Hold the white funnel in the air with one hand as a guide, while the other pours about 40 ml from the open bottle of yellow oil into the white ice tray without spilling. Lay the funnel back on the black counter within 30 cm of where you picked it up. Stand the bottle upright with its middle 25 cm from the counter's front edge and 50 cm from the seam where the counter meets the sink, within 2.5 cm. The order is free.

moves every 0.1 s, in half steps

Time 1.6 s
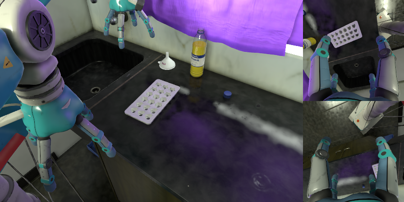C544 R460580304499600500521500598126t500427623i572500623m500572623r428500623e443535234 L478575403501600499479499402126t500573623i573500623m500427623r427500623e426535451

R498498500 L498498500
L498506498500502500500
L499522496502504498500
L502542492502508498500
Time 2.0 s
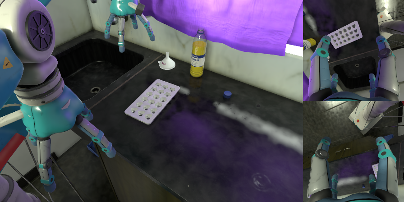C544 R460580304499600500520500598126t500427623i572500623m500572623r428500623e443535234 L478579402501600500477501403126t500573623i573500623m500427623r427500623e426535451

L502562488502512498500
L503580484504516499500
L504592482507518497500
L504594482505518497500
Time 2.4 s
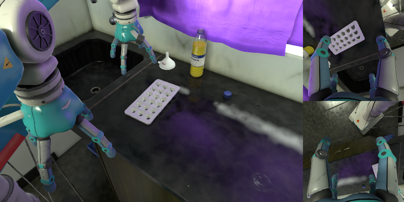C544 R460581304499600500520500598126t500427623i572500623m500572623r428500623e443535234 L480597399503600504466505406126t500573623i573500623m500427623r427500623e430539451

L502596480505518497500
L502596480505518497500
L504594480505518497500
L504594482505518497500e536538485
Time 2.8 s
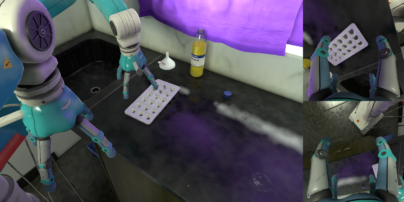C544 R460581304499600500520500598126t500427623i572500623m500572623r428500623e443535234 L481619394505600507453509412126t500573623i573500623m500427623r427500623e437548449

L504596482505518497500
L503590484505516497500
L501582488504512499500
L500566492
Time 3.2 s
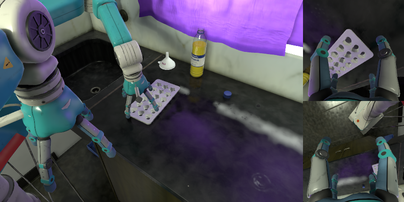C544 R460581304499600500520500598126t500427623i572500623m500572623r428500623e443535234 L482638391507599510444512418126t500573623i573500623m500427623r427500623e444558445

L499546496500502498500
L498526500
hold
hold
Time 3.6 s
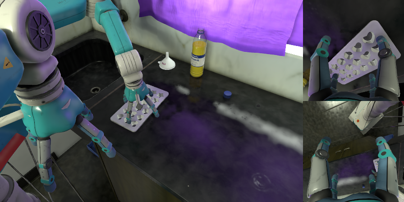C544 R460580304499600500520500598126t500427623i572500623m500572623r428500623e443535234 L482643391507599510444512418126t500573623i573500623m500427623r427500623e446562444

L498498502
hold
L496498499
L485496493
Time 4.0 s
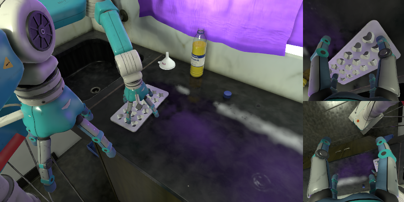C544 R460581304499600500520500598126t500427623i572500623m500572623r428500623e443535234 L481644391508599510444513418126t500573623i573500623m500427623r427500623e446562444

L473496484
L456496474
L447498470
L454498474
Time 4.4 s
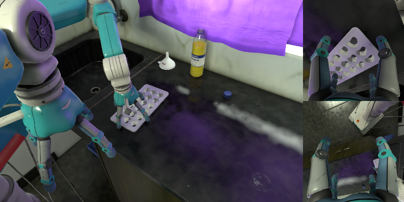C544 R460581304499600500520500598126t500427623i572500623m500572623r428500623e443535234 L472644386507599510444513418126t500573623i573500623m500427623r427500623e446563444

L467498481
L484498490
hold
hold
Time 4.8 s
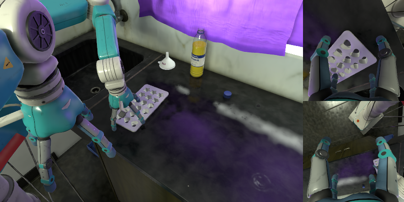C544 R460581304499600500520500598126t500427623i572500623m500572623r428500623e443535234 L469644384507599510444513418126t500573623i573500623m500427623r427500623e447564443

hold
hold
L498496502
L498494502
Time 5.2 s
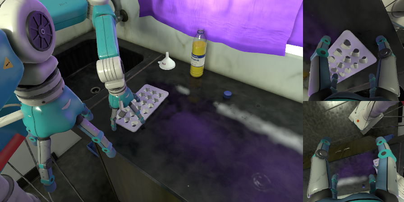C544 R460581304499600500520500598126t500427623i572500623m500572623r428500623e443535234 L469643384507599510444512418126t500573623i573500623m500427623r427500623e447564443

hold
hold
L498500500
L498510500
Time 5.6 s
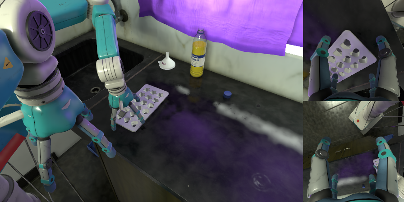C544 R460581304499600500520500598126t500427623i572500623m500572623r428500623e443535234 L469644384507599510444512418126t500573623i573500623m500427623r427500623e447564443

L498522500
L498526502
L498526502
L500514500
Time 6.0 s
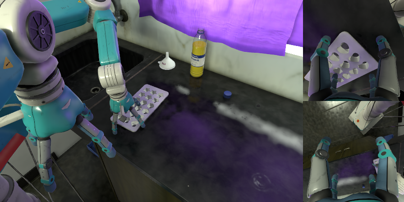C544 R460581304499600500520500598126t500427623i572500623m500572623r428500623e443535234 L469650384507599510444512418126t500573623i573500623m500427623r427500623e447568442

L498502500
hold
L498498500
Lt500496500i496500500m500504500r504500500
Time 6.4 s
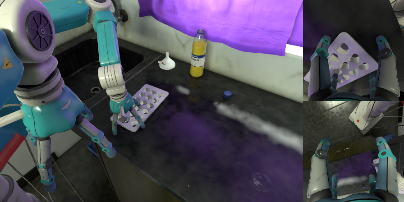C544 R460581304499600500520500598126t500427623i572500623m500572623r428500623e443535234 L469650384507599510444512418126t500573623i573500623m500427623r427500623e447568442

L500502500t500495500i495500500m500505500r505500500
L500504500t500495500i495500500m500505500r505500500
Lt500496500i496500500m500504500r504500500
Lt500497500i496500500m500504500r504500500
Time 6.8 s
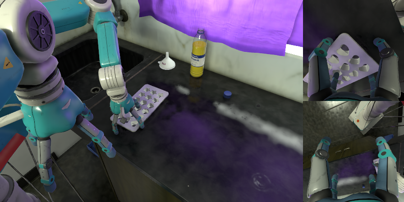C544 R460581304499600500520500598126t500427623i572500623m500572623r428500623e443535234 L469651384507599510444512418118t500566623i567500623m500434623r433500623e447569442

Lt500500501i498500501m500502501r502500501
L498498500t500497501i492500502m500507502r508500502
L500498490t500493502i486500503m500512503r514500503
L502498480500498500500t500492502i484500503m500513502r516500503
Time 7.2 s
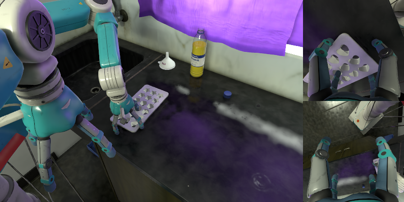C544 R460580304499600500520500598126t500427623i572500623m500572623r428500623e443535234 L469651383507599510444513418106t500561625i565500624m500442626r434500624e448569442

L505498466500496500500
L507498457500494500500m500508501e531514468
L509498447500494500500
L511498439500494500500
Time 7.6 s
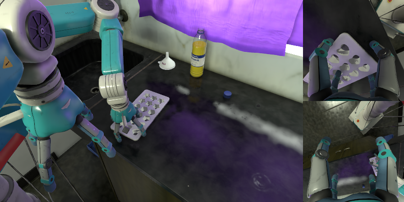C544 R460580304499600500520500598126t500427623i572500623m500572623r428500623e443535234 L471651372507599511448513416101t500558626i565500624m500443626r435500624e454572435

L508498442500494500500
L508498451498494500500t500507497i499500499m500492497r501500499
L506498462498496500500m500491496r502500499
L503498474500498500500i498500499m500491496
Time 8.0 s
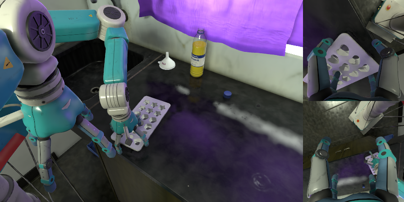C544 R460581304499600500520500598126t500427623i572500623m500572623r428500623e443535234 L473651363506599510451512414113t500563624i566500622m500437623r434500622e460577426

L501496488500498500500i497500500m500496499
L501496496i496500501m500500501r504500501
hold
Li495500501
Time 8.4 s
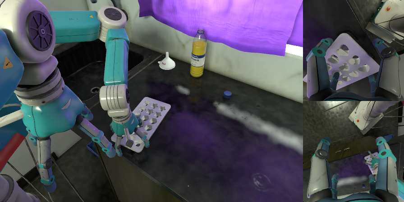C544 R460581304499600500520500598126t500427623i572500623m500572623r428500623e443535234 L473651361506599510452512413116t500565623i566500622m500435623r434500622e461577424

Lt500504500i499500502m500497500r500500502
L498494502t500508500i505500502m500492500r495500502
L498492502i506500501r494500501
L498488500
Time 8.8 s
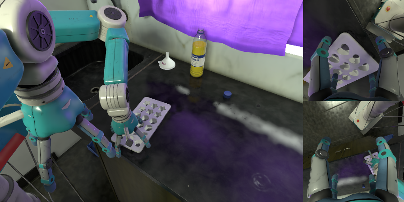C544 R460581304499600500520500598126t500427623i572500623m500572623r428500623e443535234 L473650362506599510452512413126t500572623i572500624m500428623r428500624e461577425

L498484500
L498474500
L498464502
L498464502
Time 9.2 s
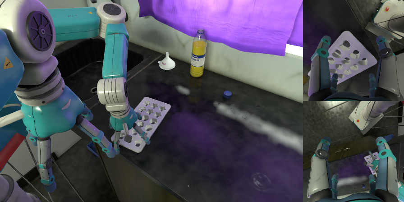C544 R460581304499600500520500598126t500427623i572500623m500572623r428500623e443535234 L473644362506599510452512413126t500573623i572500623m500427623r427500623e461574425

L500472500
L498484500
hold
hold
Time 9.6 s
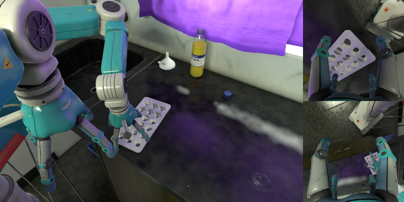C544 R460581304499600500520500598126t500427623i572500623m500572623r428500623e443535234 L473642362506599510452512413126t500573623i572500623m500427623r427500623e461572426

hold
L505494517500498498500t500491500i492500500m500508500r509500500
L509490535500496498500t500487500i488500500m500512500r512500500
L514486558501494496500t500488500i489500499m500511499r510500499
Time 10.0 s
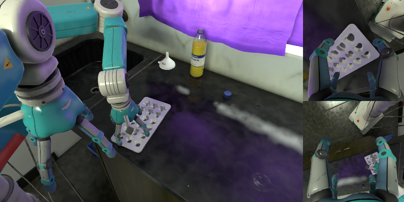C544 R460581304499600500520500598126t500427623i572500623m500572623r428500623e443535234 L474641367507599511453513412112t500562623i563500624m500437624r437500624e459571429

L520482578501492494500t500492500i490500499m500510499r509500499
L523478593501490494500t500494500i489500500m500511500r510500500
L524476599501490494500t500495500i488500500m500512500r511500500
L526476601502490492500t500495500i488500500m500512500r511500500
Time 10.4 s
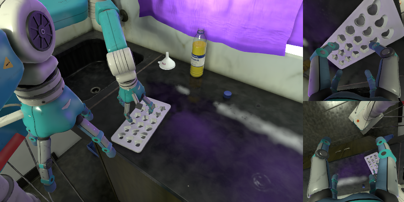C544 R460581304499600500520500598126t500427623i572500623m500572623r428500623e443535234 L480636387511599512461516409091t500554623i550500623m500450623r449500623e448562442

L526478601502490492500t500494500i488500500m500512500r511500500
L528478602502490492500t500493500i488500500m500512500r512500500
L528476602502490492500t500492500i488500500m500512500r512500500
L526476601501488494500t500492500i495500500m500507500r512500500
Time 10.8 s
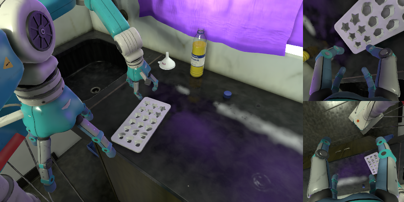C544 R460581304499600500520500598126t500427623i572500623m500572623r428500623e443535234 L486632409516598514469518407069t500546623i536500623m500463623r462500623e435553451

L526478600501490494500t500491500i495500500m500505500r505500500
L526478600502490492500t500488500i496500500m500504500r505500500
L526478601502490492500t500498499i495500499m500504499r505500499
L526476601502490492500t500495499i489500498m500511498r511500498
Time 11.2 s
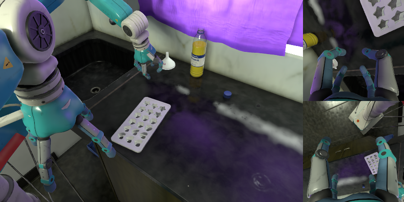C544 R460581304499600500520500598126t500427623i572500623m500572623r428500623e443535234 L493627431520597516477521405055t500537623i532500623m500468623r469500623e426546454

L526476600501490494500t500499500i499500500m500501500r501500500
L526478600501488494500t500494499i496500499m500504499r504500499
L526478600502488492500t500497501i504500501m500496501r495500501
L526476600502490492500
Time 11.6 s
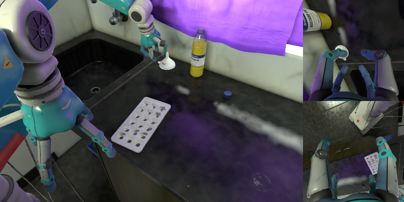C544 R460581304499600500520500598126t500427623i572500623m500572623r428500623e443535234 L499622453523595519487522403048t500532623i529500623m500471623r471500623e421544455

L526480600502490492500
L529496596501490494500
L531514586501492494500e528524496
L528542563e534532493
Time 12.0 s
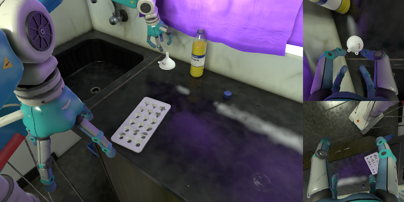C544 R460581304499600500520500598126t500427623i572500623m500572623r428500623e443535234 L506623474526594521494523403050t500532624i531500623m500469623r468500623e424547455

L521560535e537538491
L515556517
L510538510
L503518505
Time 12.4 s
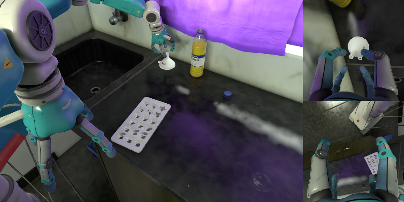C544 R460581304499600500520500598126t500427623i572500623m500572623r428500623e443535234 L509634477526594521494524403050t500532624i531500623m500469623r468500623e431554453

hold
L498498500
hold
L500500500t500494500i496500500m500504500r505500500
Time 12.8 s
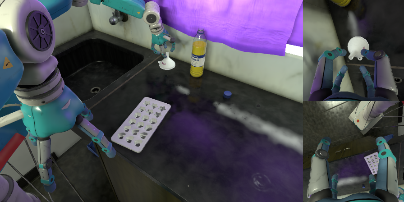C544 R460581304499600500520500598126t500427623i572500623m500572623r428500623e443535234 L509635477526594521494524403050t500532624i531500623m500469623r468500623e431555453

L504510503i495500500m500505500
L507520508t500493499i495500500m500505500r506500500
L508526510t500493500i495500500m500505500r506500500
L508524510t500494500i495500500m500505500r506500500
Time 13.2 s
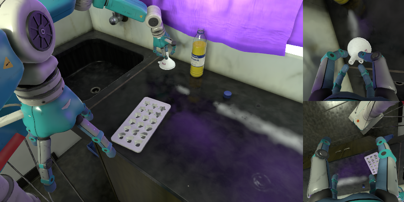C544 R460581304499600500520500598126t500427623i572500623m500572623r428500623e443535234 L511640479526594521494524403035t500523624i525500623m500475623r475500623e433558452

L503514505t500495500i495500500m500505500r506500500
Lt500494500i495500500m500505500r506500500
Lt500494500i495500500m500505500r506500500
Lt500494500i495500500m500505500r506500500
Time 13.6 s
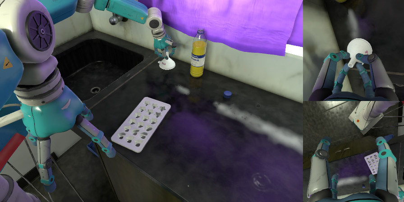C544 R460581304499600500520500598126t500427623i572500623m500572623r428500623e443535234 L512641479526594521494524403022t500516624i520500623m500480623r482500624e434560452

Lt500494500i494500500m500506500r506500500
Lt500494500i494500500m500506500r506500500
Lt500494500i494500500m500506500r506500500
Lt500494499i494500499m500506499r507500499
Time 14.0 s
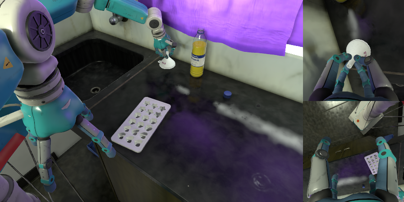C544 R460581304499600500520500598126t500427623i572500623m500572623r428500623e443535234 L511641479526594521494524403012t500510624i514500624m500485624r488500624e434560452

Lt500499499i499500499m500501499r507500499
Lt500497499i497500499m500504498r503500499
Lt500493497i491500496m500510496r506500496
Lt500490495i486500493m500515493r511500493
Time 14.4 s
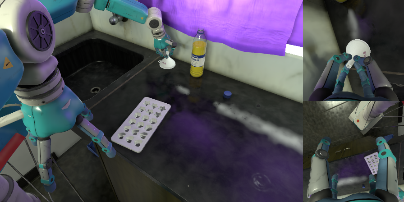C544 R460581304499600500520500598126t500427623i572500623m500572623r428500623e443535234 L512641479526594521494524403010t500508624i514500624m500485624r491500623e434560452

Lt500490494i485500492m500516492r512500493
Lr511500494
hold
hold
hold
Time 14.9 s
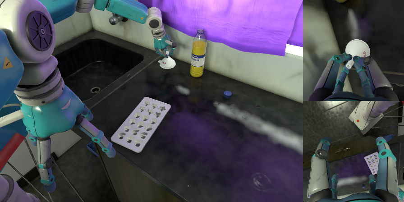C544 R460581304499600500520500598126t500427623i572500623m500572623r428500623e443535234 L512641479526594521494524403009t500507623i513500623m500485624r491500623e434560452

R502498502504504503500t500508500i492500500m500492500r508500500 L493484496i485500492m501516492
R503502505509508504500t500512500i488500500m500488500r512500500 L486470489m501517492r511499494
R505506507515512507500t500511500i489500500m500489500r511500500 L479452475496500497500t500491495m501517491
R508506510518516510500t500508499i490500499m500490499r510500499 L472442457491500496500i484499492m501517491
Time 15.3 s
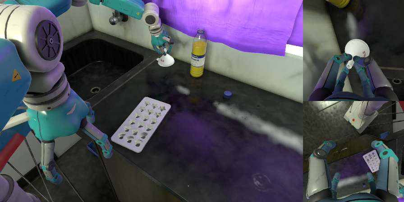C544 R461582305495600508527493596107t500440623i560500624m500560624r440500624e443538232 L508634475528594520494522403009t500507623i513500623m500485624r491500623e430554453

R510508512522518513500t500506500i490500500m500490500r510500500 L475446433481502494500
R512512513524520513500t500505500i489500500m500489500r511500500 L482458412473504492500
R512512513526520514500t500506500i488500500m500488500r512500500 L486468403468504489500
R512512513526520514500t500507500i489500500m500489500r511500500 L486472401466504489500i485499492m501517491r512499494
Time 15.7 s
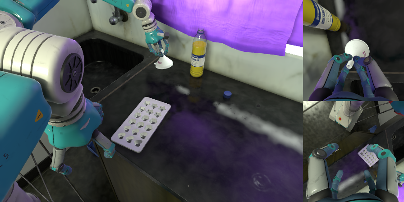C544 R463584308488595528543480588086t500447623i547500623m500547623r453500623e444545228 L504626456534594500492502400009t500507623i513500624m500485624r491500623e422545455

R512512513525522516500t500508500i489500500m500489500r511500500 L486472401466504489500i485499492m501517491r511499494
R512512513525522516500t500508500i494500500m500494500r506500500 L487472399466504489500i485499492m502517491r511499494
R510512512526522514500t500508500i495500500m500495500r505500500 L487472399466504489500i485499492m502517491r511499493
R510512512526520514500t500509500i495500500m500495500r505500500 L489472399466504489500i485499492m502517491r511499493
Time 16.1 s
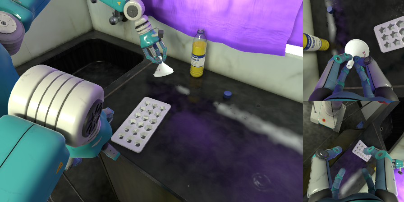C544 R466588312484586548559470575068t500457623i539500623m500539623r461500623e443554223 L502620433542587475489478403009t500507623i513500624m500485624r492500623e417540456

R509512514526520514500t500503500i493500499m500493499r507500499 L486474401466504489500i485499492m502517491r511499494
R511512515526522514500t500516496i475500492m500475492r525500492 L486474401464504488500i485499492m502517491r511499494
R510512512524522513500t500503499i496500499m500496499r504500499 L487474399464504486500i485499492m502517491r511499494
R510512512524520513500t500501500i506500501m500506501r494500501 L489472399466504487500i485499492m502517491r511498494
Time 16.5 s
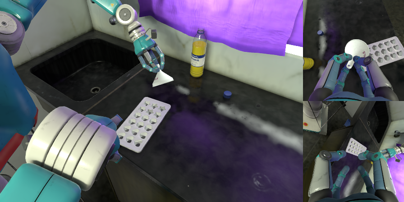C544 R468590315484574565573464558046t500467622i526500621m500526621r474500621e442564219 L499614410548574452483455413009t500507623i513500624m500485624r491500623e415539456

R511514515526520514500 L489472399466504489500t501491495i485498491m502517490r511498494
R511514515526520514500t500499501e489542485 L489474399466504489500i485498491m502517490r511498494
R508512512522518513500 L489476408468504489500i485498492m502517491r511498495
R506508509520518512500 L489476418471504490500i485498492m502517491r511498494
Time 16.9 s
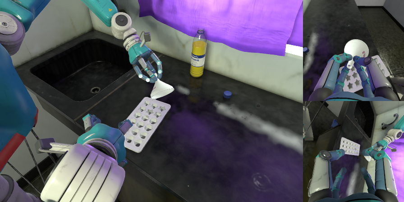C544 R471593318488560579584464540058t500464623i535500623m500535623r465500623e439573216 L497609390552556435476437426009t500507623i513500623m500486624r491500623e416541456

R506508509520516510500 L492478423473502490500i485498492m502517491r511498494
R508510510520516510500 L492478423473502490500i485498492m502517491r511498494
R508510512518516510500 L492478423473502490500t501491496i485498492m502517491r511498494
R507510514520518512500 L490478420471504490500i485498492m502517491r511498494
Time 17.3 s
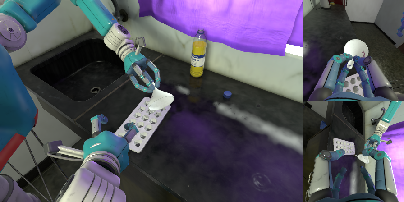C544 R473595321495547588591466523058t500464623i536500623m500536623r464500623e437581215 L495605372553539425470426440009t500508624i513500623m500486624r491500623e420550457

R507512514524520513500 L490476420471504490500t501491495i485498492m502517491r511498494
R509512514526520514500 L494478433475502491500t501491495i485498492m502517491r511498494
R509512514526520514500 L494484452483500492500t501491495i485498492m502517491r511498494
R509514516526522514500 L496490472491500496500t501491495i485498492m502517491r511498494
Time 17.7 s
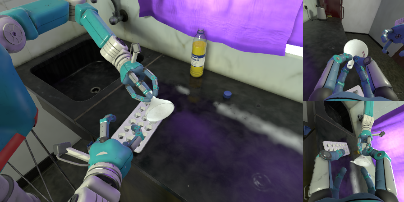C544 R476598324505529596597474503058t500464623i536500623m500536623r464500623e432592215 L493602359553524419465419453009t500508624i513500623m500486624r491500623e421570457

R509514516526522514500 Lt501491495i485498492m502517491r511498494
R509512514524520513500 Lt501491495i485498492m502517491r511498494
R509512514525522516500 Lt501491495i485498492m503517491r511498494
R509514516525522516500 Lt501491495i485498492m503517491r510498494
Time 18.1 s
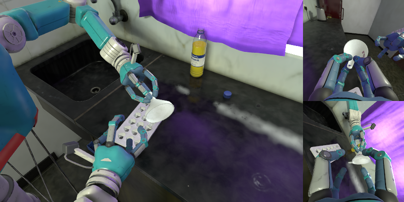C544 R478601328519512598598486483058t500464623i536500623m500536623r464500623e427602217 L493601358553524419465419453009t500508624i513500623m500486624r491500623e421572457

R507514516524520513500 Lt501491495i485498492m503517491r510498494
R509514516526522514500 Lt501491495i485498492m503517491r510498494
R509512516526522514500 Lt501491495i485498492m503517491r510498494
R507512516524520513500 Lt501491495i485498492m503517491r510498494
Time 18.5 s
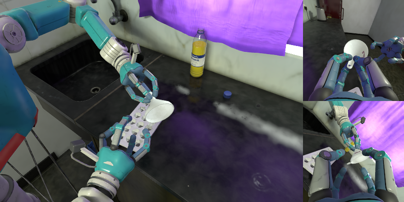C544 R481604331534496594594501466058t500464623i536500623m500536623r464500623e421613222 L493601358553524419465419453009t500508624i513500623m500486624r491500623e421572457

R507512514522518513500 Lt501491495i485498492m503517491r510498494
R506510511516514510500 Lt501491495i485498492m503517491r510498495
R505504507511510506500 Lt501491495i485498492m503517491r510498495
R501500504507506504500 Lt501491495i485498492m503517491r510498495
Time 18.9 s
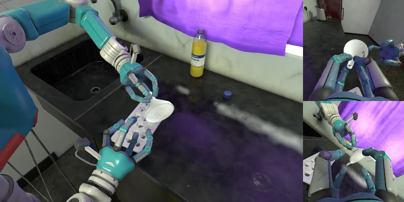C544 R483606333543488589590512458058t500464623i536500623m500536623r464500623e417619227 L493601358553524419465419453009t500508624i513500623m500486624r491500623e421572457

Lt501491495i485498492m503517491r510498494
Lt501491495i485498492m503517491r510498494
Lt501491495i485498492m503517491r510498495
Lt501491495i485498492m503517491r510498495
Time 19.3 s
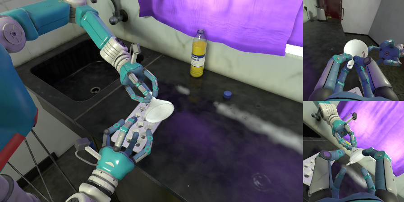C544 R483606333544487589590512458058t500464623i536500623m500536623r464500623e416620228 L493601358553524419465419453009t500508624i513500623m500486624r491500623e421572457

Lt501491495i485498492m503517491r510498495
Lt501491495i485498492m503517491r510498495
R498496502 Lt501491495i485498492m503517491r510498495
Lt501491495i485498492m503517491r510497495
R498496500 Lt501492495i485498492m503517491r510497494
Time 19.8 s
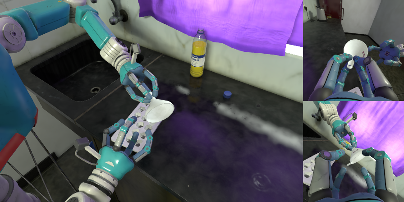C544 R482606333544487589590512458058t500464623i536500623m500536623r464500623e416620228 L493601358553524419465419453009t500508624i513500623m500486624r491500623e421572457

Lt501492495i485498492m503517491r510497494
Lt501491495i485497492m503517491r510497494
R501496504t500505500i496500500m500496500r504500500 Lt501491495i485497492m503517491r509497495
R507496516502498500500 Lt501491495i485497492m503517491r509497495
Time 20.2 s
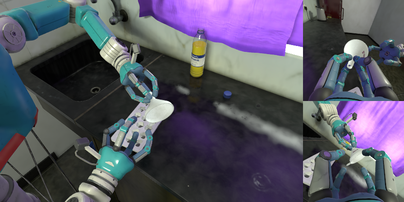C544 R483606333544487589590512458056t500465623i535500623m500535623r465500623e417620228 L493601358553524419465419453009t500508623i513500623m500486624r491500623e421572457

R514496530502496500500t500505500i496500500m500496500r504500500 Lt501492495i485497492m503517491r509497495
R518496539504496501500t500505500i496500500m500496500r504500500 Lt501492495i485497492m503517491r509497495
R522494541504494501500t500505500i496500500m500496500r504500500 Lt501492496i485497492m503517491r509497495
R519496537504494501500t500505500i496500500m500496500r504500500 Lt501492496i485497492m503517491r509497495
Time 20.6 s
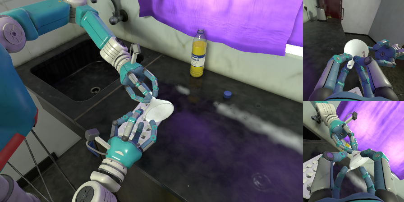C544 R487605341540485590591514461044t500472623i530500623m500530623r470500623e416623241 L493601358553524419465419453009t500508623i513500623m500486624r491500623e421572457

R514496530504496501500t500505500i496500500m500496500r504500500 Lt501492496i485497492m503517491r509497495
R507496516t500505500i496500500m500496500r504500500 Lt501491495i485497492m503517491r509497495
Rt500505500i496500500m500496500r504500500 Lt501491495i485497492m503517491r509497495
Rt500505500i496500500m500496500r504500500 Lt501491496i485497492m503517491r509497495
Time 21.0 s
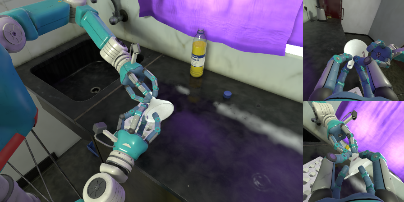C544 R489605345539484591592515463033t500479623i526500623m500526623r474500623e416623247 L493601358553524419465419453009t500508623i513500623m500486624r491500623e421572457

Rt500505500i496500500m500496500r504500500 Lt501492496i485497492m503517491r509497495
Rt500505500i496500500m500496500r504500500 Lt501492495i485497492m504517491r509497495
R498498500t500505500i496500500m500496500r504500500 Lt501491495i485497492m504517491r509497495
Rt500505500i496500500m500496500r504500500 Lt501492495i485497492m504517491r509497495
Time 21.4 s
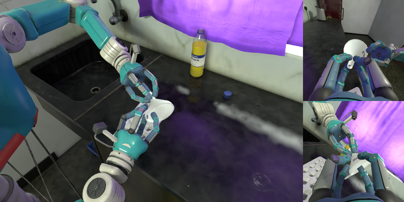C544 R489605345539484591592515463023t500485623i521500623m500521623r479500623e416623247 L493601358553524419465419453009t500508623i513500623m500486624r491500623e421572457

Rt500505500i496500500m500496500r504500500 Lt501492496i485497492m504517491r509497495
Rt500505500i495500500m500496500r505500500 Lt501492496i485497492m504517491r509497495
Rt500505500i495500500m500496500r505500500 Lt501492496i485497492m504517491r509497495
Rt500505500i495500500m500496500r505500500 Lt501492495i485497492m504517491r509497495
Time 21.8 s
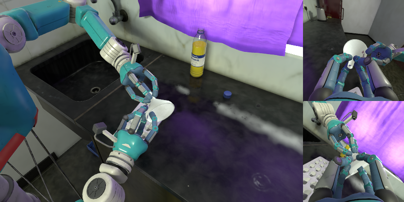C544 R489605345539484591592515463012t500491623i517500623m500517623r483500623e416623247 L493601358553524419465419453009t500508624i513500623m500486624r491500623e421572457

Rt500505500i495500500m500496500r505500500 Lt501492495i485497492m504517491r509497495
Rt500505500i495500500m500495500r505500500 Lt501492495i485497492m504517491r509497495
Ri494500500m500495500r506500500 Lt501492496i485497492m504517491r509497495
Ri494500500m500495500r506500500 Lt501492496i485497492m504517491r509497495
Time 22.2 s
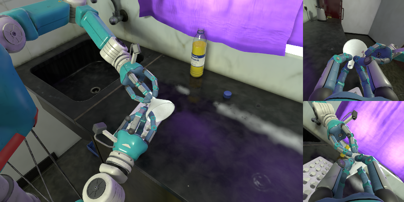C544 R489605345539484591592515463003t500496623i513500624m500513623r488500624e416623247 L493601358553524419465419453009t500508623i513500623m500486624r491500623e421572457

Ri493500499m500500499r507500499 Lt501492496i485497492m504517491r509497495
Ri492500499r508500499 Lt501492496i485497492m504517491r509497496
Rt500502499i495500498m500496499r505500498 Lt501492496i485497492m504517491r509497496
Rt500505497i492500495m500491497r508500495 Lt501492496i485497492m504517491r509497495
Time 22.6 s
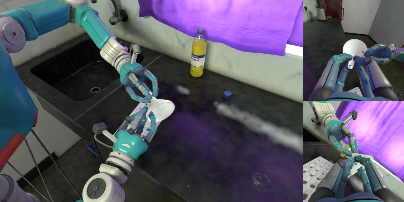C544 R489605345539484591592515463003t500496624i510500625m500513623r490500625e416623247 L493601358553524419465419453009t500508623i513500623m500486624r491500623e421572457

Lt501492496i485497492m504517491r509497495
Lt501492496i485497492m504517491r509497495
Rt500506497i489500494m500490495r511500494 Lt501492496i485497492m504517491r509497495
Rt500509495i485500491m500485492r515500491 Lt501492495i485497492m504517491r509497495
Ri484500491m500484492r516500491 Lt501492495i485497492m504517491r509497495
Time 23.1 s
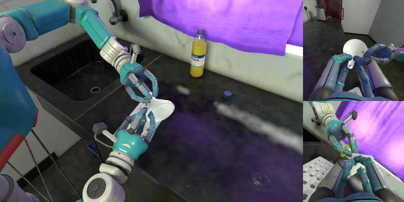C544 R489605345539484591592515463000t500499623i509500624m500511623r491500624e416623247 L493601358553524419465419453009t500508623i513500623m500486624r491500623e421572457

Rt500509495 Lt501492495i485497492m504517491r509497495
Rm500485492 Lt501492496i485497492m504517491r509497495
Lt501492496i485497492m504517491r509497495
Lt501495498i490498495m503511495r506498497
L498496502t500499499i498500499m501503499r501500499
L494496507t500501500i501500500m500499500r499500500
L491494512t500502500i502500500m500498500r498500500
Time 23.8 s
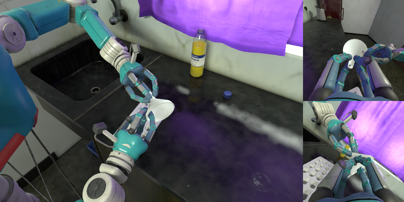C544 R489605345539484591592515463000t500499623i509500624m500511624r491500624e416623247 L493601359553523419465419453012t500509624i514500623m500485624r490500624e421571457

L487492522t500503500i503500500m500497500r497500500
L482490535t500506499i505500499m500495499r494500499
L480490547500496500500t500514500i513500500m500488500r486500500
L485494562500488498500t500521500i520500500m500481500r479500500e435492517
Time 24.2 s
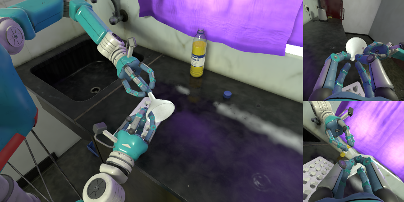C544 R489605345539484591592515463000t500499623i509500624m500511624r491500624e416623247 L490600366554524419466419453024t500517623i519500623m500479623r484500623e414566460

L493502574503482496500t500525500i525500500m500475500r474500500e427508515
R498498502497498495500 L508514577505474497500t500527499i528500500m500473499r472500500
R497500504491494492500 L523520576505466497500t500527499i529500500m500472499r472500500
R495502505486488489500 L530524572505464495500t500527499i529500499m500472499r472500499
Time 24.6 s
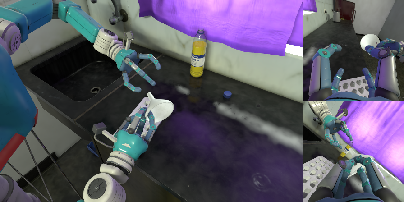C544 R488605345536485592593511465000t500499623i509500624m500511624r491500624e417622247 L492602382569524432473421445087t500549623i550500624m500449624r453500624e400570462

R495502505483484484500 L530526570505464495500t500522500i522500499m500478499r475500499
R492504507479482481500 L528526569505464495500e469550493
R492504509475482481500 L528526569505466495500t500507500e477544491
R492504509474482480500 L530526570505464495500
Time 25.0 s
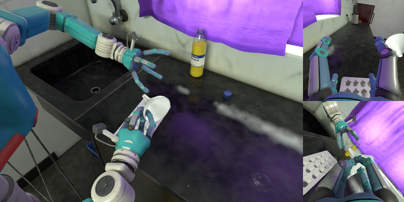C544 R487606347523496597597494477000t500499623i509500624m500511624r491500624e423616245 L499608398585523453486424437126t500571623i572500623m500427623r428500623e393581461

R494506509475484481500 L529526567505464497500
R492504509476484479500 L529526567505466497500
R492504509474486478500 L531524568505466495500
R492504509474486478500 L531524568505464495500
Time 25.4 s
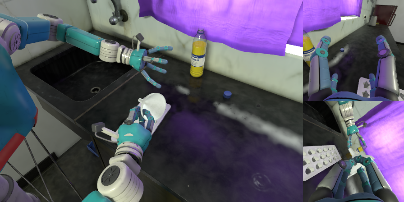C544 R485609349512512598597476491000t500499623i509500624m500511624r491500624e429609244 L506614414595521478501426432126t500573623i573500623m500427623r427500623e391592457

R492506509472486478500 L531526568505464495500
R492506509474488478500 L529526567505466495500e511544478
R492504511474490478500 L531526568505466497500e518544475
R492504511472492476500 L531524568505464497500e521550470
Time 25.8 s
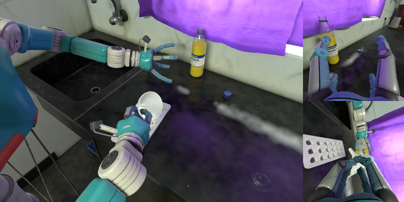C544 R484611351507531595591460507000t500499623i509500624m500511624r491500624e435601244 L514620429598518504516429432126t500573623i573500623m500427623r427500623e393603452

R492504509472492476500 L533524568505464495500
R490504508474492476500 L537526569505466495500
R490506510474494476500e522454503 L543530566505468497500
R490506510474496476500e522452505 L554530554503478496500
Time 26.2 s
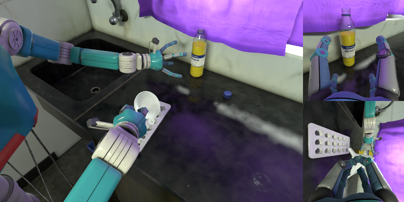C544 R482613352509548587582446521000t500499623i509500624m500511624r491500624e440592244 L522626445594515530531430436126t500573623i573500623m500427623r427500623e401614444

R490504510473496474500 L561528539500490498500
R492506511473496474500 L552522525500496500500
R490506510475498474500 L534514515
R488506510477498473500 L517506506
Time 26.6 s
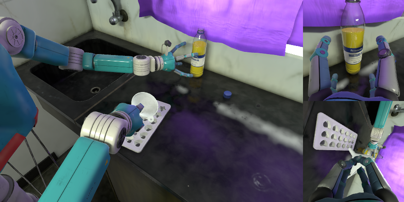C544 R480616354517562577570437535000t500499623i509500624m500511624r491500624e443583247 L533632452593514535534430437126t500573623i573500623m500427623r427500623e411617438

R488504510478498471500
R490506510478500471500
R490506510478502471500 L498496502
R490506510479502473500 L498496502
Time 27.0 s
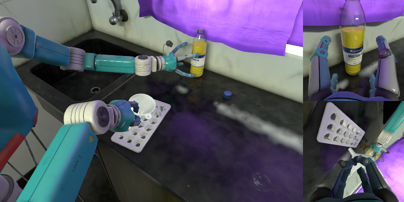C544 R479618356531569565555431547000t500499623i509500624m500511624r491500624e445577251 L534632452593514535534430437126t500573623i573500623m500427623r427500623e412617438

R490504508483500474500
R492502507488500481500
R495502505490500488500
R497500504495500493500
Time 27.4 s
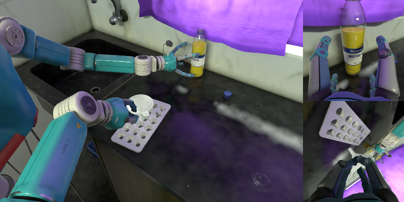C544 R478619357542570558544429554000t500499623i509500624m500511624r491500624e445576255 L534632452593514535534430437126t500573623i573500623m500427623r427500623e412617438

R498498502
hold
hold
L511496506t500496500i495500500m500505500r505500500
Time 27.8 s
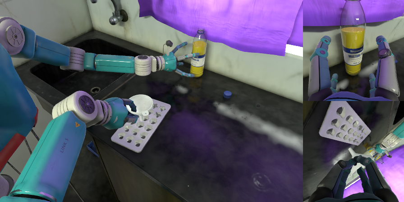C544 R477619357543570558544428554000t500499623i509500624m500511624r491500624e445576255 L534632452593514535534430437126t500573623i573500623m500427623r427500623e412617438

L526494512t500495500m500506500
L537492516i495500500m500505500r505500500
L541494517t500496500i495500500m500505500r505500500
L537496516i495500500m500505500r505500500
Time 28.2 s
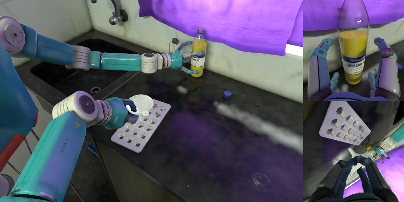C544 R477619357543570558544428554000t500499623i509500624m500511624r491500624e445576255 L542631455593513535534430437120t500567624i566500623m500434623r434500623e420615437

L530496512t500497500i495500500m500505500r505500500
L515496507t500497500i496500500m500505500r504500500
L504496501t500497500i496500500m500505500r504500500
Lt500497500i495500500m500505500r505500500
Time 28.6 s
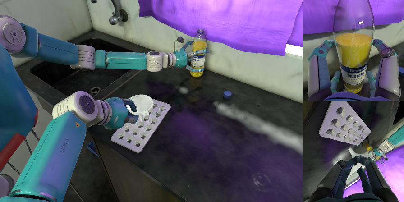C544 R477619357543570558544428554000t500499623i509500624m500511624r491500624e445576255 L546631457593514535534430437108t500562624i559500623m500441623r441500623e424614435

Lt500497500i495500500m500505500r505500500
Lt500496500i495500500m500505500r505500500
Lt500496499i495500500m500505500r505500500
Lt500496499i495500500m500505500r505500500
Lt500496500i495500500m500505500r505500500
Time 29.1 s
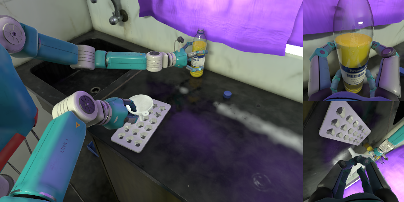C544 R477619357543570558544428554000t500499623i509500624m500511624r491500624e445576255 L546631457593514535534430437095t500556623i552500623m500448623r448500623e424614435

Lt500496500i495500500m500505500r505500500
Lt500496500i495500500m500505500r505500500
Lt500496500i495500500m500500501r500500499
Lt500496500i495500500m500499500r499500500
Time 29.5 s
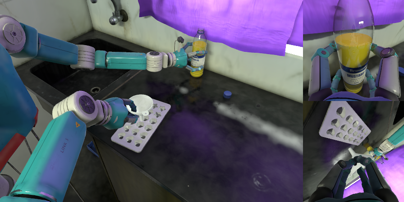C544 R477619357543570558544428554000t500499623i509500624m500511624r491500624e445576255 L546631457593514535534430437089t500551623i547500623m500449623r450500623e424614435

Lt500496500i499500500
Lt500496500i501500500
Lt500496500i501500500
Lt500498500i493500500m500506500r507500500
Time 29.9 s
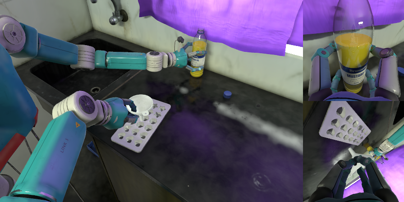C544 R477619357543570558544428554000t500499623i509500624m500511624r491500624e445576255 L546631457593514535534430437086t500548623i548500623m500449623r449500623e424614435

Lt500493499i484500498m500514499r514500499
Lt500489499i479500497m500520498r519500498
Li481500497m500518498
Li483500497
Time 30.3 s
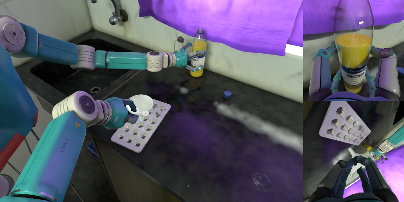C544 R477619357543570558544428554000t500499623i509500624m500511624r491500624e445576255 L546631457593514535534430437080t500546623i544500623m500453623r453500623e424614435

hold
hold
hold
hold
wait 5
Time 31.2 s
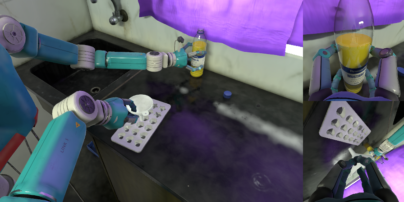C544 R477619357543570558544428554000t500499623i509500624m500511624r491500624e445576255 L546631457593514535534430437080t500546623i543500623m500453623r453500623e424614435

Le501486513
Le503472523
Le505468526
Le507466524
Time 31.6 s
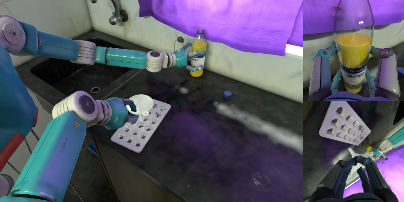C544 R477619357543570558544428554000t500499623i509500624m500511624r491500624e445576255 L546631457593513535534430437079t500546623i543500623m500453623r453500623e425609439

Le510464522
Le510464521
R498498500 L496494499e508466518
R498504500 L490484498
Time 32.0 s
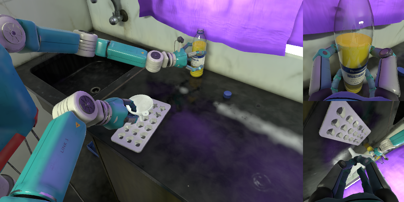C544 R477619357543570558544428554000t500499623i509500624m500511624r491500624e445576255 L546631457593513535534430437079t500546623i543500623m500453623r453500623e427601444

R498510500 L483468494
R496512499500502500500 L471448490500502498500
R496512499 L463440480504506499500
R496514499 L461452463508516500500
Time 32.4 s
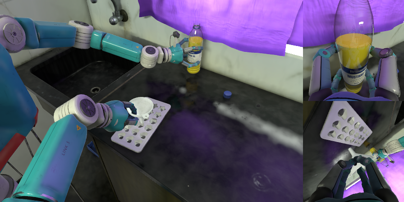C544 R477622357543570557544428554000t500499623i509500624m500511624r491500624e444578255 L540623454593513533533431436079t500546623i543500623m500453623r453500623e422594450

R498514500 L462468449513526499500
R498514500 L466484446517532497500
R498514500 L471492445517532495500
R498514500 L475494446517532495500
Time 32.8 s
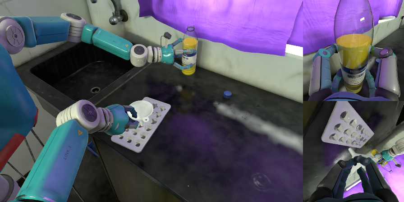C544 R477626357543570557544428554000t500499623i509500624m500511624r491500624e443580256 L533619442599509513516439423079t500546623i543500623m500454623r453500623e415591454

R498514498 L474494448517532497500
R498514498 L472494447517530497500i485501498m501515499r516501499
R498514500502502500500 L473494445517530497500i485501498m501515499r516501499
R498514502 L475494446515532497500i485501498m501515499r516501499
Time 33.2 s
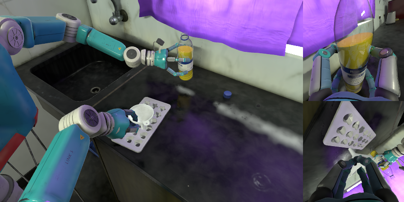C544 R477630357543570557545428553000t500499623i509500624m500511624r491500624e443583256 L527619430599507491496449414079t500546623i543500623m500454623r453500623e409591456

R498514500500500502500e500502502 L475494446515532497500i485501498m501515499r516501498
R498514500 L474496448517532497500i485501498m501515499r516501498e480518496
R498512500 L475494446517532497500i485501498m501514499r516501498e497488505
R496512499 L475494446517530497500i485501498m501514498r517502498e517452516
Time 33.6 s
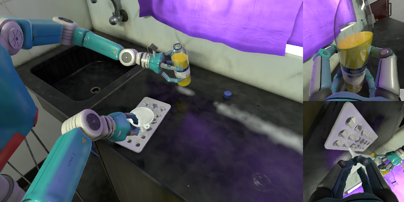C544 R477633357543570557545429553000t500499623i509500624m500511624r491500624e442584256 L522619417594508468474460412078t500546623i543500623m500454623r453500623e406593456

R498510500 L475494444517532497500i485501498m501514498r516502498
L475494444517532497500i485501498m501514498r516502498
L475494446517532495500i485502497m501514498r517502498
L474494448519530496500i485502497m501514498r517502497
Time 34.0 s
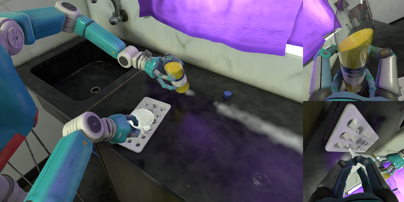C544 R477635357542570557545429553000t500499623i509500624m500511624r491500624e442585256 L517619405585511448452472417078t500546623i542500623m500454623r453500623e412580458

L475496452522526494500i485502497m501514498r517502497
L479504463525518487500i485502498m501514499r516502498
L481510474526512481500i485502497m501514498r516502498
L484514480527506479500i485502497m501514498r516502498
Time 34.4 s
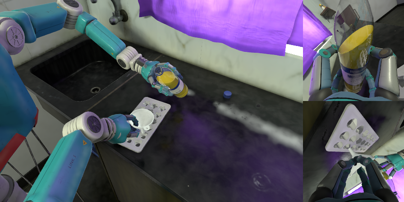C544 R477635357542570557545429553000t500499623i509500624m500511624r491500624e442585256 L512621396578514439439492421078t500546623i542500623m500454623r453500623e414578458

L485514485527502479500i485502497m501514498r516502498
L485514485529502478500i485502497m501514498r516502498
L485514485529502478500i485502497m501514498r516502498
L488512487527500477500i485502497m501514498r516502498
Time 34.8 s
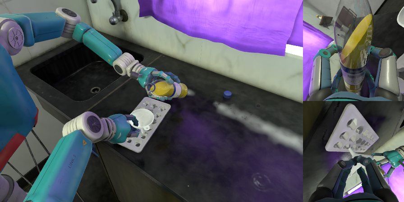C544 R477635357542570557545429553000t500499623i509500624m500511624r491500624e442585256 L509625393579514440439519423078t500546623i542500623m500454623r453500623e409588457

L489508492527500479500i485502497m501514498r516503498
L491504494525502481500i485502497m501514498r516503498
L493498494520502484500i485502497m501514498r516503498
L495498497515500487500i485503497m501514498r516503498
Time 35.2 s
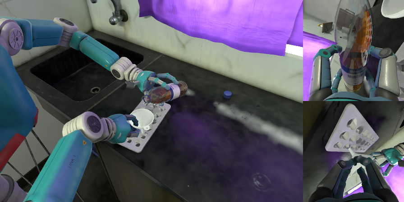C544 R477635357542570557545429553000t500499623i509500624m500511624r491500624e442585256 L508627391581513442443541429078t500546623i542500623m500454623r453500623e404596455

L496496497513500488500t500486498i480500496m500519497r521500497
L498496498510500490500
L498496500508500493500
L498496500505500497500
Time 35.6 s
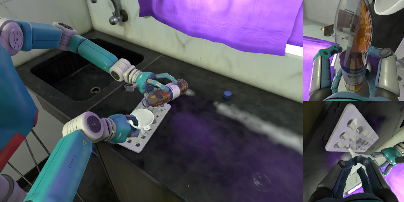C544 R477635357543570557545429553000t500499623i509500624m500511624r491500624e442585256 L507627391582512443446550433077t500545623i542500623m500455623r453500623e403599454

L498496500502500498500
hold
hold
hold
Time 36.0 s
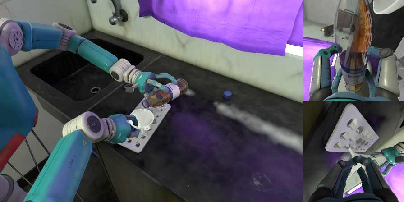C544 R477635357542570557545429553000t500499623i509500624m500511624r491500624e442585256 L507627391582512444446551433077t500545623i542500623m500455623r453500623e403599453

hold
hold
hold
hold
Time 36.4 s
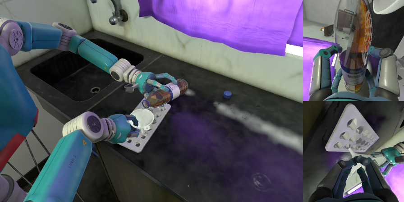C544 R477635357542570557545429553000t500499623i509500624m500511624r491500624e442585256 L507627391582512444446551433077t500545623i542500623m500455623r453500623e403599453

hold
R498498500502502500500 L497492495503502496500
L497490493504504493500
L499486496506504493500
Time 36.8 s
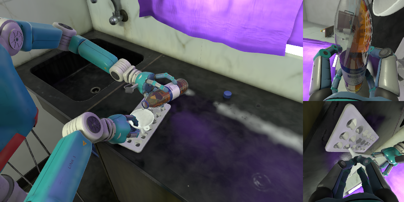C544 R477635357543570558546428552000t500499623i509500624m500511624r491500624e442585256 L507626390581511443447553435077t500545623i542500623m500455623r453500623e403599454

R498496498 L500484500508502493500
L498486500508500493500
L498490500
L498492500502500498500
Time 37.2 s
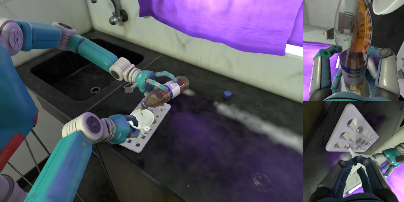C544 R477635357543570558546428552000t500499623i509500624m500511624r491500624e442585256 L507625390581510443448558437077t500545623i542500623m500455623r453500623e403599454

R498498502
hold
hold
hold
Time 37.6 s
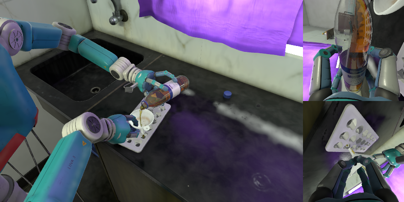C544 R477635357543570558546428552000t500499623i509500624m500511624r491500624e442585256 L507624390581510443448559438077t500545623i542500623m500455623r453500623e403599454

hold
L498502500498500502500
L498506500493500505500
L498506500492500507500
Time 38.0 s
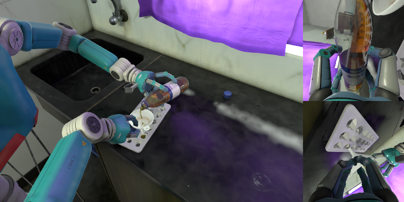C544 R477635357543570558546428552000t500499623i509500624m500511624r491500624e442585256 L507626390581511442447556436077t500545623i542500623m500455623r453500623e403599454

L498504500493500505500
L498502500495500503500
hold
hold
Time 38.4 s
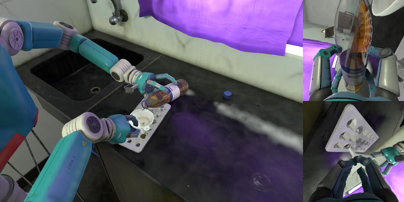C544 R477635357543570558546428552000t500499623i509500624m500511624r491500624e442585256 L507627390581511442446552434077t500545623i542500623m500455623r453500623e404598454

hold
R496496497 L493494492
R495496493 L489494483
R491498484 L488496481
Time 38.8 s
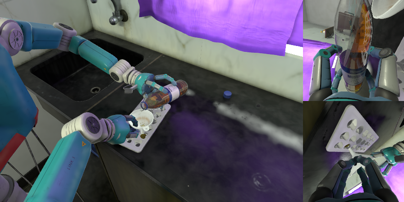C544 R477635357543570558546428552000t500499623i509500624m500511624r491500624e442585255 L506627388581511442446552434077t500545623i542500623m500455623r453500623e403600453

R485498476 L487496483
R482498470 L488494481500500498500
R482496470 L488492481502500498500
R486496479 L490490481503500496500
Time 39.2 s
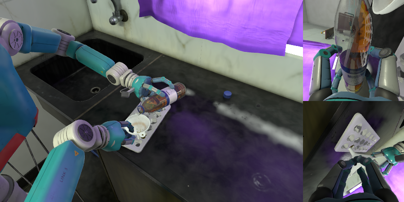C544 R473635351543570558546428552000t500499623i509500624m500511624r491500624e442587249 L504627384581511442446553435077t500545623i542500623m500455623r453500623e400605451

R492498490 L491490484505500497500
R497498495 L494488491507500495500
L496484499508500491500
L498486502506500493500
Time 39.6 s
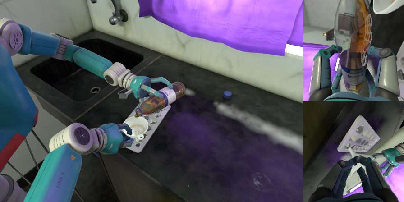C544 R473635349543570558546428552000t500499623i509500624m500511624r491500624e442587247 L503625382581510443448558437077t500545623i542500623m500455623r453500623e398608449

L498490500503500496500
L498492500502500498500
hold
hold
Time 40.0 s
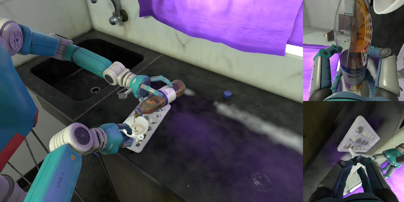C544 R473635349543570558546428552000t500499623i509500624m500511624r491500624e442587247 L503624382581510443449560438077t500545623i542500623m500455623r453500623e397608449

hold
hold
hold
L498502500495500503500
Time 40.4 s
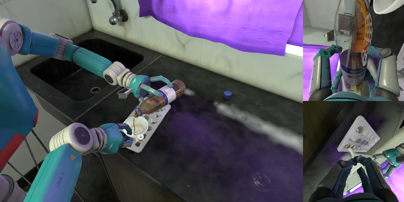C544 R473635349543570558546428552000t500499623i509500624m500511624r491500624e442587247 L503624382581510443449560438077t500545623i542500623m500455623r453500623e397608449

L498508500492500507500
L498508498492500507500
L496508497492500507500
L496504499495500505500
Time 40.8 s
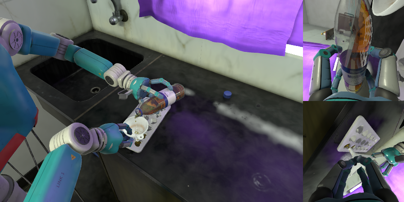C544 R473635349543570558546428552000t500499623i509500624m500511624r491500624e442587247 L503626382581511442446554435077t500545623i542500623m500455623r453500623e398608449

L498498502498500502500
hold
hold
hold
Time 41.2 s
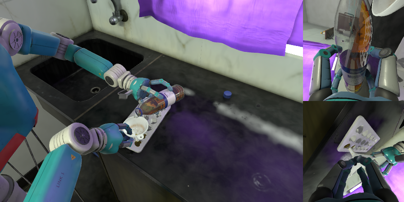C544 R473635349543570558546428552000t500499623i509500624m500511624r491500624e442587247 L503627382581511442446552434077t500545623i542500623m500455623r453500623e398607449

R496498501 L491496502
R491498504 L484496507
R484498509 L481496510
R477496512 L481494510
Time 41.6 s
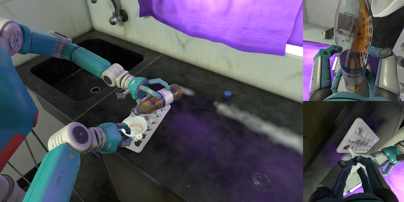C544 R471635350543570558546429552000t500499623i509500624m500511624r491500624e442588248 L500627383581511442446552434077t500545623i542500623m500455623r453500623e396606450

R472496515 L481492510502500498500
R470498514 L482490508503500496500
R477498512 L481490510505500495500
R486498507 L484490509505500495500
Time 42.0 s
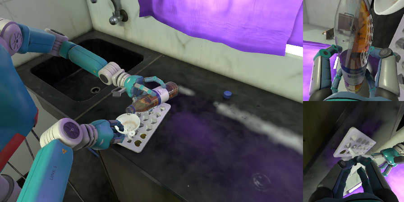C544 R466635353543570558546428553000t500499623i509500624m500511624r491500624e441589250 L497626385581511442447555435077t500545623i542500623m500455623r453500623e392604452

L489488506507500495500
L495484503508500493500
L500486502506500493500
L500490500505500495500
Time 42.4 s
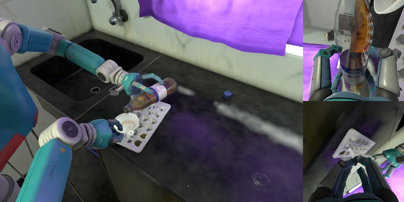C544 R465635353543570558546428553000t500499623i509500624m500511624r491500624e441590251 L495624386581510443449560438077t500545623i542500623m500455623r453500623e390603452

hold
hold
hold
hold
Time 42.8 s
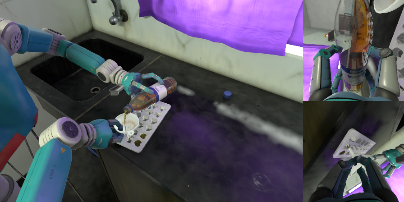C544 R465635353543570558546428553000t500499623i509500624m500511624r491500624e441590251 L496624386581510443450561439077t500545623i542500623m500455623r453500623e390603452

hold
R498496500 L498496500
L498502500495500503500
L496508499491500506500
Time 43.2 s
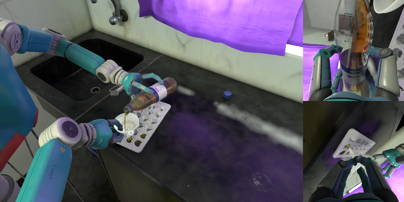C544 R465635353543570558546428553000t500499623i509500624m500511624r491500624e441590251 L495624386581510443449560438077t500545623i542500623m500455623r453500623e390603452

L496510499490500508500
L498510500492500509500
L498504500495500505500
hold
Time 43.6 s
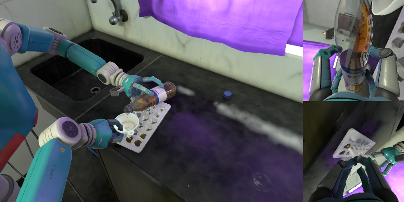C544 R465635353543570558546428553000t500499623i509500624m500511624r491500624e441590251 L495627386581511442446553434077t500545623i542500623m500455623r453500623e391603452

L498496500
hold
hold
R500498502 L503496507
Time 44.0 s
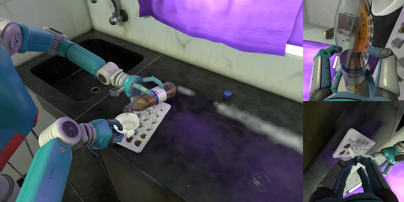C544 R465635353543570558546428553000t500499623i509500624m500511624r491500624e441590251 L495627386581511442446553434077t500545623i542500623m500455623r453500623e391603452

R503498507e501494506 L507494516
R507496516e501492515 L508494518
R510496522e501494525 L510496519
R514498530e498496530 L508494518502500498500
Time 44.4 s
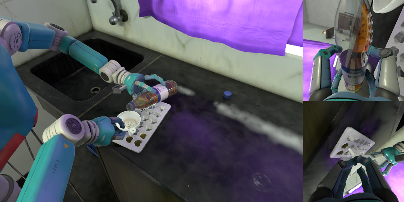C544 R467635356543570558546429553000t500499623i509500624m500511624r491500624e441588254 L497627390581511442446553434077t500545623i542500623m500455623r453500623e394599454

R516498530e497494532 L508490518505500497500
R510496522 L508488518505500495500
R504498511 L508488518505500495500
L506486511508500493500
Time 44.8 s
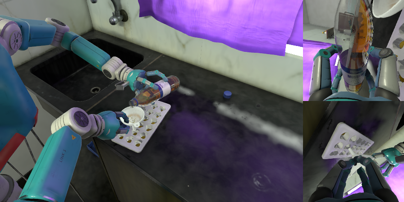C544 R469635361543570557546429553000t500499623i509500624m500511624r491500624e440587259 L499625394581511442447556436077t500545623i542500623m500455623r453500623e396595456

L501484504508500491500
R498496500 L498488500506500493500
L498490500505500497500
hold
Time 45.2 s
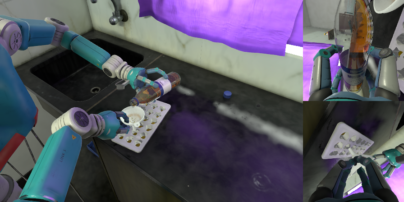C544 R469635361543570558546428553000t500499623i509500624m500511624r491500624e440587259 L500624394581510443450561439077t500545623i542500623m500455623r453500623e395595456

hold
hold
hold
hold
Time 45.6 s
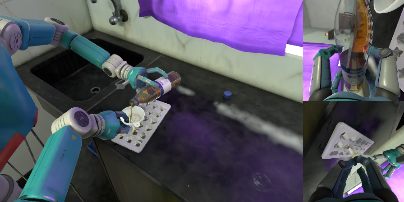C544 R469635361543570558546428553000t500499623i509500624m500511624r491500624e440587259 L500623394581510443450562439077t500545623i542500623m500455623r453500623e395595456

hold
L498502500495500503500
L498510500490500508500
L498512500490500510500
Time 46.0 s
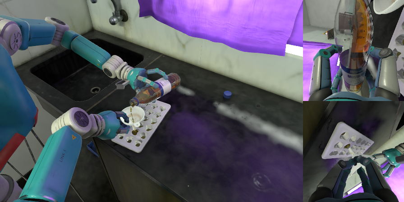C544 R469635361543570558546428552000t500499623i509500624m500511624r491500624e440587259 L500625394581510442448558437077t500545623i542500623m500455623r453500623e396594456

L498512498490500508500
hold
L496498499498500502500
hold
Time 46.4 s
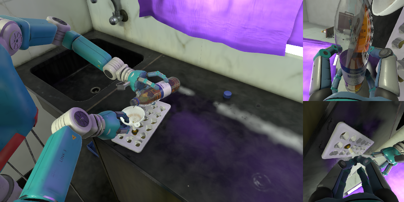C544 R469635361543570558546428552000t500499623i509500624m500511624r491500624e440587259 L500627394581511442446552434077t500545623i542500623m500455623r453500623e397594456

hold
hold
R496498501 L491496504
R493496503 L484496507
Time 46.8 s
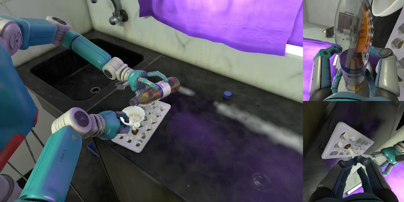C544 R469635361543570558546428552000t500499623i509500624m500511624r491500624e440587259 L499627394581511442446552434077t500545623i542500623m500455623r453500623e396594457

R484496509 L482496508
R477496513 L481494510
R470498514 L481492510503500496500
R470498514 L483488511505500495500
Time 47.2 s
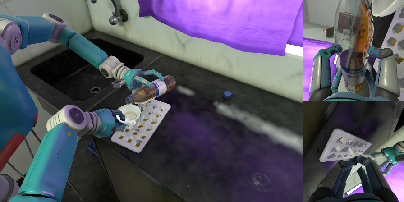C544 R465635364543570558546428553000t500499623i509500624m500511624r491500624e440588261 L495627396581511442446553435077t500545623i542500623m500455623r453500623e393591458

R477498512 L481488510507500495500
R486498507 L482486508507500495500
L491486506508500493500
L497486504508500491500
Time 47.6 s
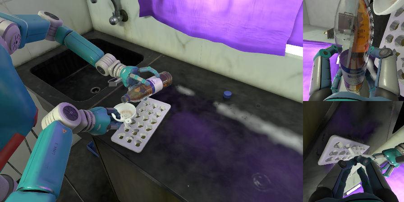C544 R462635366543570558546428553000t500499623i509500624m500511624r491500624e439589263 L492624398581511442448559438077t500545623i542500623m500455623r453500623e390589459

L500488500
L498492500503500496500
L498494500
hold
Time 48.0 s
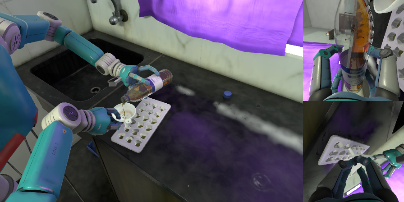C544 R462635366543570558546428553000t500499623i509500624m500511624r491500624e439589263 L492623398581510443450562439077t500545623i542500623m500455623r453500623e389590458

hold
hold
hold
hold
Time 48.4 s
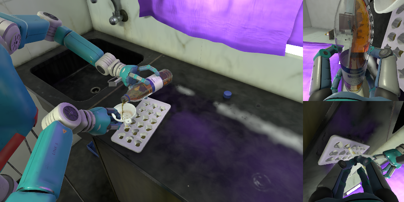C544 R462635365543570558546428553000t500499623i509500624m500511624r491500624e439589263 L492623398581510443450562439077t500545623i542500623m500455623r453500623e389590458

L498502500495500503500
L498508500490500508500
L498512500490500510500
L496512497490500508500
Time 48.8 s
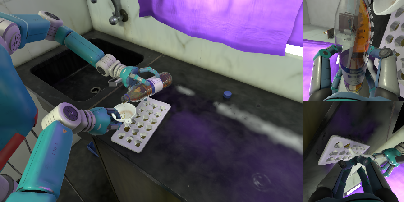C544 R462635365543570558546428553000t500499623i509500624m500511624r491500624e439589263 L492626398581510442447556436077t500545623i542500623m500455623r453500623e390589459

L498506498495500505500
L498500500
hold
hold
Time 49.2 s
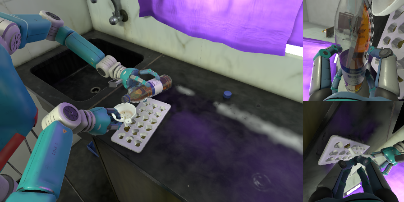C544 R462635365543570558546428553000t500499623i509500624m500511624r491500624e439589263 L492627398581511442446553434077t500545623i542500623m500455623r453500623e391589459

hold
R496498497 L493494492
R495498493 L491494484
R489498483 L490496481
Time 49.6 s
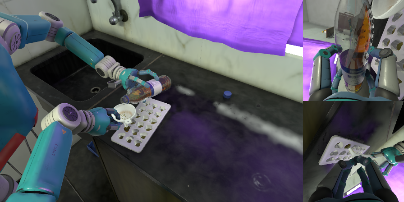C544 R462635365543570558546428553000t500499623i509500624m500511624r491500624e439590262 L491627396581511442446553435077t500545623i542500623m500455623r453500623e390590458

R485496476 L488494481
R483496472 L488492481503500496500
R484498470 L490488481505500495500
R486498479e503500478 L490488481507500495500
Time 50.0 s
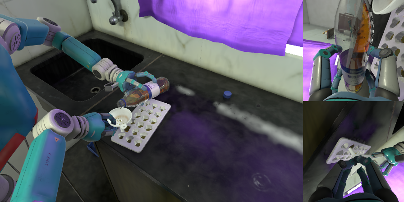C544 R458635359543570558546428553000t500499623i509500624m500511624r491500624e439591256 L489626392581511442447555436077t500545623i542500623m500455623r453500623e386595456

R490498488e502498490 L489488483507500495500
Re501500496 L493486492506500493500
L498484498508500493500
L500486500505500495500
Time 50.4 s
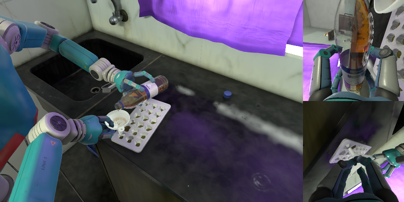C544 R457635357543570558546428553000t500499623i509500624m500511624r491500624e440591255 L488624390581510443449560438077t500545623i542500623m500455623r453500623e384597455

L500492500503500496500
hold
L498496500
hold
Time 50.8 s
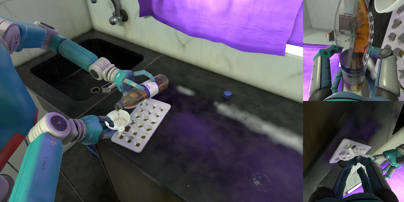C544 R457635357543570558546428553000t500499623i509500624m500511624r491500624e440591255 L488623390582510443450562439077t500545623i542500623m500455623r453500623e384598455

hold
hold
hold
L498502500495500503500
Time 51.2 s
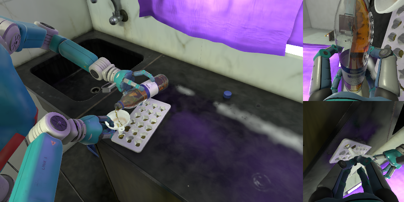C544 R457635358543570558546428553000t500499623i509500624m500511624r491500624e440591255 L488623390582510443450562439077t500545623i542500623m500455623r453500623e383598455

L498510500490500508500
L498514500490500510500
L496512497490500508500
L498504498493500505500
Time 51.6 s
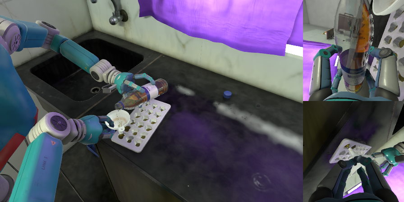C544 R457635358543570558546428553000t500499623i509500624m500511624r491500624e440591255 L488627390581511442446554435077t500545623i542500623m500455623r453500623e385597455

L498498500
hold
hold
hold
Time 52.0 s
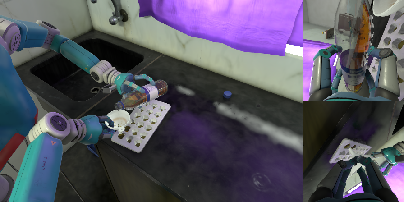C544 R457635358543570558546428553000t500499623i509500624m500511624r491500624e440591255 L488627390581511442446552434077t500545623i542500623m500455623r453500623e385597455

hold
hold
hold
hold
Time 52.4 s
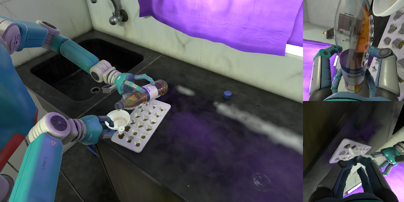C544 R457635358543570558546428553000t500499623i509500624m500511624r491500624e440591255 L488627390581511442446552434077t500545623i542500623m500455623r453500623e385597455

hold
hold
hold
L500496500497500504500
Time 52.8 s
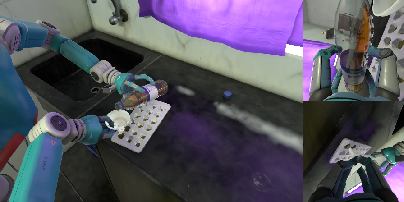C544 R457635358543570558546428553000t500499623i509500624m500511624r491500624e440591255 L488627390581511442446552434077t500545623i542500623m500455623r453500623e385597455

L502496502490500508500
L506494501483500513500
L515490499478500518500
L535486491475500519500
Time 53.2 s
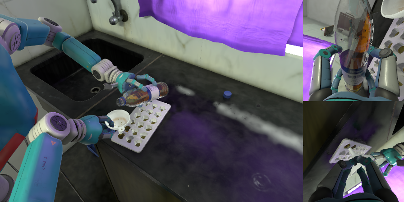C544 R457635358543570558546428553000t500499623i509500624m500511624r491500624e440591255 L490626390580512441441539429077t500545623i542500623m500455623r453500623e389594457

L552482484475500521500
L563480481475500521500
L568480480473498521500
L566482477473498521500
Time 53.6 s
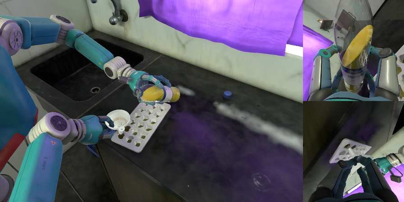C544 R457635357543570558546428553000t500499623i509500624m500511624r491500624e440591255 L503623386578513439437514423077t500545623i542500623m500455623r453500623e403593456

L565484473475500521500
L566488469475498521500
L564490467473498521500
L563492464473498523500
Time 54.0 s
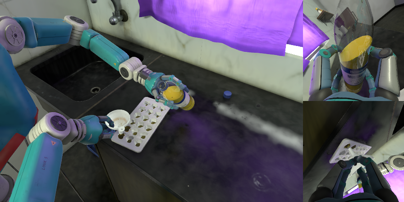C544 R457635358543570558546428553000t500499623i509500624m500511624r491500624e440591255 L517622379576513437438487423077t500545623i542500623m500455623r453500623e419592452

L563492464475498521500
L561494462475498521500
L563492464475498521500
L563492464475498521500
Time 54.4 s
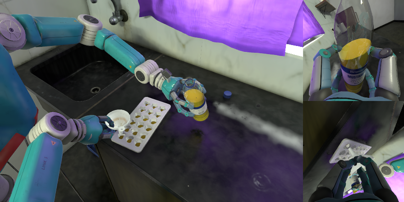C544 R457635358543570558546428553000t500499623i509500624m500511624r491500624e440591255 L531621372575514435444462427077t500545623i542500623m500455623r453500623e436590445

L561492464475496521500
L561492464473496523500
L561494464473498523500
L554508468478498518500
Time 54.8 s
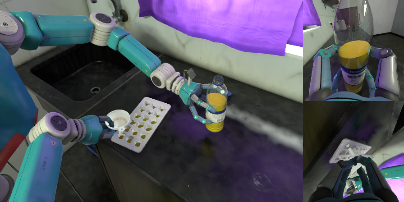C544 R457635358543570558546428553000t500499623i509500624m500511624r491500624e440591255 L545621364574513434453439436077t500545623i542500623m500455623r454500623e450585435

L540526476485498513500
L521532488490498508500
L507528497
L498522500
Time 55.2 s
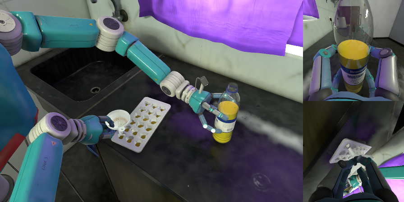C544 R458635357543570558546429553000t500499623i509500624m500511624r491500624e440591255 L551628360574513434458431441077t500545623i542500623m500455623r454500623e456587427

L498516500
hold
hold
L496496499
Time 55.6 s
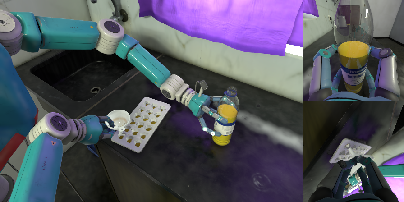C544 R458635357543570558546428553000t500499623i509500624m500511624r491500624e440591255 L551631360574513434458431441077t500545623i542500623m500455623r454500623e457588425

hold
hold
L498500500
L498504502
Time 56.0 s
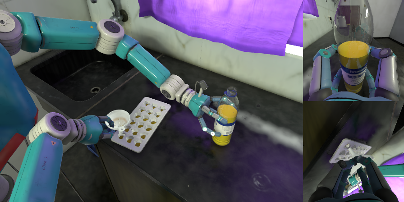C544 R457635357543570558546428553000t500499623i509500624m500511624r491500624e440591255 L551631360574512434458431441077t500545623i542500623m500455623r454500623e457588425

L498494500
L498494502
hold
hold
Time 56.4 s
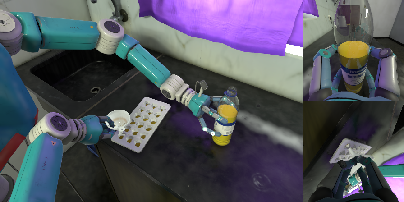C544 R458635357543570558546429553000t500499623i509500624m500511624r491500624e440591255 L551631360574513434458431441077t500545623i542500623m500455623r454500623e457588425

hold
hold
R498482500 Lt500490499i484500497m500516498r517500498
R500464500502500500500 L498496500t500496500i494500500m500506500r506500500
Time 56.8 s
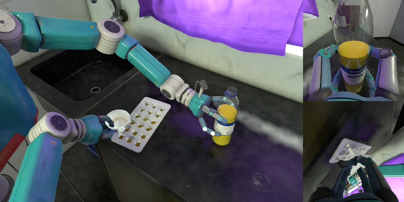C544 R457634357543570558546428553000t500499623i509500624m500511624r491500624e440590255 L551631360574513434458431440077t500545623i542500623m500455623r454500623e456588425

R504450499507502506500 Lt500501500i501500500m500499500r499500500
R511444496514504511500 Lt500502500i502500500m500498500r498500500
R520458494521508515500 Lt500503500i502500500m500497500r498500500
R526476493525510518500 Lt500504500i503500500m500497500r497500500
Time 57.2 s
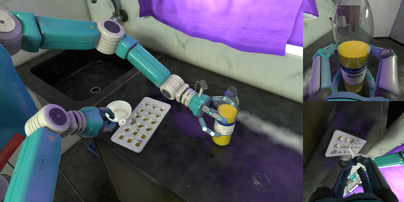C544 R460624357540567563553427544000t500499623i509500624m500511624r491500624e441588251 L551631360574513434458431440083t500548623i545500623m500452623r451500623e457588425

R526484493528510520500 Lt500511500i514500500m500489500r489500500
R526486493529508518500 Lt500519499i524500498m500480499r480500499
R526486493529508518500 Lt500514500m500486499r486500499
R528486494526510520500 Lt500506500i509500499m500494499r495500499
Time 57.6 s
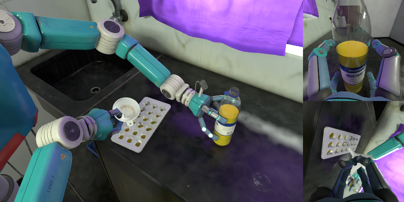C544 R466621356535558574566429524000t500499623i509500624m500511624r491500624e438595245 L551630360574513434458431441116t500564623i565500623m500435623r435500623e457588425

R526488495526510520500e489520483 Li500500501r501500500
R526488495528510520500e489520483 Li497500501m500501500
R526486493528510520500
R526486493529510518500 L496496501
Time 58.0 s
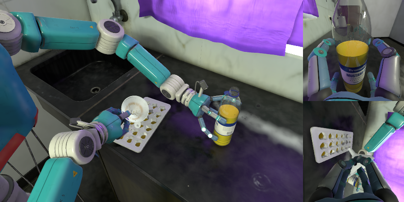C544 R472618355533547582578438504000t500499623i509500624m500511624r491500624e436599241 L551631360574513434458431440116t500565623i565500623m500436623r436500623e457588425

R526488495527508518500 L485494511
R526486495528508520500 L473492523
R526486495528510520500 L462488535
R524488495526510520500 L455484540
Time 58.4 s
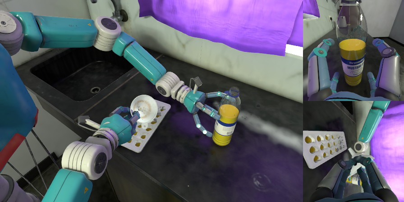C544 R479615353533533588586451486000t500499623i509500624m500511624r491500624e433603240 L546629365574513434459431440116t500565623i564500623m500436623r436500623e452587431

R524486495526510520500 L458486536
R526486495528510520500 L468490528
R525486497529510518500 L483492515
R523486497527510518500
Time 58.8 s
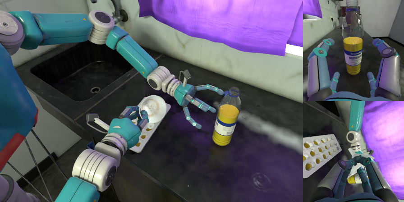C544 R484613353536520591591469471000t500499623i509500624m500511624r491500624e431606240 L540627371574513434458431440116t500565623i564500623m500436623r436500623e447585438

R524486495526508520500
R526486495528508520500
R526486495529510518500
R523486497526510520500
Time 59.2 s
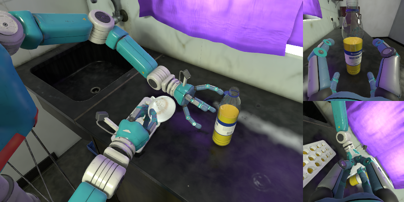C544 R491610351541506591591490460000t500499623i509500624m500511624r491500624e431606241 L540627371574513434458431440116t500565623i564500623m500436623r436500623e447584438

R521488498525508519500
R519488498523508515500
R517490495518506512500
R509492498512504509500
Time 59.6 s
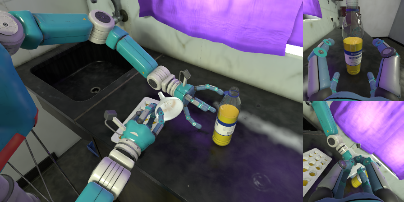C544 R495608351546496589589509455000t500499623i509500624m500511624r491500624e436599241 L540628371574513434458431440116t500565623i564500623m500436623r436500623e447585438

R502494498
hold
hold
hold
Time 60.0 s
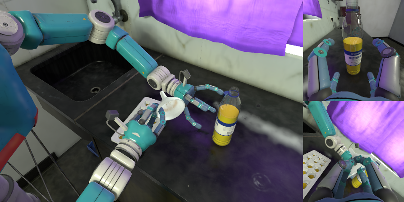C544 R496607350547495588588512454000t500499623i509500624m500511624r491500624e436599241 L540628371574513434458431440116t500565623i564500623m500436623r436500623e447585438

L487492501500502502500t500492500i492500500m500510500r509500500
L477484503500504502500t500488500i488500500m500513500r512500500
L464476507502506500500i488500500m500513500r512500500
L451468508502510500500t500493500i488500500m500513500r512500500
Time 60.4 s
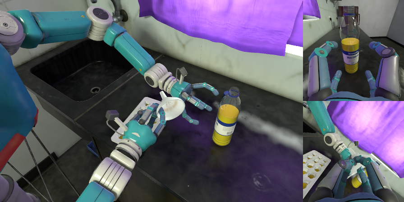C544 R496607350547495588588511454000t500499623i509500624m500511624r491500624e436599241 L535625371572514432457431441094t500554623i554500623m500447623r446500623e445581441

L439462510502512502500t500496500i488500500m500513500r512500500
L430456510502514502500t500496500i488500500m500513500r512500500
L426454511502514502500t500494500i488500500m500512500r512500500
L426454511502514502500t500492500i488500500m500510500r512500500
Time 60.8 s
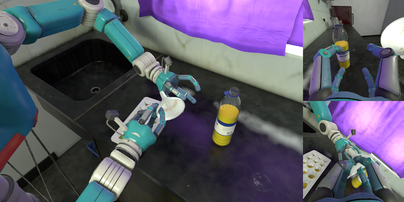C544 R496607350547495588588511454000t500499623i509500624m500511624r491500624e436599241 L521617373565516426453431444074t500549623i541500623m500462623r460500623e437570449

L426456511502514502500t500491500i495500500m500505500r505500500
L428454511502516502500t500488500i495500500m500504500r505500500
L428454511504516503500i499500500m500500501r501500500
L431456508502514502500t500498500i492500499m500507499r508500499
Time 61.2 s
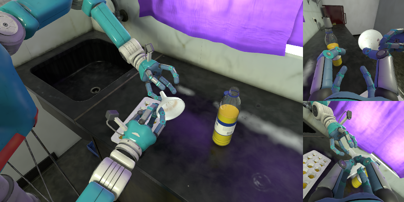C544 R496607350547495588588511454000t500499623i509500624m500511624r491500624e436599241 L505607376556519419449431448055t500536623i534500623m500467623r467500623e428556454

L448466493502512502500t500498500i498500500m500501500r502500500
L472478480502510500500t500497499i496500499m500504499r504500499
L493490474t500491498i491500497m500509497r509500497
L505498477t500499500i499500500m500501500r501500500
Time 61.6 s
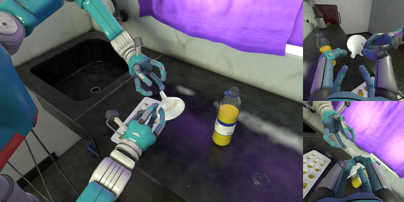C544 R496607350547495588588511454000t500499623i509500624m500511624r491500624e436599241 L497603372550520416446431451046t500532622i528500622m500472622r472500622e425551455

L505500487t500500501i504500501m500496501r496500501
L503498496
L500498500
hold
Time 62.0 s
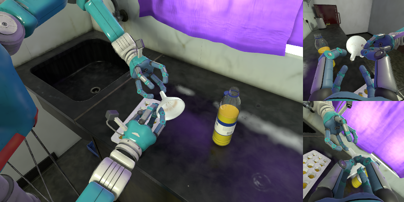C544 R496607350547495588588511454000t500499623i509500624m500511624r491500624e436599241 L498603371550520416446431451049t500532623i531500623m500469623r469500623e426552455

L500498498t500496500i496500500m500504500r504500500
L506500489t500495500
L513504478t500495500i495500500m500505500r505500500
L514504470t500495500i495500500m500504500r505500500
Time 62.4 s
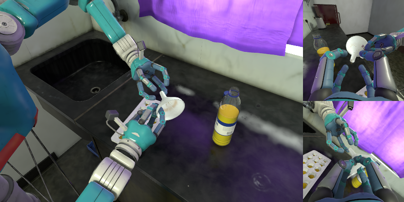C544 R496607350547495588588511454000t500499623i509500624m500511624r491500624e436599241 L500604368550520416446431451041t500527623i528500623m500473623r473500623e428554454

L514504472t500495500i495500500m500504500r505500500
L508500483t500495500i495500500m500504500r505500500
Lt500495500i495500500m500504500r505500500
Lt500495500i495500500m500504500r505500500
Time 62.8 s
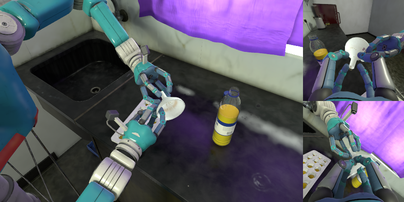C544 R496607350547495588588511454000t500499623i509500624m500511624r491500624e436599241 L502605364550520416446431451031t500521623i522500623m500477623r478500623e431557453

Lt500495500i495500500m500505500r505500500
Lt500495500i495500500m500505500r505500500
Lt500495500i495500500m500505500r505500500
Lt500495500i495500500m500505500r505500500
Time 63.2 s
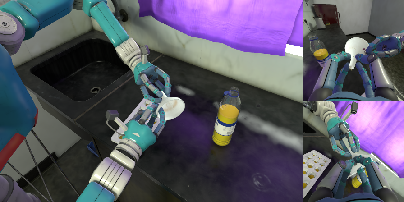C544 R496607350547495588588511454000t500499623i509500624m500511624r491500624e436599241 L502605364550520416446431451019t500515623i517500623m500482623r484500623e431557453

Lt500495500i495500500m500505500r505500500
Lt500495500i495500500m500505500r505500500
Li495500500m500505500r506500500
Lt500501500m500500499r501500500
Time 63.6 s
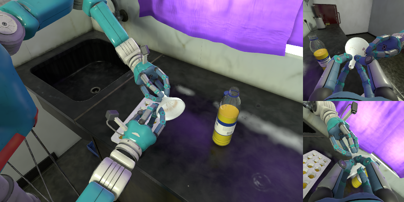C544 R496607350547495588588511454000t500499623i509500624m500511624r491500624e436599241 L502605364550520416446431451012t500511624i512500624m500485624r487500624e431557453

Lt500496497i494500496m500507496r506500496
Lt500492495i489500493m500512493r511500493
Lt500489495i487500492m500515493r515500492
Lm500514493
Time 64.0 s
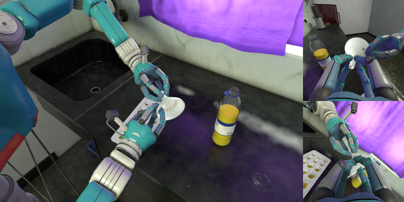C544 R496607350547495588588511454000t500499623i509500624m500511624r491500624e436599241 L502605364550520416446431451010t500510623i511500623m500487623r488500623e431557453

Lt500491495
hold
Lr514500492
hold
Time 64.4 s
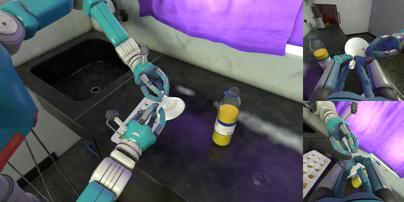C544 R496607350547495588588511454000t500499623i509500624m500511624r491500624e436599241 L502605364550520416446431451010t500510623i511500623m500487623r488500623e431557453

hold
R498498498t500504497i492500496m500492496r508500496
R497498495t500501500i499500500m500499500r501500500
R494498491t500499500i501500500m500501500r499500500
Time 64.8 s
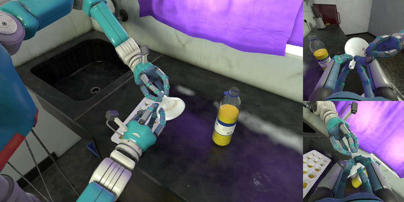C544 R496607350547495588588511454000t500498623i510500624m500512624r490500624e436599240 L502605364550520416446431451010t500510623i511500623m500487623r489500623e431557453

R491498486t500497500i502500500m500502500r498500500
R486498479t500496500i503500499m500503499r497500499
R481498472t500489500i506500499m500506499r494500499
R478500461t500481500i514500499m500515498r486500499
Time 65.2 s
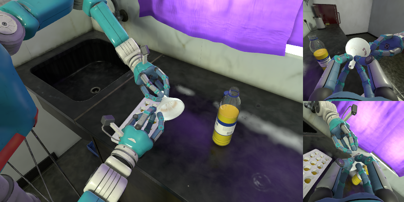C544 R493607346547495588588511454010t500493623i513500624m500517624r487500624e432605236 L502605364550520416446431451009t500510623i511500623m500487623r489500623e431557453

R475500456t500480500i515500500m500518498r485500500
R477498462i510500500m500510499r490500500
R483498474m500501500e476522479
R488496487e495500485
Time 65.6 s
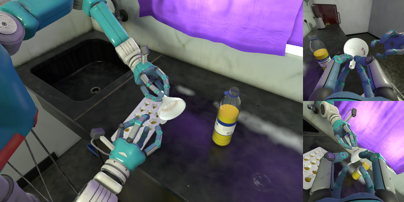C544 R489608338547495588588512454042t500474623i526500623m500530623r474500624e424613230 L502605364550520416446431451009t500510623i511500623m500487623r489500623e431557453

Re502496492
Re500498498
Rm500499500e502498500
hold
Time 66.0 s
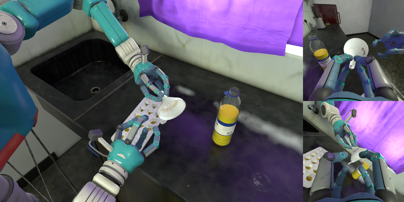C544 R489608337546494588588512454040t500473623i526500623m500527623r474500624e424613229 L502605364550520416446431451009t500510623i511500623m500487623r489500623e431557453

hold
hold
L498498500e505492497
Le512480492
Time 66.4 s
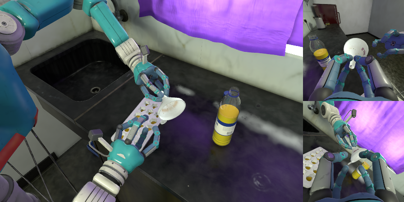C544 R489608337546494588588511454040t500473623i526500623m500527623r474500624e424613229 L502605364550520416446431451009t500510623i511500623m500487623r489500623e432557453

hold
L498496500500502500500e509480494
L498498502e515478489
Le515476489
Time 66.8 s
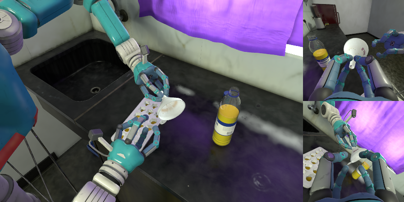C544 R489608337547494588588511454040t500473623i527500623m500527623r473500624e424612229 L502605364550520416446431452009t500510623i511500623m500487623r489500623e434552451

Le512478490
Le510480492
Le510482492
Le515478487
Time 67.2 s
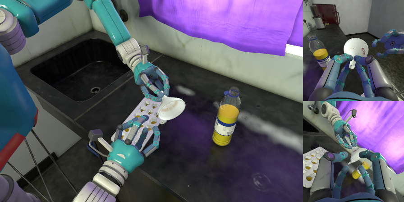C544 R489608337546494588588512454040t500473623i527500623m500527623r473500624e424613229 L502605364550520416446431452009t500510623i511500623m500487623r489500623e437548449

Le515476487
Le515478485
R497498493 L497500505502498502500
R494498482 L498500512503494507500
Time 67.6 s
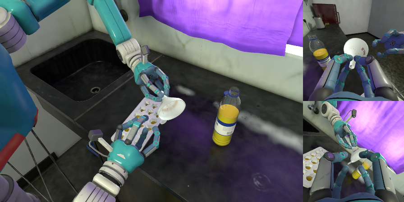C544 R489608336547494588588512454040t500473623i527500623m500527623r473500624e424613229 L502605365550520416447431451009t500510623i511500623m500487623r489500623e439543446

R491496467 L497502524504490511500
R487496454 L498504536507484516500
R486496448 L499508545508480522500
R487494446500498500500 L499508551509478524500
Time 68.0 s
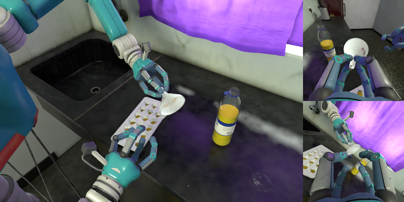C544 R486608327547495588588512454040t500473623i527500623m500527623r473500624e423610219 L502607372556531423461427443009t500510623i511500623m500487623r489500623e433542449

R487494446 L499510553509478524500
R487496444 L499510555509476526500
R486496452 L499510555511476527500
R489496463500500498500 L501508555511476527500
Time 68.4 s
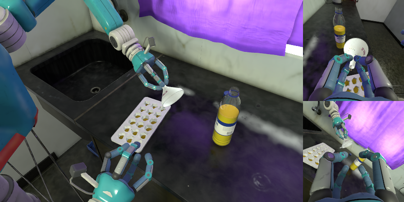C544 R484607316546495589588512455040t500473623i527500623m500527623r473500624e423599206 L502610384561547436487427433009t500510623i511500623m500487623r489500623e425540453

R492496478 L503508552509478524500e481488504
L504508550510478522500e488484499
L502506549510480521500e484492501
R498498502 L498508549509480524500
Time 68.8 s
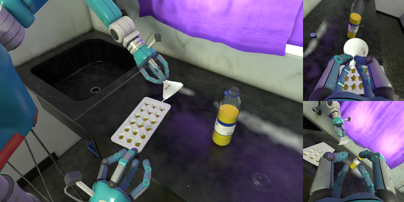C544 R483607312546494589588511455040t500473623i527500623m500527623r473500624e423597204 L503613395561562450511431428009t500510623i511500623m500487623r489500623e422537453

L497510553509478526500
L503508554509476524500
L503510554509476524500
L503510554509476524500
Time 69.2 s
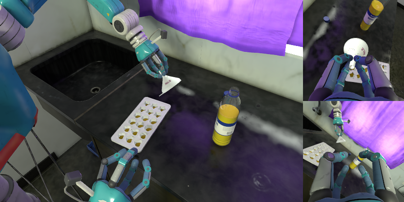C544 R483607313546494589588511455040t500473623i527500623m500527623r473500624e423597204 L503616407554576465536441428009t500510623i511500623m500487623r489500623e420537454

L501510553509476524500
L501510553511476527500e511504498
L501510553511478527500
L501510553509478524500
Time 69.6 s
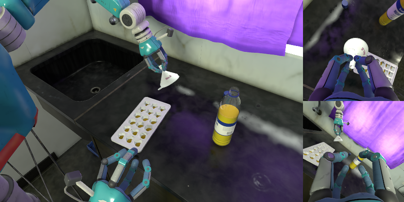C544 R483607313546494589588511455040t500473623i527500623m500527623r473500624e423597204 L503619419542588479559456432009t500510623i511500623m500487623r489500623e422538453

L503508552509476524500
L503510554511476527500
L503512554511476525500
L501512553509476524500
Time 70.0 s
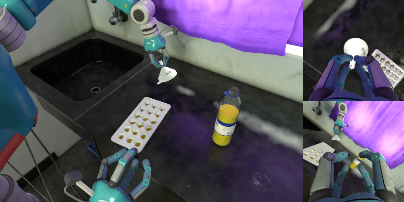C544 R483607313546494589588511455040t500473623i527500623m500527623r473500624e423597204 L504622431527596492577473442009t500510623i511500623m500487623r489500623e428538451

L501510553509478526500
L501510553509478526500
L503512554511476525500
L503512556511476525500e549508473
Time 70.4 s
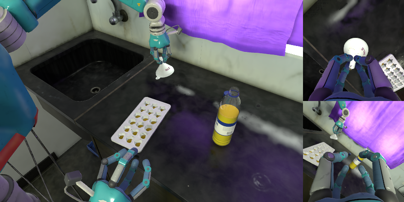C544 R483607313546494589588511455040t500473623i527500623m500527623r473500624e423597204 L504626443508600502590493456009t500510623i511500623m500487623r489500623e436539447

L501514553511478525500
L502526547510480522500
L502540541508482520500
L500548527503488513500
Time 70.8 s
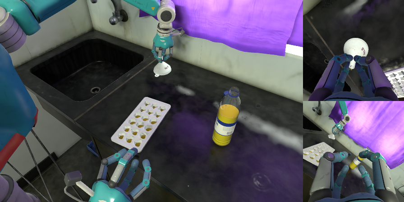C544 R483607313546494589588511455040t500473623i527500623m500527623r473500624e423597204 L505632454490599509595512470009t500510623i511500623m500487623r489500623e447545441

L498548512
L497536504
L498524500
hold
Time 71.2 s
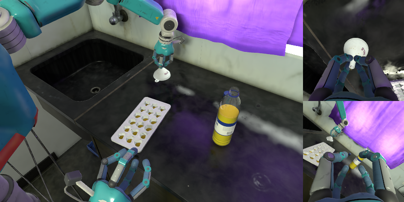C544 R483607313546494589588511455040t500473623i527500623m500527623r473500624e423597204 L505641456487599509595514473009t500510623i511500623m500487623r489500623e451551439

L500500498502500500500
hold
L498498500
Lt500494497i491501495m499509495r510501494
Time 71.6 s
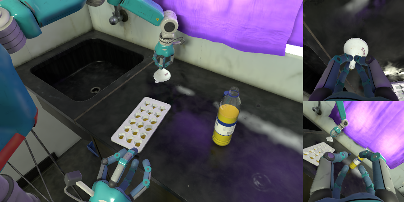C544 R483607313546494589588511455040t500473623i527500623m500527623r473500624e423597204 L505641455487599509595515473009t500510623i511500623m500487623r489500623e451551439

L498494502t500498499i497500499m500503499r503500499
L498490500t500501500i501500500m500499500r499500500
L500484500t500502500i502500500m500498500r498500500
L500474500t500503500i503500500m500497500r497500500
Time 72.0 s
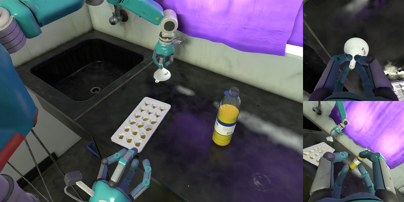C544 R483607313546494589588511455040t500473623i527500623m500527623r473500624e423597204 L505640455487599509595515473013t500512623i513500623m500485623r487500624e450550439

L502456498t500505500i504500500m500496500r496500500
L503440496t500513500i512500500m500488500r488500500
L503426496t500518500i517500500m500484500r483500500
L503424496t500514500m500487500
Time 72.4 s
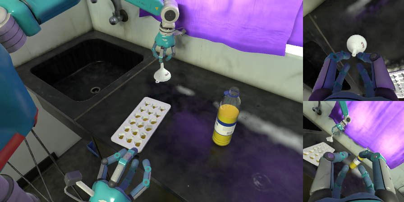C544 R483607313546494589588511455040t500473623i527500623m500527623r473500624e423597204 L506628455487599509595515473035t500524623i522500623m500476623r477500623e448544440

L505436497
L502456498m500497500
L500478500i502500500
hold
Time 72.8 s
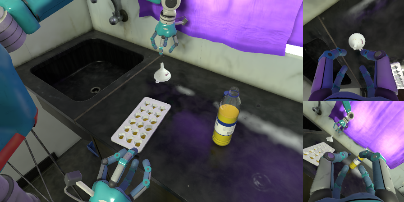C544 R483607313546494589588511455040t500473623i527500623m500527623r473500624e423597204 L506619454487599509595515473050t500531623i531500623m500468623r468500623e446541441

hold
L494500489500504500500t500505500i505500500m500495500r496500500
L490502478500512500500t500513500i513500500m500487500r487500500e494488501
L485504464498520500500t500520500i521500500m500480500r480500500e489482502
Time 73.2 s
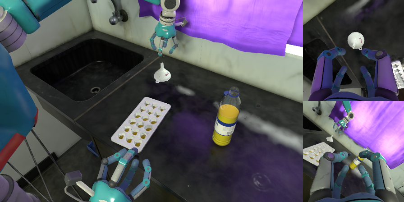C544 R483607313546494589588511455040t500473623i527500623m500527623r473500624e423597204 L505619452487599510594515469060t500537623i536500623m500464623r464500624e445540441

L480506451498528500500t500525500i525500500m500475500r475500500e486486507
L476508442500532502500t500527499i527500499m500473499r473500499
L476508438500534502500t500518500i522500499m500477499r477500499
L477508434498536500500m500486499r486500499
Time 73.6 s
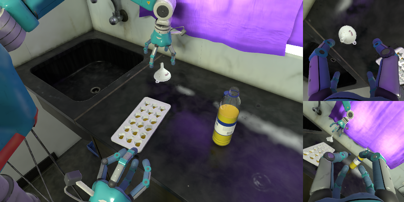C544 R483607313546494589588511455040t500473623i527500623m500527623r473500624e423597204 L501621440489599512584515448121t500568623i567500624m500433624r433500624e442537442

L475510433498538500500t500505500
L475510435498536502500
L475508435498536502500
L475508433498536500500
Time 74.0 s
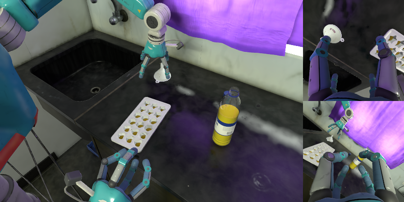C544 R483607313546494589588511455040t500473623i527500623m500527623r473500624e423597204 L496624425493599513566515426126t500573623i573500623m500427623r427500623e442536442

L475510435498536500500
L475510435500536502500e515492485
L475510435500536502500
L475510433498536502500
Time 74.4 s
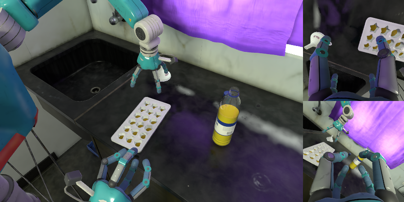C544 R483607313546494589588511455040t500473623i527500623m500527623r473500624e423597204 L491627411496599515544515411126t500573623i573500623m500427623r427500623e444535440

L475510433498536502500
L475510435498536502500
L474510437498536500500
L475510435498536500500
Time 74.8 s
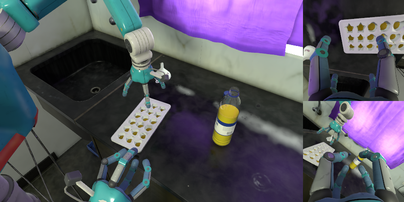C544 R483607313546494589588511455040t500473623i527500623m500527623r473500624e423597204 L485629397499599514517514403126t500573623i573500623m500427623r427500623e449535436

L475510433498536502500e535498462
L477510436500536502500
L475508433500536500500
L475510435498536500500
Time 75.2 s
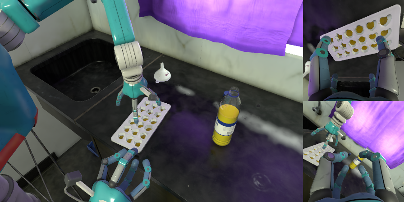C544 R483607313546494589588511455040t500473623i527500623m500527623r473500624e423597204 L480632382503599514490514401126t500573623i573500623m500427623r427500623e456535427

L475510435498536502500
L475510435498536502500
L475510435498536500500
L477520442498532500500e532512447
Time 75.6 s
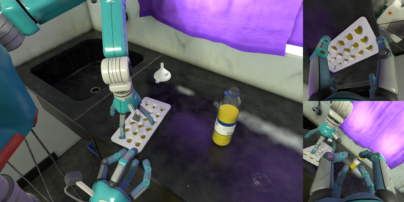C544 R483607313546494589588511455040t500473623i527500623m500527623r473500624e423597204 L475635368506599511463512408126t500573623i573500623m500427623r427500623e463537418

L481532453500526502500
L489536473500516500500
L496534491
L498520500
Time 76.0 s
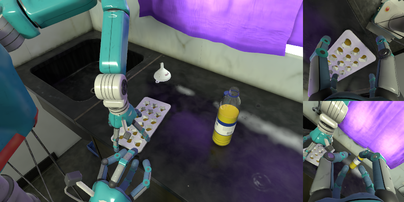C544 R483607313546494589588511455040t500473623i527500623m500527623r473500624e423597204 L473642361507599510452512413126t500573623i573500623m500427623r427500623e468542410

hold
hold
hold
L498510500500500502500
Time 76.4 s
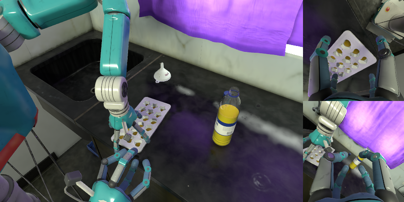C544 R483607313546494589588511455040t500473623i527500623m500527623r473500624e423597204 L473643361507599510452512413126t500573623i573500623m500427623r427500623e469543410

L498522498
L498526500500500502500
L500524500
L498516500
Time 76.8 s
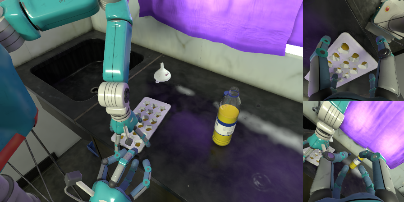C544 R483607313546494589588511455040t500473623i527500623m500527623r473500624e423597204 L473649361505599510452511413126t500573623i573500623m500427623r427500623e470547408

hold
hold
hold
L500500502t500495500i494500500m500506500r505500500
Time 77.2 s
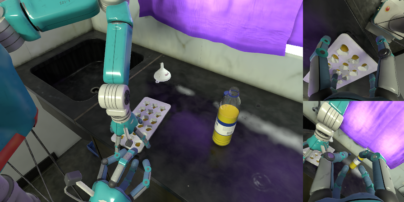C544 R483607313546494589588511455040t500473623i527500623m500527623r473500624e423597204 L473650361505599510452511413126t500573623i573500623m500427623r427500623e470548408

L500504500
Li495500500m500505500r504500500
Lt500497500i496500500m500504500r504500500
Lt500497500r504500500
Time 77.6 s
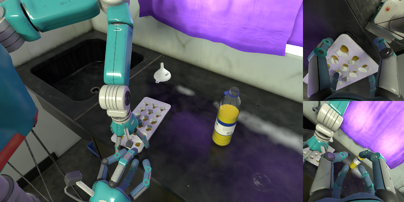C544 R483607313546494589588511455040t500473623i527500623m500527623r473500624e423597204 L473651361505599510452511413120t500567624i566500623m500434623r432500623e470548408

L498498502t500497500i499500500r499500500
L500498510t500499500i494500501m500504501r505500501
L499496522500502500500t500496502i488500503m500510502r511500503
L501496535500504500500t500493502i483500503m500515502r517500503
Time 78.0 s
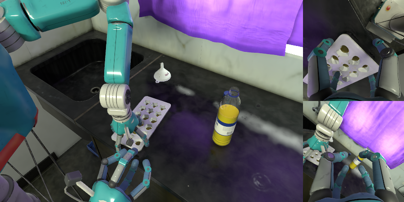C544 R483607313546494589588511455040t500473623i527500623m500527623r473500624e423597204 L473651363506599510451511413111t500564624i565500623m500439624r433500623e469548410

L503498544500504500500e485488532
L504498548500504500500t500496501
L504496550500504500500
L503498552500504500500t500506498i499500500m500493499r502500500
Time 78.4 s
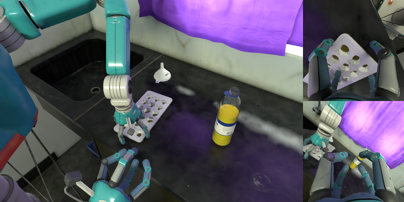C544 R483607313546494589588511455040t500473623i527500623m500527623r473500624e423597204 L474651373506599510448511415102t500558626i564500623m500442625r434500623e466546418

L503498552500504500500t500506497m500492498e474498544
L502498549500506500500m500492498r503500500e472504547
L503498546m500496499r504500500e473504541
L503498535500502500500i497500500m500499500r505500500e480502526
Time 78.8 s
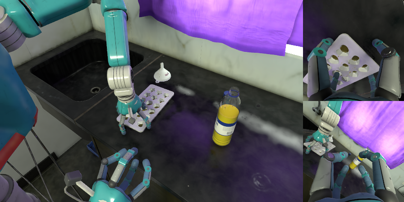C544 R483607313546494589588511455040t500473623i527500623m500527623r473500624e423596204 L475651384506599509445511417115t500563623i566500623m500435623r434500623e460546427

L503496525500502500500i496500500m500501500
L501496515
Li495500501r505500501
Li494500501
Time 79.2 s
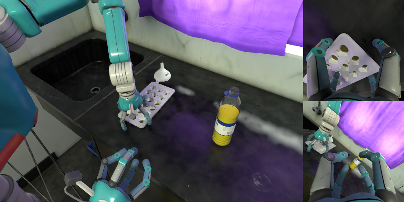C544 R483607313546494589588511455040t500473623i527500623m500527623r473500624e423597204 L476651387507599509445511417115t500564623i567500622m500436623r434500622e458546430

Li494500502r506500501
Li493500502r506500502
L498496500t500507500i500500502m500494500r499500502
L498492500t500509500i504500502m500491500r496500502
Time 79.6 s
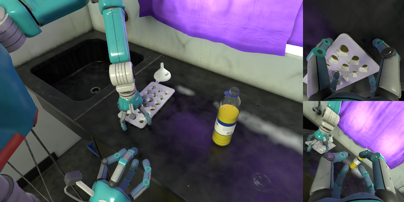C544 R483607313546494589588511455040t500473623i527500623m500527623r473500624e423597204 L475651387507599509445511417118t500566623i567500623m500434623r434500623e458546430

L498488500i505500502m500493500r495500502
L498482500i504500500r496500500
L500472502
L500454502i501500499r499500499
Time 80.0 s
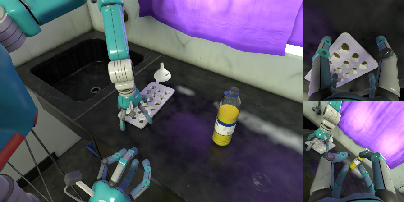C544 R483607313546494589588511455040t500473623i527500623m500527623r473500624e423597204 L475647387507599509445511417126t500573623i572500624m500427623r428500624e456543431

L498436500
L498424500
L498426502
L500444502
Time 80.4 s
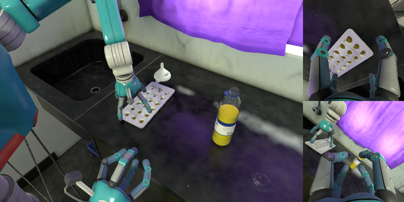C544 R483607313546494589588511455040t500473623i527500623m500527623r473500624e423597204 L475633387507599509445511417126t500573623i573500623m500427623r427500623e450536436

L500464500
L500482500
hold
hold
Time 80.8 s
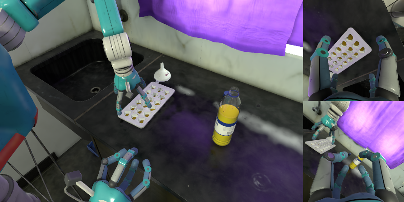C544 R483607313546494589588511455040t500473623i527500623m500527623r473500624e423597204 L475628387507599509445511417126t500573623i573500623m500427623r427500623e448534437

L498498500
hold
hold
hold
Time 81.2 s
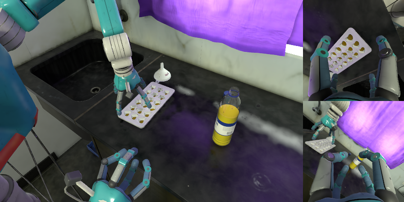C544 R483607313546494589588511455040t500473623i527500623m500527623r473500624e423597204 L475628387507599509445511417126t500573623i573500623m500427623r427500623e448534437

hold
hold
hold
hold
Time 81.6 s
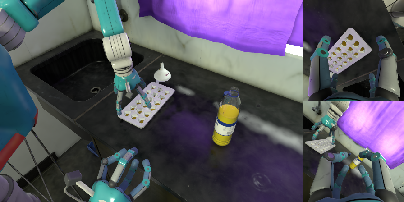C544 R483607313546494589588511455040t500473623i527500623m500527623r473500624e423597204 L475628387507599509445511417126t500573623i573500623m500427623r427500623e448534437

hold
hold
hold
hold
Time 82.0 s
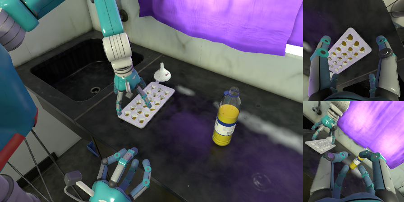C544 R483607313546494589588511455040t500473623i527500623m500527623r473500624e423597204 L475628387507599509445511417126t500573623i573500623m500427623r427500623e448534437

done
